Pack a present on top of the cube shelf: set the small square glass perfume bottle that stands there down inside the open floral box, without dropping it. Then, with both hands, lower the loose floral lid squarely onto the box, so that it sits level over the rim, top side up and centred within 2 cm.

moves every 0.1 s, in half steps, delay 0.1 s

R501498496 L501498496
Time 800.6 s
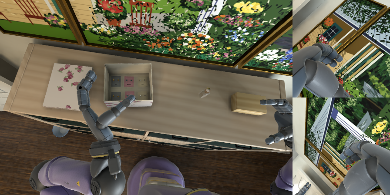C573 R589611266402482496500477597083t517489604i526592607m507592607e650687206 L486594282548492587588508452082t517511604i526408607m507408607e432651229

R501502496 L501502496e511516507
R501512498e504512501 L501512498e529544520
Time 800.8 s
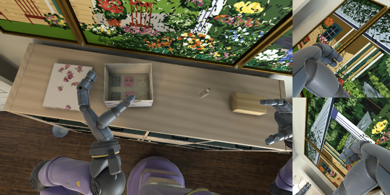C573 R589611266402482496500477597083t517489604i526592607m507592607e650687206 L486594282548492587588508452082t517511604i526408607m507408607e432651229

R501526498e509524501 L502526499e545570530
R502538499e509536501 L502538499e551584530
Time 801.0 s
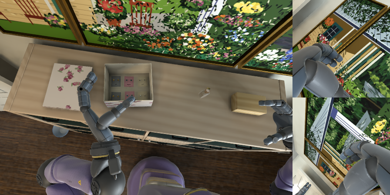C573 R589613266402482496500477597083t517489604i526592607m507592607e650688206 L486596282548492587587508452082t517511604i526408607m507408607e435655231

R501546498e506542498 L501546498e552592526
R501548496e505544494 L501550496e548588521
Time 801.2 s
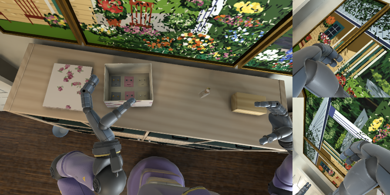C573 R590618267402482496500477597083t517489604i526592607m507592607e651692206 L486601282548492587587508452082t517511604i526408607m507408607e440664234

R499544496e506542498 L499544496e541574517
R499540496e505540503 L499538496e537562518
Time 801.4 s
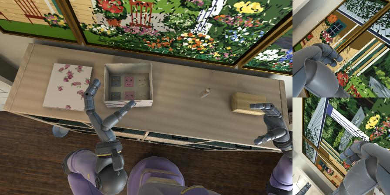C573 R590624267402482496500477597083t517489604i526592607m507592607e652697205 L486607282548492587588508452082t517511604i526408607m507408607e445674236

R499540498e503542503 L501540498e537562518
R501538498e503540503 L501540498e537560518
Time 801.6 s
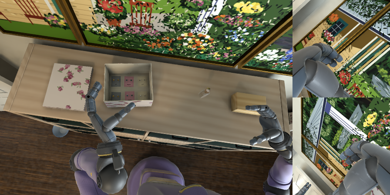C573 R589629266402482496500477597083t517489604i526592607m507592607e653702205 L486612282548492587588508452082t517511604i526408607m507408607e449681238

R501540498e505540503 L501538498e539560517
R501540496e505540503 L501538498e541560517
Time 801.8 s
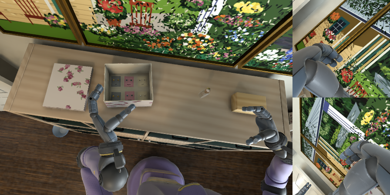C573 R589633267402482496500477597083t517489604i526592607m507592607e653706206 L486617282548492587588508452082t517511604i526408607m507408607e453688240

R501538496e505540503 L501540496e543558516
R501538496e506540505 L499540496e547558517
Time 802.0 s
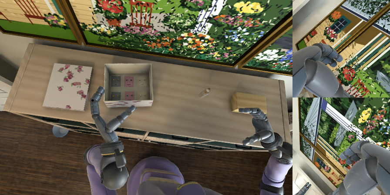C573 R590638267402482496500477597083t517489604i526592607m507592607e654711206 L486621282548492587588508452082t517511604i526408607m507408607e458694242

R499534496e506538506 L501534498e555552521
R499524496e508530512 L501524496e558538526
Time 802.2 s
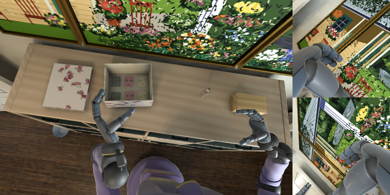C573 R590643266402482496500477597083t517489604i526592607m507592607e655716206 L486626282548492587588508453082t517511604i526408607m507408607e463701243

R501512496e507516508 Le556524520
Re503504503 Le540512509
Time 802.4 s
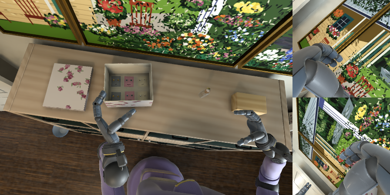C573 R590645266402482496500477597083t517489604i526592607m507592607e655719207 L486628282548492587588508453082t517511604i526408607m507408607e469705246

hold
hold
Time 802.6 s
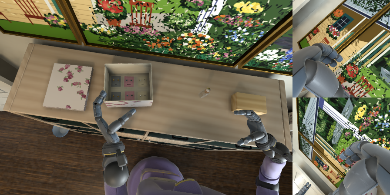C573 R590645266402482496500477597083t517489604i526592607m507592607e656719207 L486628282548492587588508453082t517511604i526408607m507408607e474706248

hold
R498500501t500501500i500499500m500499500 L498502501498502499500
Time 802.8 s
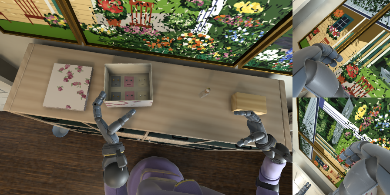C573 R590645266402482496500477597083t517489604i526592607m507592607e656719207 L486628282548492587588508453082t517511604i526408607m507408607e474706248

R499506511500500492500t500511501i500488500m500488500 L494510508493504498500
R499516523500498481500 L486518517486506496500
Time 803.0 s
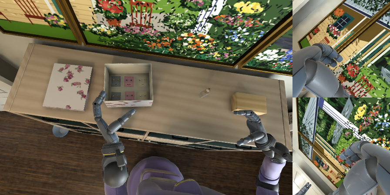C573 R589645267402483496500477597083t517490605i526591607m507591607e656719207 L486628282549493587587507452082t517511604i526408607m507408607e474706248

R498532542501496468500t500510501i500489500m500489500 L475534533475512493500
R498548563501496456500t500506500i500496500m500496500 L465550550464518492500
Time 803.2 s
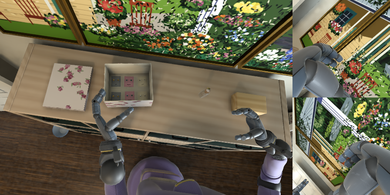C573 R589648270400492495497477597067t517499605i526581607m507581607e657717208 L484631285551497586586502449082t517511604i526408607m507408607e474707247

R498560582501496443500t500505500i500495500m500495500 L455566566455522489500
R497568593500494433500t500510501i500494500m500497500 L448576575448524487500
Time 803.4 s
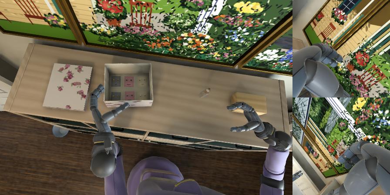C573 R590655278401510493491478597061t517502606i526579607m507579607e658713211 L480638291558508581582491443082t517511604i526408607m507408607e473707247

R496572595500494431500t500502500i500497500 L445578580445526485500e466488498
R494572596500494431500t500513499i500492499m500496499 L447576579445526485500e432480489
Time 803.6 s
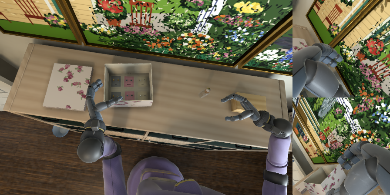C573 R590663289407535491483482597053t517507606i526576607m507576607e657705217 L475648300566521572575474439082t517511604i526408607m507408607e472707246

R494568590501496435500t500497500i500500499m500500499 L449572572448524487500e413472483
R494564583502496439500t500496500i500501500m500501500 L452570567450524488500e414460480
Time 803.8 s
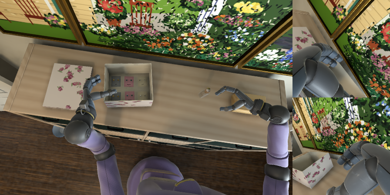C573 R589672300419557488477487597046t517511606i526573606m507573606e654697224 L470656309574531560567458439082t517511604i526408607m507408607e465705246

R494560577502498445500 L457562563457522488500e431450486
R496554570501498449500 L463554557462518491500e450442494
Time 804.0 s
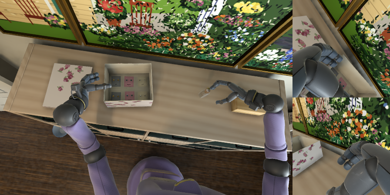C573 R589680309433573487473493596052t517507606i526575606m507575606e648689229 L464664316580537547559444442082t517511604i526408607m507408607e456701244

R497542553500498460500 L472544544469512495500e466448498
R499526532501498475500 L482528529480508496500e485458505
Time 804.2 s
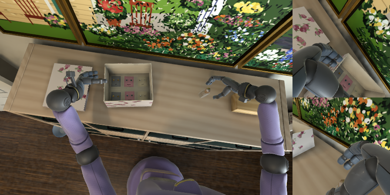C573 R589686316448584486471498596054t517506606i526575606m507575606e641681234 L460671322584540536554434447082t517511604i526408607m507408607e450695243

R502512514500500487500 L491512513491504497500
hold
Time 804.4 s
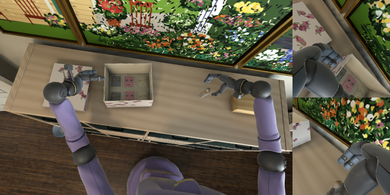C573 R589688319454588486470500595054t517505606i526575606m507575606e635677236 L458674324586540531551430450082t517511604i526408607m507408607e448690243

R503498497
hold
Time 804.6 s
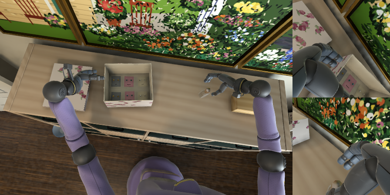C573 R589688320455588486471501596055t517505606i526575606m507575606e634676236 L458674324586540531551430450082t517511604i526408607m507408607e448689243

hold
hold
hold
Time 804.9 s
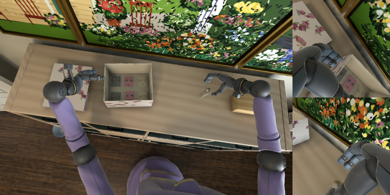C573 R589689320455588486471500596055t517505606i526575606m507575606e634676236 L458674324586540532551430451082t517511604i526408607m507408607e448690243

R502496493 L505496494
hold
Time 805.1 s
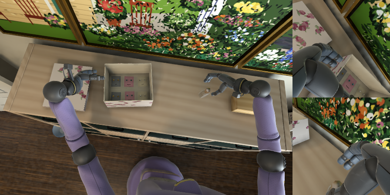C573 R589689320455588486471500596055t517505606i526575606m507575606e634676236 L458674324586540532551430451082t517511604i526408607m507408607e448690243

hold
hold
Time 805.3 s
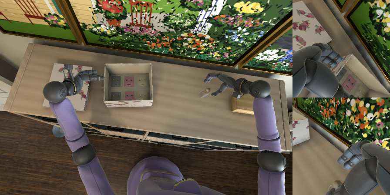C573 R589688319455588486471500596055t517505606i526575606m507575606e635676236 L459674324586540532551430451082t517511604i526408607m507408607e448690243

R505506494t500501500
R506518494500502500500t500505500i500496500m500498500
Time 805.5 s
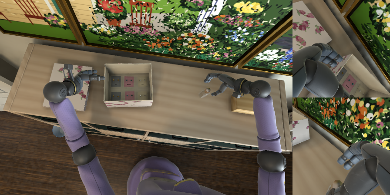C573 R589689319455588486471500596055t517505606i526575606m507575606e635676236 L459674324586540532551430451082t517511604i526408607m507408607e448690243

R509534495502504499500t500503500m500496500
R509548495502504499500t500506500i500495500m500497500
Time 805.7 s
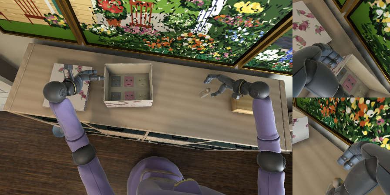C573 R590691319455588486472500596051t517508606i526574607m507574607e635678236 L459674324586540532551430451082t517511604i526408607m507408607e448690243

R506554494t500499500i500499500m500499500
R503552495500502500500t500507500i500495500m500497500
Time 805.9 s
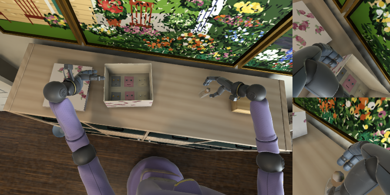C573 R591697319455589488473500596046t517510606i526572607m507572607e637682235 L459674324586540532551430451082t517511604i526408607m507408607e448690243

R501548496t500499500i500499500m500499500
R499540496t500504500i500495500m500495500
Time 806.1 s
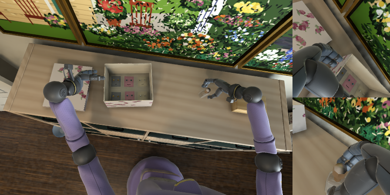C573 R591703319455588488474500596043t517512606i526570607m507570607e638686234 L459674324586540532551430451082t517511604i526408607m507408607e448690243

R499526496t500504500i500495500m500495500
R501514496i500495500m500495500
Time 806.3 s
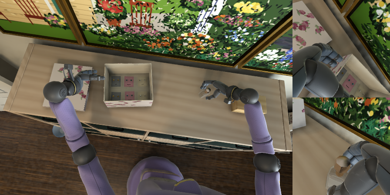C573 R590708319455589488474500596040t517512606i526568607m507568607e638689233 L459674324586540532551430451082t517511604i526408607m507408607e448690243

Rt500504500i500495500m500495500
R501500496t500504500i500495500m500495500
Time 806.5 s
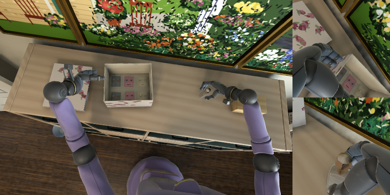C573 R590709319455589488474500596034t517515606i526565607m507565607e638690233 L459674324586540532551430451082t517511604i526408607m507408607e448690243

R501498496t500504500i500495500m500495500
Rt500505500i500495500m500495500
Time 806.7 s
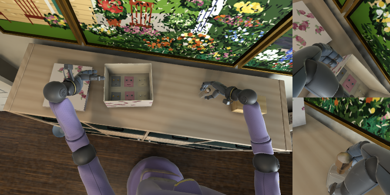C573 R590709319455589488474500596029t517517606i526562607m507562607e638690233 L459674324586540532551430451082t517511604i526408607m507408607e448690243

Rt500502500i500495500m500500499
Rt500504499i500498499m500499499
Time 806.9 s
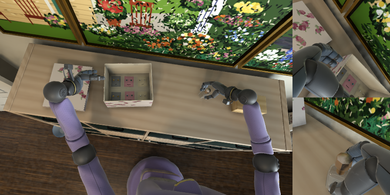C573 R590709319455589488474500596026t517518606i526560607m507560607e638690233 L459674324586540532551430451082t517511604i526408607m507408607e448690243

Rt500511498i500494498m500497499
Rt501518495i500489496m500494498
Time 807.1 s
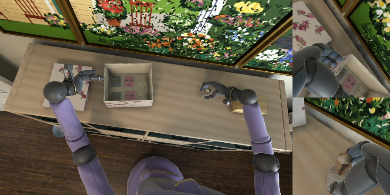C573 R590709319455589488474500596026t517519606i526560606m507560606e638690233 L459674324586540532551430451082t517511604i526408607m507408607e448690243

Rt501520495i500487496m500493498
Ri500486496m500492498
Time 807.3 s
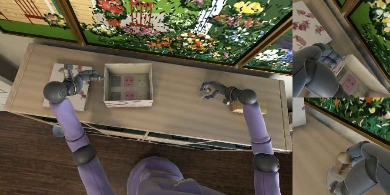C573 R590709319455589488474500596024t517520606i526560606m507560606e638690233 L459674324586540532551430451082t517511604i526408607m507408607e448690243

hold
hold
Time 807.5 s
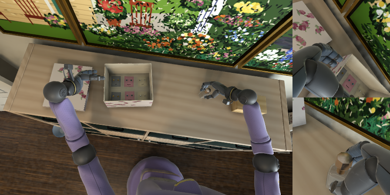C573 R590709319455589488474500596024t517520606i526559606m507559607e638690233 L459674324586540532551430451082t517511604i526408607m507408607e448690243

Rt501519494i500487495
hold
R501496496
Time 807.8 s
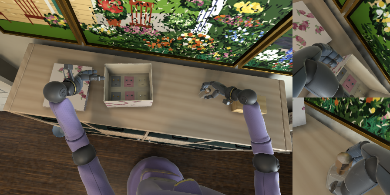C573 R590709319455589488474500596024t517520606i526559607m507559607e638690233 L459674324586540532551430451082t517511604i526408607m507408607e448690243

R499486496 L503504497
R497472497 L505516494
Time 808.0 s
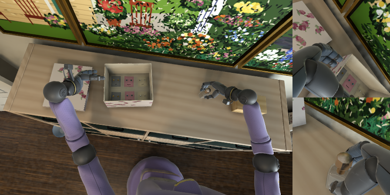C573 R590709319455589488474500596024t517520605i526559607m507559607e638690233 L459674324586540532551430451082t517511604i526408607m507408607e448690243

R495450497 L506534494
R495430497 L507548496
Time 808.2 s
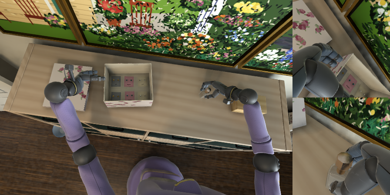C573 R590707319455589488473500596024t517520605i526559607m507559607e638689233 L459676324586540532551430451082t517511604i526408607m507408607e448691243

R497408497 L510558497
R501396496 L513558496
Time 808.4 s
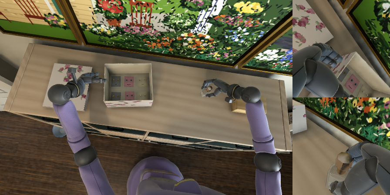C573 R589700319455589488474500596024t517520605i526559607m507559607e637685234 L460681324586540532551430451082t517511604i526408607m507408607e448696241

R506398494 L522546495
R509412495 L529530493500498500500
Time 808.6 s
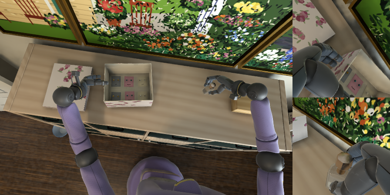C573 R589689319455588488474500596024t517520605i526559607m507559607e636678236 L461688324586540532551430450082t517511604i526408607m507408607e448701239

R509434495 L541514492
R507458496 L551504489
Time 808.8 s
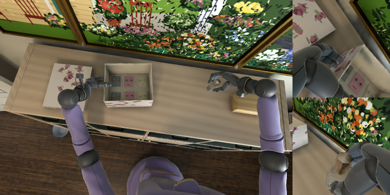C573 R590679319455588488474500596024t517520605i526559607m507559607e634672236 L464692323586540532551430451082t517511604i526408607m507408607e449704238

R505480496 L560500486499498502500
L568498481
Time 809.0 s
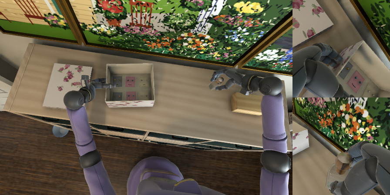C573 R590675319455588488474500596024t517520605i526559607m507559607e633669237 L469693323586540532552430451082t517511604i526408606m507408606e451707238

R503496495 L571496480500498500500
L574496482
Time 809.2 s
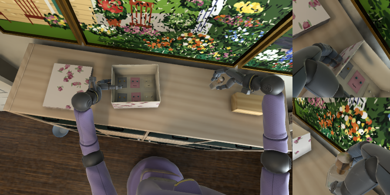C573 R590674319455588488473500596024t517520605i526559607m507559607e633668237 L476693321585541533553430452082t517511604i526408606m507408606e453709238

L576496481500498500500
L576496481
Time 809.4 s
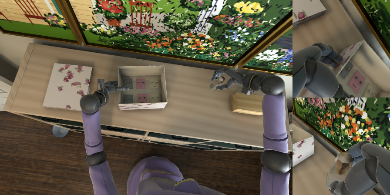C573 R590674319455588488474500596024t517520605i526559607m507559607e633668237 L484693319585541534553430452082t517511604i526408606m507408606e457711239

L576496481500498500500
L576498481500498500500
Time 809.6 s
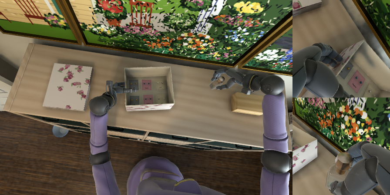C573 R590674319455588488474500596024t517520605i526559607m507559607e633668237 L492693318584541535554430453082t517511604i526408606m507408606e460713239

L576498481500498500500
L574498482
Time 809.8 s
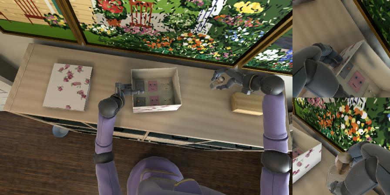C573 R590674319455588488474500596024t517520605i526559607m507559607e633668237 L500693316584541535554430453082t517511604i526408606m507408606e464714240

L576496483500498500500
L576496483i500501500
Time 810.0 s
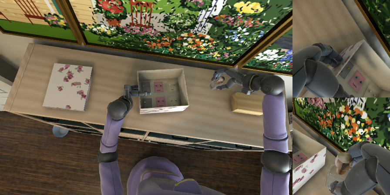C573 R590674319455588488474500596024t517520605i526559607m507559607e633668237 L508693314584541536554430453082t517511604i526408606m507408606e468715241

L574498483500498500500
L574498483501496498500
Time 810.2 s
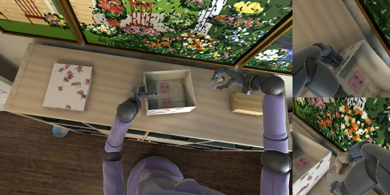C573 R590674319455588488474500596024t517520605i526559607m507559607e633668237 L516693313583541536555430454082t517511604i526408606m507408606e473716242

L574496483e540498507
L575496485500498500500e526488511
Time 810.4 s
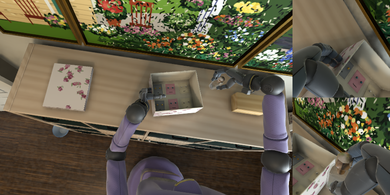C573 R590674319455588488474500596024t517520605i526559607m507559607e633668237 L525693311583541538555430455082t517511604i526408606m507408606e478716242

L575496485e515480514
L573498484500498500500e512478517
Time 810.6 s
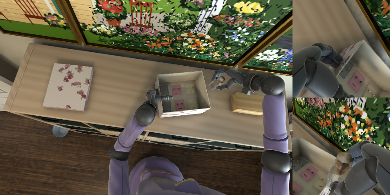C573 R591674319455588488474500596024t517520605i526559607m507559607e633668237 L533693310583541539555430455082t517511604i526408606m507408606e481715243

L569498485e515478516
L565498486500498500500e515474516
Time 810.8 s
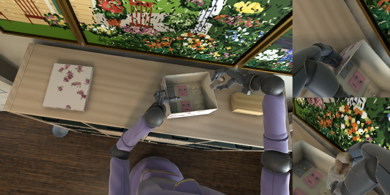C573 R591674319455588488474500596024t517520605i526559607m507559607e633668237 L541693308582541539556430455082t517511604i526408606m507408606e482713245

L559496488e513472515
L551496489e512474513
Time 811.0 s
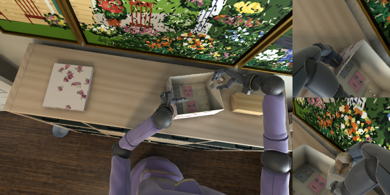C573 R591674319455588488474500596024t517520605i526559607m507559607e633668237 L548693307582541540556430456082t517511604i526408606m507408606e484710247

L537496491e510480512
L525492492500498500500e505482511
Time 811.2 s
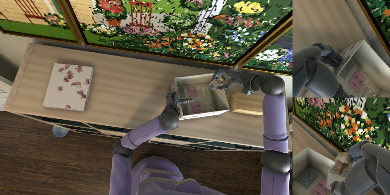C573 R591674319455588488474500596024t517520605i526559607m507559607e633668237 L554693306582541540557430456082t517511604i526408606m507408606e485708248

L510480493e497476511
L500470492e495474510
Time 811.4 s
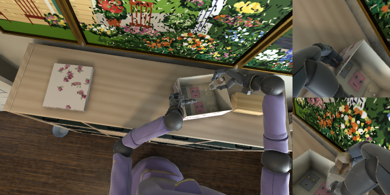C573 R591674319455588488474500596024t517520605i526559607m507559607e633668237 L557692306582541541557430457082t517511604i526408606m507408606e486706249

L496478495
hold
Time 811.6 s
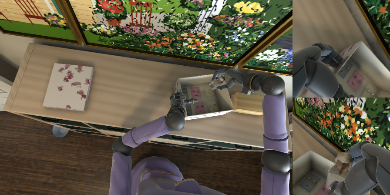C573 R591674319455588488474500596024t517520605i526559607m507559607e633668237 L557689305581541541557430457082t517511604i526408606m507408606e485703250

hold
hold
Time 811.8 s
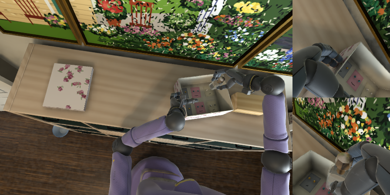C573 R591674319455588488474500596024t517520605i526559607m507559607e633668237 L557689305582541541557430457082t517511604i526408606m507408606e485702251

hold
hold
R498496494 L496496495
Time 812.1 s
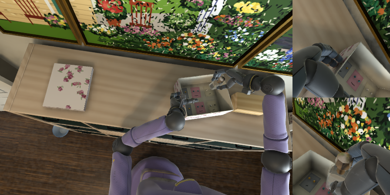C573 R591674319455588488474500596024t517520605i526559607m507559607e633668237 L557689305582541541557430457082t517511604i526408606m507408606e485702251

hold
R498496494 L497498497
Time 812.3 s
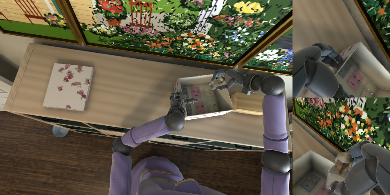C573 R590674319455588488474500596024t517520605i526559607m507559607e633668237 L557688305582541541557430457082t517511604i526408606m507408606e485702251

hold
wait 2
R499498496 L493468498502500499500
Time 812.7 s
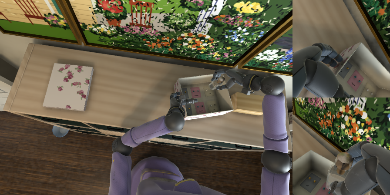C573 R590674319455588488474500596024t517520605i526559607m507559607e633668237 L556689305582541541557430457082t517511604i526408606m507408606e485702251

R499498498 L487438498
L486428496
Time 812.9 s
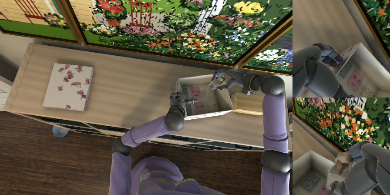C573 R590674319455588488474500596024t517520605i526559607m507559607e633668237 L556686305582541541557430457082t517511604i526408606m507408606e485701251

R499496496 L490436495
L492450494e497464511
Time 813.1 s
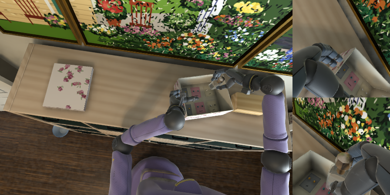C573 R590674319455588488474500596024t517520605i526559607m507559607e632668237 L554679305582541541557430456082t517511604i526408606m507408606e486697253

L493466496e488468508
L481484500e474480504
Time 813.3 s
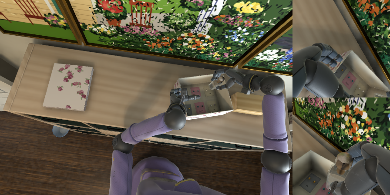C573 R590674319455588488474500596024t517520605i526559607m507559607e632668237 L554673305582541541557430456082t517511604i526408606m507408606e486693254

L467496502502500501500e466494500
Rt502519495 L442508507504498505500e452506494
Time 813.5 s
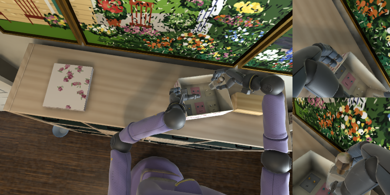C573 R590674319455588488474500596024t517520605i526559607m507559607e632668237 L552671305582541541557430456082t517511604i526408606m507408606e484690254

L417512511502496508500
L393514514503496510500
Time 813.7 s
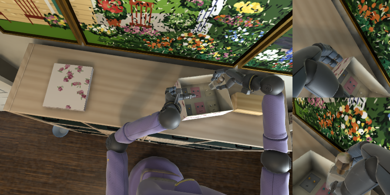C573 R590674319455588488474500596024t517520605i526559607m507559607e632668237 L546672306581542542558432456082t517511604i526408606m507408606e479691254

L380516518503496510500
L376518519503496510500
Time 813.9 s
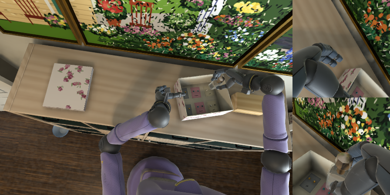C573 R590674319455588488474500596024t517520605i526559607m507559607e632668237 L535674308578544544561434456082t517511604i526408606m507408606e471692252

L376518517505496511500e414508464
L376516517505494511500e416504459
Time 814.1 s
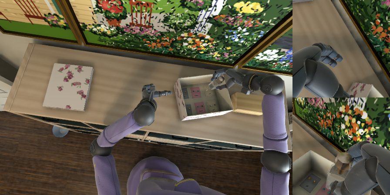C573 R590674319455588488474500596024t517520606i526559607m507559607e632668237 L521677310576546545564437456082t517511604i526408606m507408606e462694249

L376516517504494511500e426502458
L376516517504494511500e432502456
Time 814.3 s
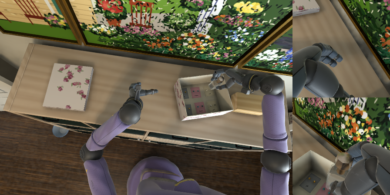C573 R590674319455588488474500596024t517520606i526559607m507559607e632668237 L507679313573548548568441456082t517511604i526408606m507408606e452695244

L376518519505494511500e438500454
L376518519505496511500e444498454
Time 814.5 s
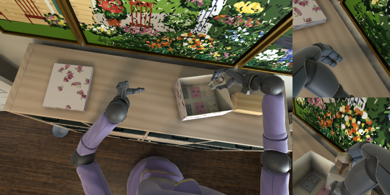C573 R590674319455588488474500596024t517520606i526559607m507559607e632668237 L493681315570551550571444457082t517511604i526408606m507408606e444695239

L376518517504496511500e451494456
L377516517504494511500e464500463
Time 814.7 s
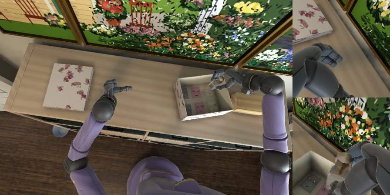C573 R590674319455588488474500596024t517520606i526559607m507559607e632668237 L480683318567553552574448457082t517511604i526408606m507408606e437695233

L380516518505494511500
L381518520505494511500
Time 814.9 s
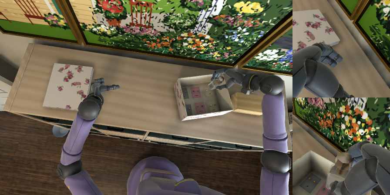C573 R590674319455588488474500596024t517520606i526559607m507559607e632668237 L466685320564555554577452458082t517511604i526408606m507408606e433694229

L378516519505494511500
L380516518504496511500
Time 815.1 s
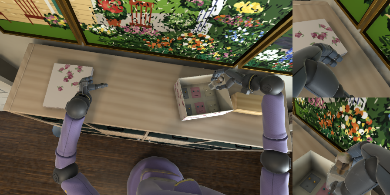C573 R590674319455588488474500596024t517520606i526559607m507559607e632668237 L452688322561556556580456458082t517511604i526408606m507408606e429694225

L380516518504496511500
R503498495 L382516517505494511500
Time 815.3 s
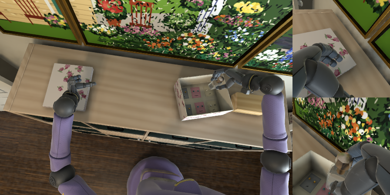C573 R590674319455588488474500596024t517520606i526559607m507559607e632668237 L438690325557558558582460459082t517511604i526408606m507408606e427693223

L384516517505494511500
L388514516505494511500
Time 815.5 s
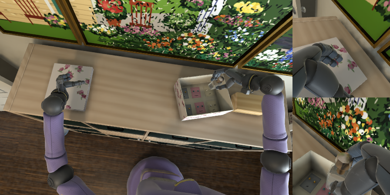C573 R590674319455588488474500596024t517520606i526559607m507559607e632668237 L425692327554559560584464460082t517511604i526408606m507408606e427692223

L394512516505494511500
L406512514503496510500
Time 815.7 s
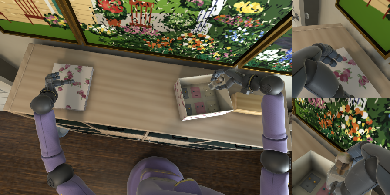C573 R590674319455588488474500596024t517520606i526559607m507559607e632668237 L412694329551560562586468461082t517511604i526408606m507408606e427690224

L422510513502496508500
L446506508504496505500
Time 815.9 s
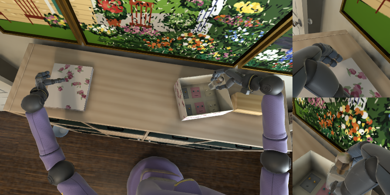C573 R590674319455588488474500596024t517520606i526559607m507559607e632668237 L400696331547561563588471462082t517511604i526408606m507408606e429687227

L468502504502498506500
L485498500
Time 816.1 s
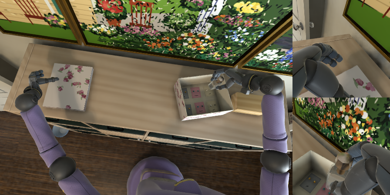C573 R590674319455588488474500596024t517520606i526559607m507559607e632668237 L394697332546561565589473463082t517511604i526408606m507408606e431684230

hold
hold
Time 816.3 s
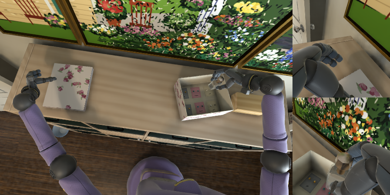C573 R590674319455588488474500596024t517520606i526559607m507559607e633668237 L391698333544562565589475463082t517511604i526408606m507408606e432682232

hold
hold
L505496494
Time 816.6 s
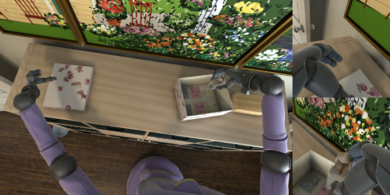C573 R590674319455588488474500596024t517520606i526559607m507559607e633668237 L391698333544562565589475463082t517511604i526408606m507408606e432682232

R503496495 L506494494
L506494494
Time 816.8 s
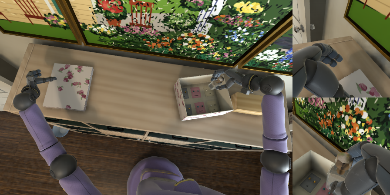C573 R590674319455588488474500596024t517520606i526559607m507559607e633668237 L391698333544562565589475463082t517511604i526408606m507408606e432682232

hold
R505498496 L505496494
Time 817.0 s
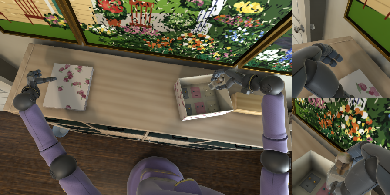C573 R590674319455588488474500596024t517520606i526559607m507559607e633668237 L392697333544562565589475463082t517511604i526408606m507408606e432682232

hold
R503496495
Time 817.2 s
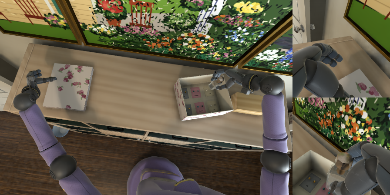C573 R590674319455588488474500596024t517520606i526559607m507559607e633668237 L392697333544562565589475463082t517511604i526408606m507408606e432682232

R492498488 L505504494
R483502478501502502500e514514498 L506514494
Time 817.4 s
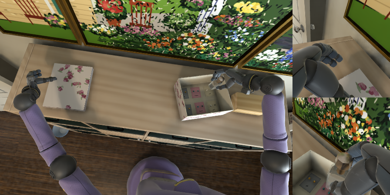C573 R590674319455588488474500596024t517520606i526559607m507559607e633668237 L392697333544562565589475463082t517511604i526408606m507408606e432683231

R474516470500506500500 L508528493
R469530466500506500500 L512540492502500499500
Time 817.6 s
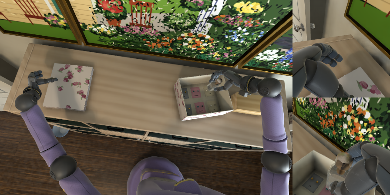C573 R587675317454588488475500597024t517520606i526559607m507559607e634670236 L392700332544562565589475463082t517511604i526408606m507408606e431684231

R469552468501506502500 L519544492
R475570474 L525538492
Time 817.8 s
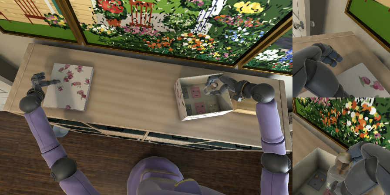C573 R583680313454588490477500597024t517520606i526559607m507559607e637674235 L394705332544562565589475463082t517511604i526408606m507408606e431687229

R489582485498502501500 L536524495500502500500e493522483
R498582492 L546508499500506500500
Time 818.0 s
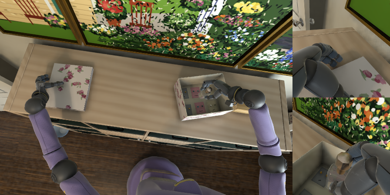C573 R581688311454588490478500598024t517520606i526559607m507559607e640681234 L396709332545562565589475463082t517511604i526408606m507408606e430691227

R501574496 L554500500500512500500
R501560498 L564498503500516500500
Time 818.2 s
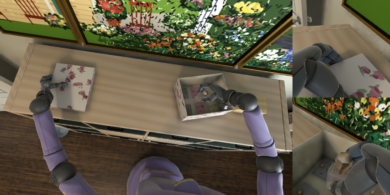C573 R581698311454588489479501598024t517520606i526559607m507559607e640687233 L401710332546562564588475460082t517511604i526408606m507408606e429693225

R501544498 L571496506500518500500
R503528495 L575496504500520500500
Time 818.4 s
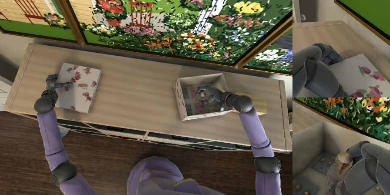C573 R581704311454588489479501598024t517520606i526559607m507559607e641691232 L409710333550562561585475455082t517511604i526408606m507408606e429694224

R503516495 L578494501500522500500
R501508498t501516497i500488496m500493498 L579494499500522500500
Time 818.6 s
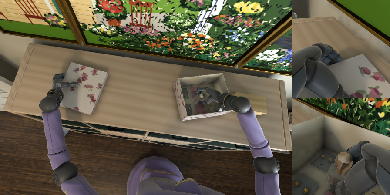C573 R581707311454588489479501598024t517520606i526559607m507559607e641694231 L417710334555562556582475448082t517511604i526408606m507408606e429696224

R501502498t500507499i500495498m500497499 L578496495500520500500
Rt500499500i500501500m500501500 L577496493502520499500
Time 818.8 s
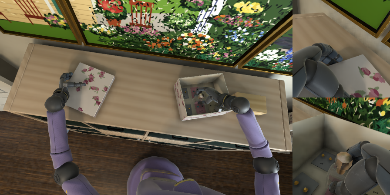C573 R581708311454588490479500598024t517520606i526559607m507559607e641694231 L425710333559562552577475442082t517511604i526408606m507408606e430697224

Rt500498500i500503500m500503500 L577496491500522500500
Rt500496500i500505500m500505500 L578496489500522500500
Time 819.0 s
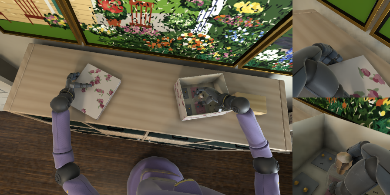C573 R581708311454588489479500598027t517518606i526560607m507560607e641694231 L434710333563561547573475436082t517511604i526408606m507408606e430699224

Rt500493500i500508500m500508500 L577496485500522500500
Rt500495500i500506500m500506500 L576496481500522500500
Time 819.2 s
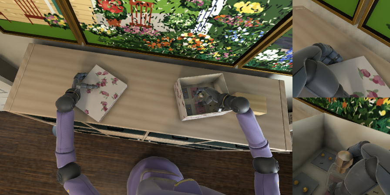C573 R581708311454588489478501598032t517516606i526563607m507563607e641694231 L442710332567562542567475430082t517511604i526408606m507408606e431700224

R503490495i500503500m500503500 L575494479500520500500e502506499
R503482497e502488501 L575496477500520500500
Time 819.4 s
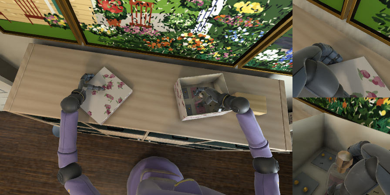C573 R581708311454588489478501598040t517513606i526568607m507568607e641694231 L450710330570562536561474425082t517511604i526408606m507408606e432702224

R501468498e501478504 L573496473502522499500
R501454498 L572496469502522499500
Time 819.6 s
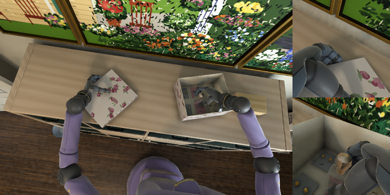C573 R581706311454588489478500598040t517513606i526568607m507568607e641693231 L458710327572562531555475421082t517511604i526408606m507408606e431702223

R503438497 L571496466501520502500
R503420497t500501500 L569496466501520502500
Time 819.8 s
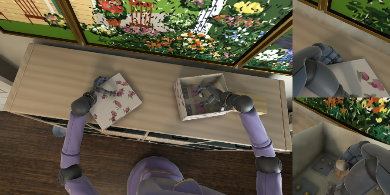C573 R581701311454588489479501598040t517512606i526568607m507568607e641690232 L466710324575561525549475416082t517511604i526408606m507408606e432703223

R501416498 L567496465500520500500
R501422496 L560498465500518500500
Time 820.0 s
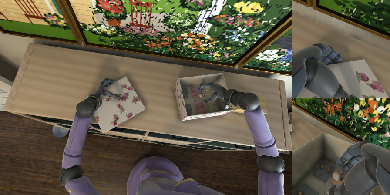C573 R581692311454588489479500598040t517513606i526568607m507568607e640686233 L474710321576562520543476413082t517511604i526408606m507408606e432704222

R503436495 L554498465500516500500
R503456497 L547496469500516500500
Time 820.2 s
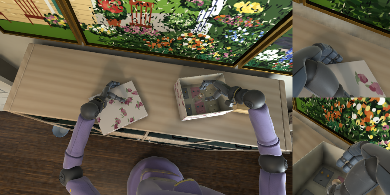C573 R581684311454588489479500598039t517513606i526568607m507568607e639681234 L480710317577562515537475410082t517511604i526408606m507408606e432705222

R501476498 L537494476500512500500
L526492484500508500500
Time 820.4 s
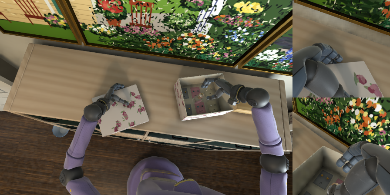C573 R581680311454588489479500598039t517513606i526568607m507568607e638678235 L485710314578562510532475408082t517511604i526408606m507408606e432706222

L515480493500506500500
L505466503500504500500
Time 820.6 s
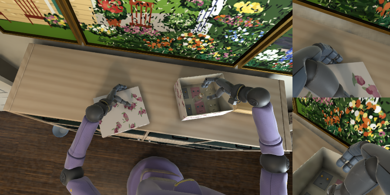C573 R581680311454588489479501598039t517513606i526568607m507568607e638677235 L487709312578562508530475408082t517511604i526408606m507408606e433706222

L497456509500502500500
L493452511
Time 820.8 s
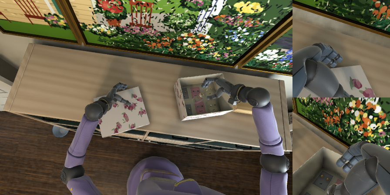C573 R581680311454588489479500598039t517513606i526568607m507568607e638677235 L487705313578562507528475407082t517511604i526408606m507408606e433705224

L494458508
L495468504
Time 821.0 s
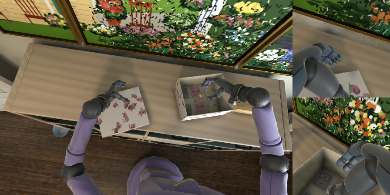C573 R581680311454588489479500598039t517513606i526568607m507568607e638677235 L486700315578562507528475407082t517511604i526408606m507408606e434703226

L498480501
hold
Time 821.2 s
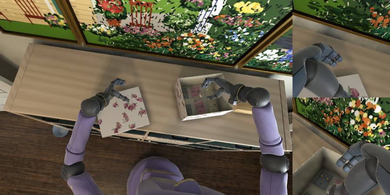C573 R581680311454588489479500598039t517513606i526568607m507568607e638677235 L485698316578562507528475407082t517511604i526408606m507408606e434701227

hold
hold
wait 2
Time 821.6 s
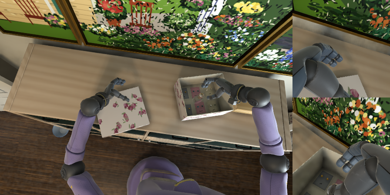C573 R581680311454588489479500598039t517513606i526568607m507568607e638677235 L485697316578562507528475407082t517511604i526408606m507408606e435701228

L499498498
hold
hold
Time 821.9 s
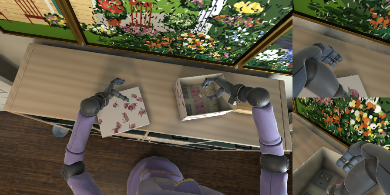C573 R581680311454588489479500598039t517513606i526568607m507568607e638677235 L485698316578562507528475407082t517511604i526408606m507408606e435701228

hold
R491492490502504501500t500490500i500509500m500509500 L488498495502506506500t500491501i500510500m500510500
R476486482501508502500t500488500i500512500m500512500 L470498492506512513500t500489501i500512500m500512500
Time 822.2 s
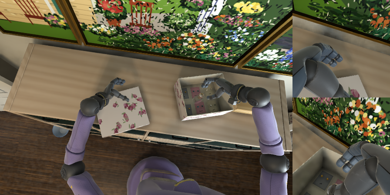C573 R581680311454588489479500598039t517513606i526568607m507568607e638677235 L485698316578562507528475407082t517511604i526408606m507408606e435701228

R452484473499512504500 L446500487510520524500t500493501i500510500m500510500
R430484463502516506500 L423504482513528536500t500495500
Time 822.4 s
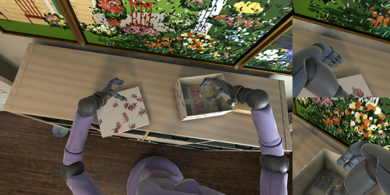C573 R578679310453588491481500598053t517506606i526575607m507575607e638678235 L482698316576565505525478406072t517504605i526416607m507416607e433700227

R412490452502522506500 L403504477516538545500t500494501i500503500
R400498447500526508500e467508508 L394506476517542549500t500499500i500501500
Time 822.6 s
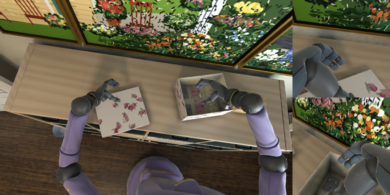C573 R570677307451587494487499599062t517502606i526579607m507579607e637678235 L473699314567574501518485403065t517501606i526420607m507420607e431697225

R395514444500526508500e457512509 L401506478517540547500t500500499
R396528446500526508500e448522508 L417506482515534541500t500501500
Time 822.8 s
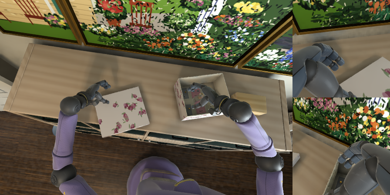C573 R559677301448585500497499600063t517501606i526579607m507579607e633679236 L461700311552585497504493400061t517498606i526421607m507421607e428694223

R401538449499526511500e440524508 L441504485509524531500
R403546450499526511500 L465502488506514519500
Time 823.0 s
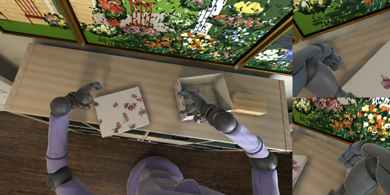C573 R547680296446584505507498600063t517501606i526580607m507580607e628681237 L451701310538593496492499400062t517499605i526421607m507421607e425691221

R410554452500524508500e435524501 L486498494503506510500
R417560454500520508500e448502501
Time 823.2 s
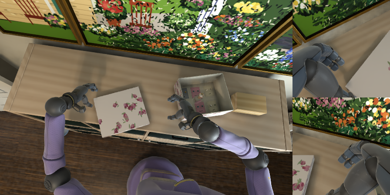C573 R536685291444582510516499599063t517501606i526580607m507580607e621684238 L446702309530595496486500401063t517499606i526421607m507421607e424691220

R431560460500518506500e463482503
R449554470501514504500e465480502
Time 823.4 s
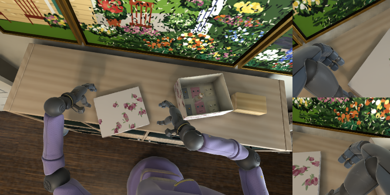C573 R527692287442580515524499597063t517501606i526580607m507580607e615685238 L445702309529596496485500401063t517499606i526421607m507421607e424690220

R464540480501510504500e475480501
R479524487499506502500e482482501
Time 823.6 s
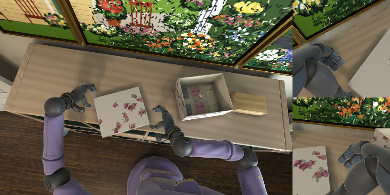C573 R521699284442579519529499596063t517501606i526580607m507580607e611683238 L446702309529596496485500401062t517499606i526421607m507421607e424690220

R491510492e490490501
hold
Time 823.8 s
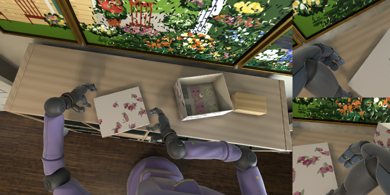C573 R518702282442579520532499595063t517501606i526580607m507580607e609681238 L446702309529596496486500401062t517499606i526421607m507421607e424690220

hold
L501496496
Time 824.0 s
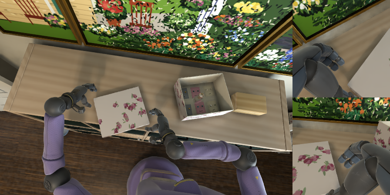C573 R517702282442579520532500595063t517501606i526580607m507580607e609680238 L446702309529596496486500401062t517499606i526421607m507421607e424690220

hold
hold
R504498499
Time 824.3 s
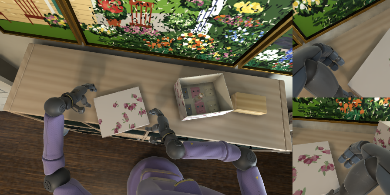C573 R517702282442579520532500595063t517501606i526580607m507580607e609680238 L446702309529596496485500401062t517499606i526421607m507421607e424690220

hold
R504498499
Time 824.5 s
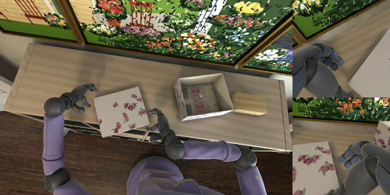C573 R517702282442579520532500595063t517501606i526580607m507580607e609680238 L446702309529596496486500401062t517499606i526421607m507421607e424690220

hold
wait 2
R503502503e500496500 L501506496
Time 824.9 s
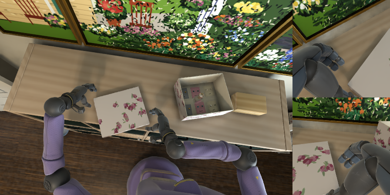C573 R518702283442579520532500595063t517501606i526580607m507580607e609681238 L446702309529596496486500401062t517499606i526421607m507421607e424690220

R502510508e500492500 L502514493500502500500
R500522506e498492501 L506526492
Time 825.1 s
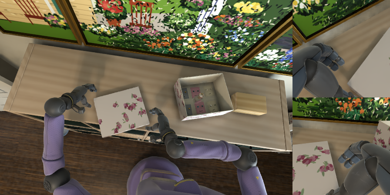C573 R518703283442579520532500595063t517501606i526580607m507580607e609680238 L445703308529596496485500401062t517499606i526421607m507421607e424690220

R496532499e494504500 L512534492
R493532498e491514499 L514534491
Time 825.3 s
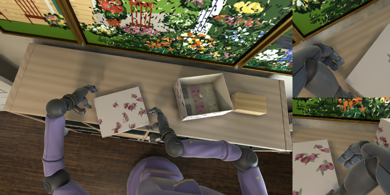C573 R517706284442579520532500595063t517501606i526580607m507580607e609679238 L446707308529596495485500401062t517499606i526421607m507421607e424691219

R493528498t500504500i500496500m500496500e491516497 L512528492t500497500i500505500m500505500
R498520499 L508520493
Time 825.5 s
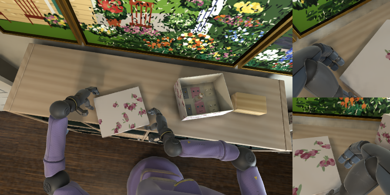C573 R516710284442579520532500595063t517501606i526579607m507579607e609681238 L447711307529596495485500401062t517499606i526421607m507421607e423693217

R499510498t500504500i500495500m500495500 L505510494i500505500m500505500
R501504498t499504500i500495500m500495500 Lt500497500i500505500m500505500
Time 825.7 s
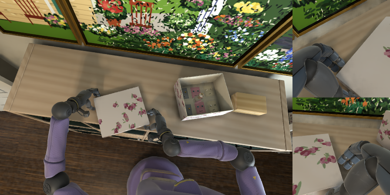C573 R516712285442579520532500595057t517504606i526576607m507576607e608682238 L448713307529596495485500401056t517497606i526425607m507425607e423693216

Rt499504500i500495500m500495500 L503498497t500497500i500505500m500505500
Ri500495500m500495500 Li500505500m500505500
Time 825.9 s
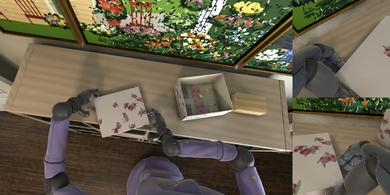C573 R516713285442579520532500595052t517506606i526573607m507573607e608682238 L448713307529596495485500401052t517495606i526428607m507428607e423694216

Rt500504500i500500499m500495500 Lt500497500i500505500m500505500
Rt500498500i500501500m500495500 Lt500497500i500499500m500505500
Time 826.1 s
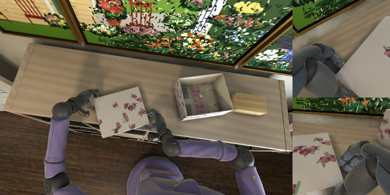C573 R516713285442579520532500595049t516507606i526571607m507571607e608682238 L448713307529596495485500401048t517494606i526430607m507430607e423694216

Rm500495500 Lt500497500m500505500
Lt500496500m500505500
Rm500495500
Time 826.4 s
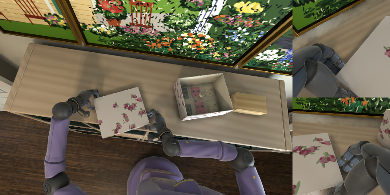C573 R516713285442579520532500595049t516506606i526570607m507570607e608682238 L448713307529596495485500401046t516493606i526431607m507431607e423694216

Rm500495500 Lt501496500
Rm500495500 Lt501496500
Lt501496500
Rm500495500 Lt501496500m500501500
Lt501495500
Ri500499500m500499500
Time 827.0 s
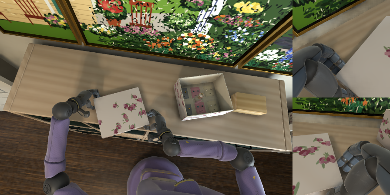C573 R516713285442579520532500595049t516505606i526569607m507569607e608682238 L448713307529596495485500401044t515490606i526431607m507431607e423694216

Rt501506500i500496499m500498499 Lt501495500m500501500
Rt501507500i500495499m500497499 Lt501495500m500501500
Ri500495499 Lm500501500
Rt500506500m500497500 Lt502495500m500501500
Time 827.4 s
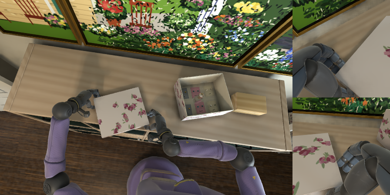C573 R516713285442579520532500595046t516507606i526568606m507568606e608682238 L448713307529596495485500401043t515488606i526429607m507429607e423694216

Rt500506500i500495500 Lm500501500
R501492498m500497500 L503492497t502495500m500501500
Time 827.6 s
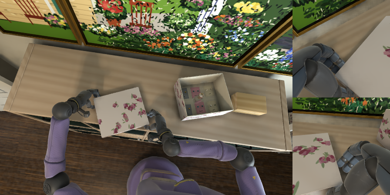C573 R516713285442579520532500595045t516507606i526567606m507567606e608682238 L448713307529596495485500401043t515487606i526429607m507429607e423694216

R501486498t501506500 L503486497m500501500
R503472497501500502500 L507472496m500501500
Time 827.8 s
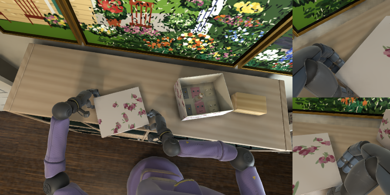C573 R516712285442579520532500595043t516508606i526567607m507567607e608682238 L448713307529596495485500401042t515486606i526428607m507428607e423694216

R508456498e503476503 L511456496t502495500m500501500
R516440497e508448506 L518436499
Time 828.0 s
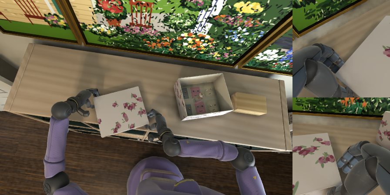C573 R516710285442579520532500595042t516509606i526566607m507566607e608681238 L448711307529596495485500401042t515486606i526427607m507427607e423693216

R523426499500500500500e514434504 L525424501502502499500t502495500i500501500m500501500
R530420501e523428501 L534418502
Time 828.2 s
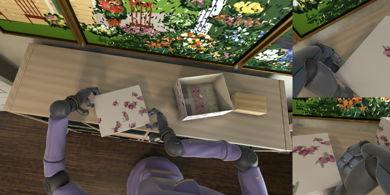C573 R518704285441579520532500595042t516509606i526566607m507566607e610676239 L449705307529596495485500401042t515485606i526427607m507427607e424691219

R534418500500500500500t501506499i500494499m500497499e529428498 L539416503500502500500t502495500i500501500m500501500
R542422502500502500500e534442494 L547422504e529474548
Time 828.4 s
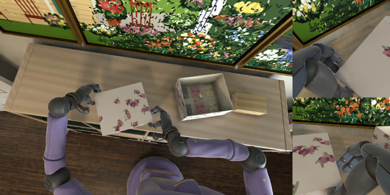C573 R521696285441579520533500594042t516509606i526566607m507566607e612668239 L452696308529596496484501401042t515484606i526427607m507427607e425689222

R551426503 L556426506501502502500i500500499m500500499
R564444503502502499500 L569440508501504502500t502494500
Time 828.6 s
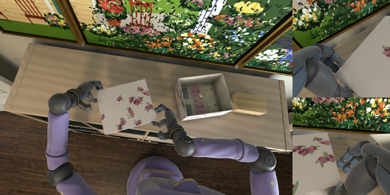C573 R525688286442579521534500594040t516510605i526565606m507565606e616662238 L457688309529595495484500401042t514484606i526426607m507426607e428687227

R575460506 L583458510500504500500
R586474509500502500500 L595474515500504500500t502493499i500501500m500501500
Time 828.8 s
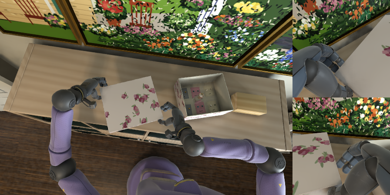C573 R531681286442578522535500594039t516510605i526565606m507565606e622659237 L463682310529596495482500402042t514483606i526425606m507425606e432684232

R595484509500504500500 L601484517502504499500i500501500m500501500
R599492507 L606490518502504499500
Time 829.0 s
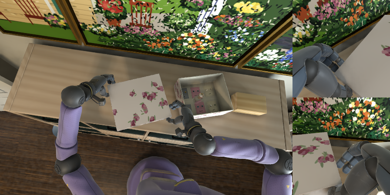C573 R541679287442578523536499593039t516510605i526565606m507564606e630659236 L473679312529596494481500402041t514482606i526425606m507425606e437683236

R599494507500502500500 L608492517500504500500i500501500m500501500
R601496509500504500500 L610494517500504500500
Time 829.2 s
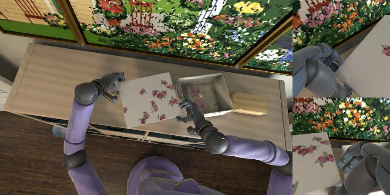C573 R551678289443579523537499593038t516511605i526564606m507564606e638660234 L484679314529596494480500402040t514480606i526424606m507424606e442683241

R601496509500504500500 L610494517500504500500i500501500m500501500
R599498509500504500500e569508464 L608496517502506499500t503499499
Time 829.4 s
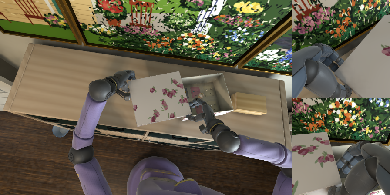C573 R562678290443579524539500592038t516511605i526564606m507564606e647661231 L495678316528596493478500402040t514480606i526424606m507424606e449682245

R597500510e565508461 L607496515t503494499i500505500m500503500
R597500508500502500500e564512457 L607498515500504500500t504489498i500509500m500505500
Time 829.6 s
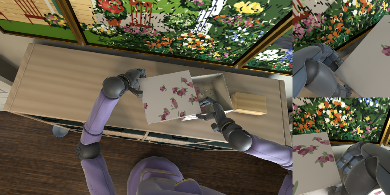C573 R573678291444579525540500591038t516511605i526564606m507564606e655662227 L506678318528596493476500403040t514480606i526424606m507424606e456682249

R594502507500504500500e558512457 L605500516500504500500t504487497i500510499
R593502509 L605500516502504499500m500505500
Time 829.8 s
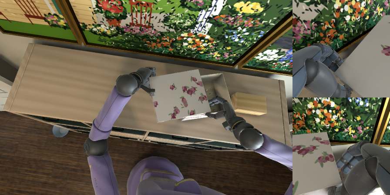C573 R583678292444579526542500591038t515511605i526564606m507564606e662664222 L517678321528596493475500403038t514478605i526425606m507425606e463680252

R591504510500502500500t503505501 L603502515502504499500i500509499
R586504509500502500500 L598502514500506500500m500504500
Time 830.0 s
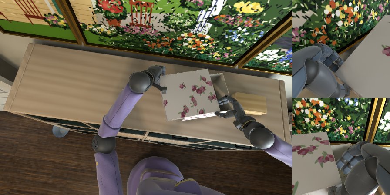C573 R594679293444579527543500590038t515511605i526564606m507564606e668665217 L528679323528596492474500403034t513476605i526426606m507426606e471679255

R577506506500502500500 L590506512
R558508505500502500500 L571508507502504499500
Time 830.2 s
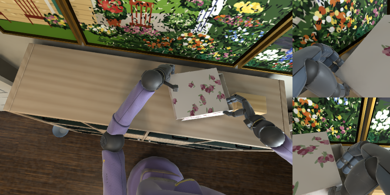C573 R604679294445579527544500590038t515511606i526564606m507564606e672666213 L538679325528596492472500404033t513475604i526426606m507426606e479676256

R541510504 L556508504
R521508502 L534506502
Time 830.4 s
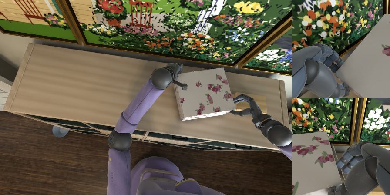C573 R611680295445579528545500589038t515511606i526564606m507564606e675668209 L546681326527596491471500404033t513475604i526427606m507427606e485675257

R508504500502500499500 L520504498
R500502500 L511502496
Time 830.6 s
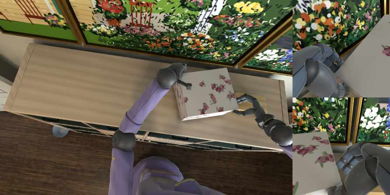C573 R615682295445579528545500589038t515511606i526564606m507564606e677669208 L549682327527596492471500404032t513475604i526427606m507427606e489675257

hold
hold
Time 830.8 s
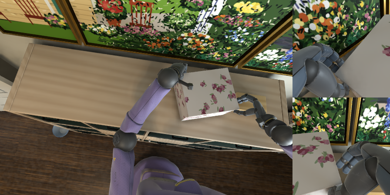C573 R616682296445579528546500589038t515511606i526564606m507564606e677669207 L550682327527596492471500404032t513475604i526427606m507427606e489675257

hold
R493496498498500501500 L504500493498502499500
R493496496496500501500 L503502495495502497500
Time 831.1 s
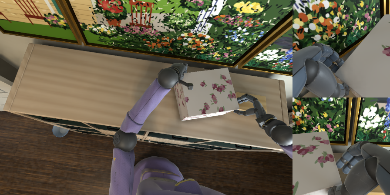C573 R616682296446579528546500589038t515511606i526564606m507564606e677669207 L550682328527596492471500404032t513475604i526427606m507427606e489675257

R491500499496500499500 L503508495495502497500
R491504499496500499500 L503512495496502499500
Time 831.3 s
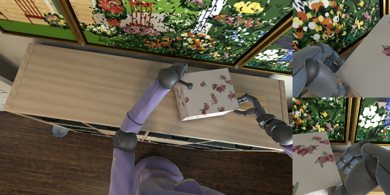C573 R616682295445579527546501589038t515511606i526564606m507564606e677669207 L550683327528595490471499404032t513475604i526427606m507427606e490675257

R491510499 L503516495
R493514498t504505500i500497500 L505514494
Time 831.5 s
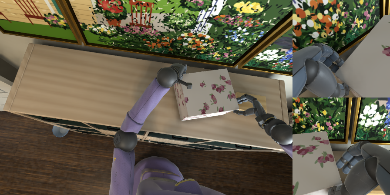C573 R615683296446580526546503589038t515511606i526564606m507564606e676669208 L550684328528595488470497405032t513475604i526427606m507427606e490675257

R493514498e499502502 L505512494
R493510498 L505508494
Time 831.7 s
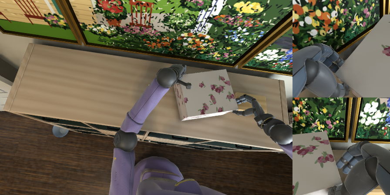C573 R615685296446580526546503589038t515511606i526564606m507564606e677669208 L550686328528595488470497405032t513475604i526427606m507427606e490676257

L505504494
hold
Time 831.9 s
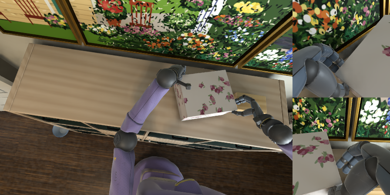C573 R615686296446580526546503589038t515511606i526564606m507564606e677669208 L550688328528595488470497405032t513475604i526427606m507427606e490677257

hold
R493502498 L504502493
R493508498 L504508493
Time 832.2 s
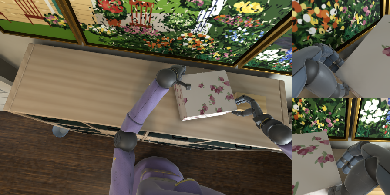C573 R615686296446580526546503589038t515511606i526564606m507564606e677669208 L550688328528595488470497405032t513475604i526427606m507427606e490677257

R493514498 L505512494
R493516498 L505514494e498502499
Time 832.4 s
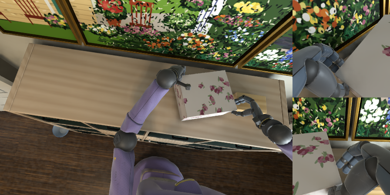C573 R615687296446580526546503589038t515511606i526564606m507564606e677670207 L550689328528595488470497405032t513475604i526427606m507427606e489678257

R493514498 L505514494e498502499
R491510499 L503510495e502504499
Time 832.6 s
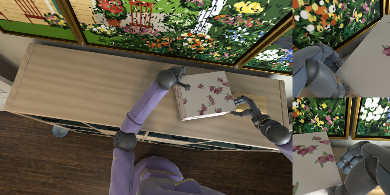C573 R615689296446580526546503589038t515511606i526564606m507564606e677670207 L550691328528595488470497405032t513475604i526427606m507427606e489679256

R489504499 L500504494e502504499
R485500500 L494502495e500504500
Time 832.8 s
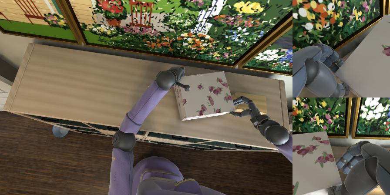C573 R615690296446580526546503588038t515511606i526564606m507564606e677671207 L550692328528595488470497405032t513475604i526427606m507427606e488679256

R476498503500498500500 L486502496499500498500
R466498504500496500500 L475500495
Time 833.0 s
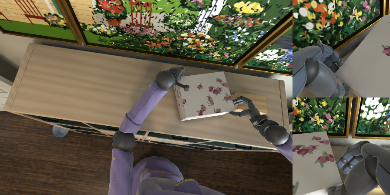C573 R615690296446580526547503588038t515511606i526564606m507564606e677671208 L550692328528595488470497405032t513475604i526427606m507427606e488680256

R454498506 L463500497500498500500
R444498507500496500500 L453500498500498500500
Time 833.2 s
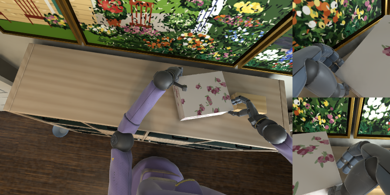C573 R613690296446580525546503589038t515511606i526564606m507564606e676671209 L547692328529595488471497404032t513474604i526427606m507427606e485681256

R432498510502494499500 L441500499500496500500
R424498513502492499500 L433500500500496500500
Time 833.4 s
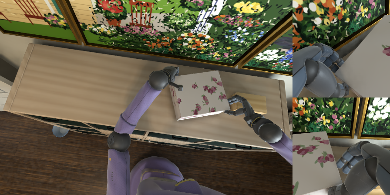C573 R608690297445580525545503589038t515511606i526564606m507564606e673671212 L542692328529595489472497404032t513474604i526427606m507427606e482681256

R421498514e455496543 L429502499500496500500
R422498513501494502500e452494542 L429500499500496500500
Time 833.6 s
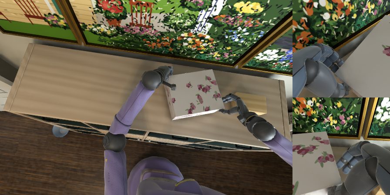C573 R601690299445580524543503590038t515511606i526564606m507564606e669671216 L535692329529595490474497403032t513474604i526427606m507427606e477682255

R420498512501492502500 L429500499
R420498512500494500500 L429500499499496498500
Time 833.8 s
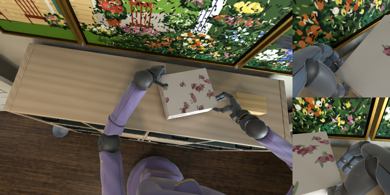C573 R594690301444580523542503591038t515511606i526564606m507564606e665670220 L527692329529595490476497403032t513474604i526427606m507427606e472683254

R420498512500494500500 L429500499
R421498514500494500500 L429500501500496500500
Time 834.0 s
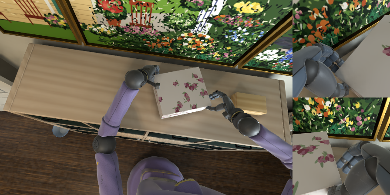C573 R586690302444580522540503592038t515511606i526564606m507564606e659670225 L519692330529595491478497403032t513474604i526427606m507427606e467684253

R421498514500492500500 L429500501500496500500
R420498512502492501500e437494532 L429500499500496500500
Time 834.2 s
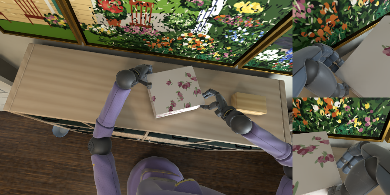C573 R579690304444580521538503592038t515511606i526564606m507564606e654670228 L511692330530595491479497402032t513474604i526427606m507427606e463684252

R422498511502494501500 L430502498498496501500
R422498511500494500500 L431500500498496501500
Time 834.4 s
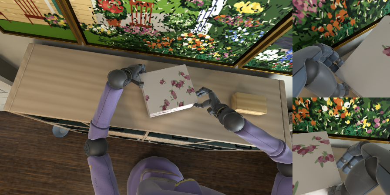C573 R571690306443580520536503593038t515511606i526564606m507564606e648669231 L502692331530595492481497402032t513474604i526427606m507427606e459684250

R422498511500494500500 L431500500500496500500
R420498512501492502500 L431500500500496500500
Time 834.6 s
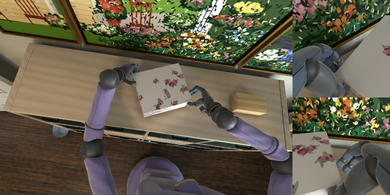C573 R563690308443580519535503594038t515511606i526564606m507564606e641669234 L494692331530595492483497402032t513474604i526427606m507427606e456684249

R422498511 L431502500500496500500
R422498511501494502500e427494514 L433500500500496500500
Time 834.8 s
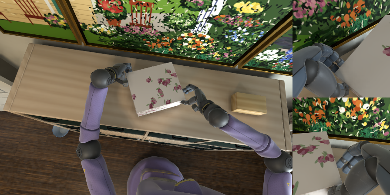C573 R556690310443580517533503594038t515511606i526565606m507564606e634669236 L486692332530595492485497401032t513474604i526427606m507427606e453683248

R426498510502492499500 L437500498500496500500
R431498508 L443500499
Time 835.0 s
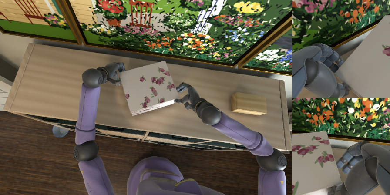C573 R548690311442580516532503595038t515511606i526564606m507564606e627668238 L478692332530595493487497401032t513474604i526427606m507427606e451682246

R439498506501494502500 L452500500500498500500
R447498504e442490503 L460500500500498500500
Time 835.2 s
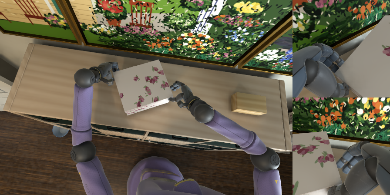C573 R542690313443580516530503595038t515511606i526565606m507564606e620668239 L471692332530595494488497401032t513474604i526427606m507427606e449681246

R459498502500496500500e454484500 L472500498500498500500
R466498500e463486497 L482500497
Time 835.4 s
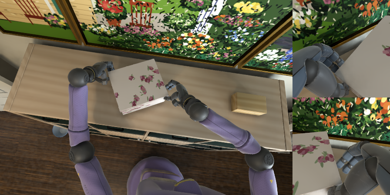C573 R537690314442580515529503596038t516511606i526565606m507564606e615667239 L466692333530595494489497401032t513474604i526427606m507427606e448680245

R477498499501496502500 L491500497
R480498498 L495500497
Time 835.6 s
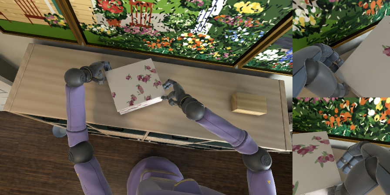C573 R534690315442580515528503596038t515511606i526565606m507564606e612665239 L463692333531595494490497401032t513474604i526427606m507427606e448680245

R488502495 L503504495
R492506494 L507508496
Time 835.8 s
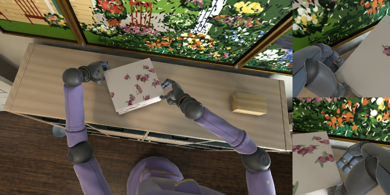C573 R533690315442580514528503596038t515511606i526565606m507564606e611665239 L462692333531595494490497401032t513474604i526427606m507427606e447679245

L507508496
R492504494
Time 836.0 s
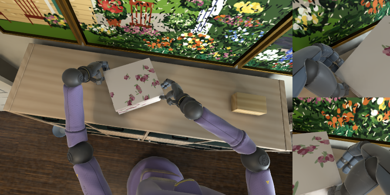C573 R533691315442580514528503596038t516511606i526565606m507564606e611665239 L462692333531595495490498401031t513474604i526427606m507427606e447680245

hold
hold
Rt502502500i500498500m500499500 Lt505495499m500504500
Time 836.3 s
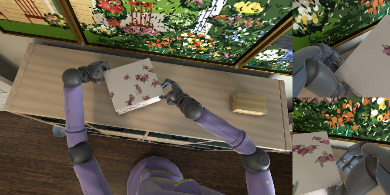C573 R533691315441580515528503596039t516511606i526565606m507565606e611665239 L462692333531595495490498401031t513474604i526427606m507427606e447680245

Rt499500500i500500501m500500501 Lt504504501i500505500m500503500
R494502494t500498500i500502500m500502500 Lt504514502i500502500m500501500
R494502494t500496500i500504500m500504500 L507504496t504517502i500501500
Rt501492500i500511500m500510500 Lt505516501
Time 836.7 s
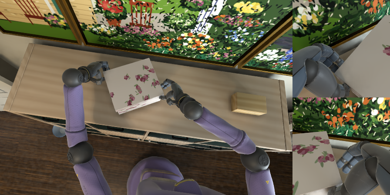C573 R532691315441580514528503596041t515509606i526566607m507566607e611665239 L462693333531595494490497401035t513479605i526427606m507427606e447680245

Rt502492500i500511500 Lt504511500
Rt501497500i500510500 Lt503508499
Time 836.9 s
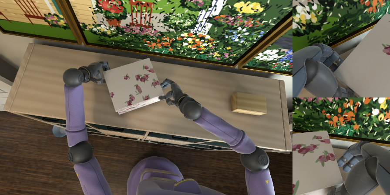C573 R532691315441580514527503596049t515506606i526570606m507570606e610666239 L462693333531595494490497401047t516490606i526427606m507427606e447680245

Rt501501500 Lt502504499
Ri500505500 L501496498t500499500
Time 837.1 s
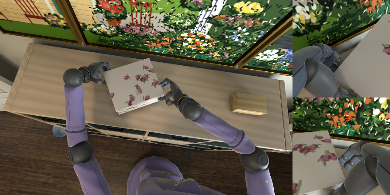C573 R531691315441580514527503596059t516502606i526576607m507576607e610666239 L462693333531595494490497401052t518495605i526427606m507427606e447680245

R506496494 L499496498t499491501i500504500m500502500
R510490493i500503500 L496490499t499486500i500507499m500504500
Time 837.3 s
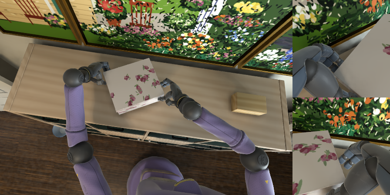C573 R531691315441580514527503596059t517503606i526578607m507578607e610666239 L462693333531595494490497401053t518496605i526428606m507428606e447680245

R514480491i500500499 L492480500t500486499i500509499m500504500
R519466488i500498500 L489464499t500492499i500505499
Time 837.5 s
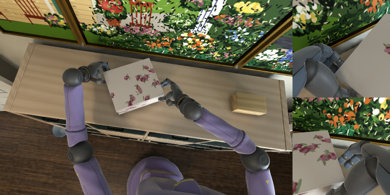C573 R532691314441580514527503596059t517504606i526578607m507578607e611665239 L461693334531595494490497401043t517489606i526430606m507430606e448679245

R524450484 L487448498t500499500i500501500m500499500
R530438474e531448493 L488436483t499510501i500494501m500494501e515470508
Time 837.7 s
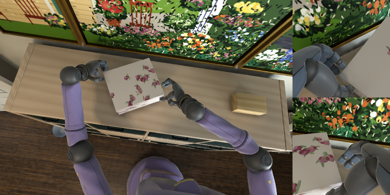C573 R534688314441580514527503596058t517504606i526577606m507577606e613664238 L460690334531595494490497401032t518482605i526434606m507434606e449676246

R540432459e548440487 L490432459e480476489
R547434442 L493434437i500496500m500496500e456490474
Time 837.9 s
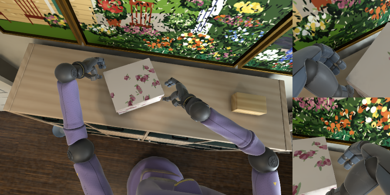C573 R537681311441580514527503596057t517504606i526576607m507576607e617659238 L458683333531595494490497401037t517484605i526432606m507432606e450673247

R550440432 L494440420e450504467
R546452438 L501454427e459510469
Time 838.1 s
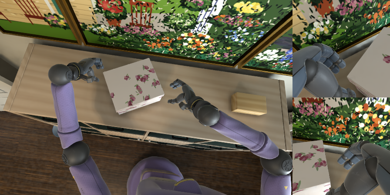C573 R541674305441580514527503596057t517504606i526576607m507576607e624653236 L457676327530595494490497401047t517491606i526428607m507428607e444671243

R535466456499500498500 L501468448
R520480475 L501480470498500501500
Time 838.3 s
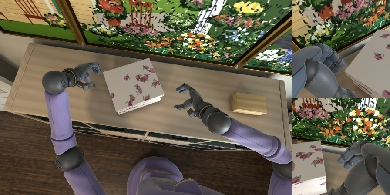C573 R546669299441580514527503596057t517504606i526576607m507576607e631650234 L457671319530595495490498401048t517491606i526428606m507428606e439673239

R507492489 L502490487
hold
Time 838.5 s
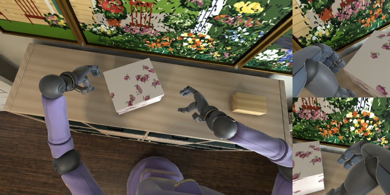C573 R548667296442580514527503596057t517504606i526576607m507576607e634649233 L457669316530595494490497401048t517492606i526428606m507428606e438673238

hold
R503496497
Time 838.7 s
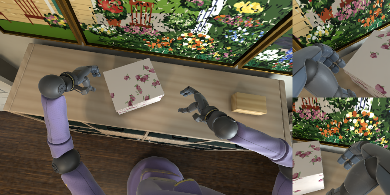C573 R548667296442580514527503596057t517504606i526576607m507576607e634649233 L457669316530595494490497401048t517492606i526428606m507428606e437673238

hold
hold
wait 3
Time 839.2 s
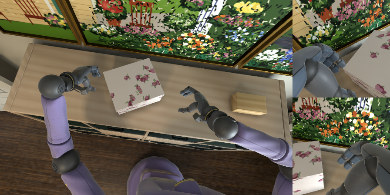C573 R548666296442580514527503596057t517504606i526576607m507576607e634649233 L457668316530595494490497401048t517492606i526428606m507428606e437673238

hold
hold
hold
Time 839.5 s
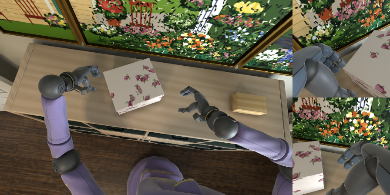C573 R548666296442580514527503596057t517504606i526576607m507576607e634649233 L457668316530595494490497401048t517492606i526428606m507428606e437673238

hold
hold
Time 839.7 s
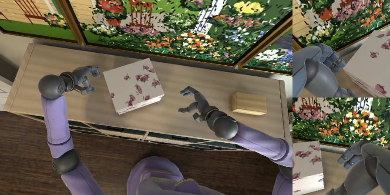C573 R548666296442580514527503596057t517504606i526576607m507576607e634649233 L457668316530595494490497401048t517492606i526428606m507428606e437673238

hold
hold
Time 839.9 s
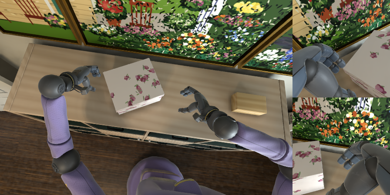C573 R548666296442580514527503596057t517504606i526576607m507576607e634649233 L457668316530595494490497401048t517492606i526428606m507428606e437673238

done
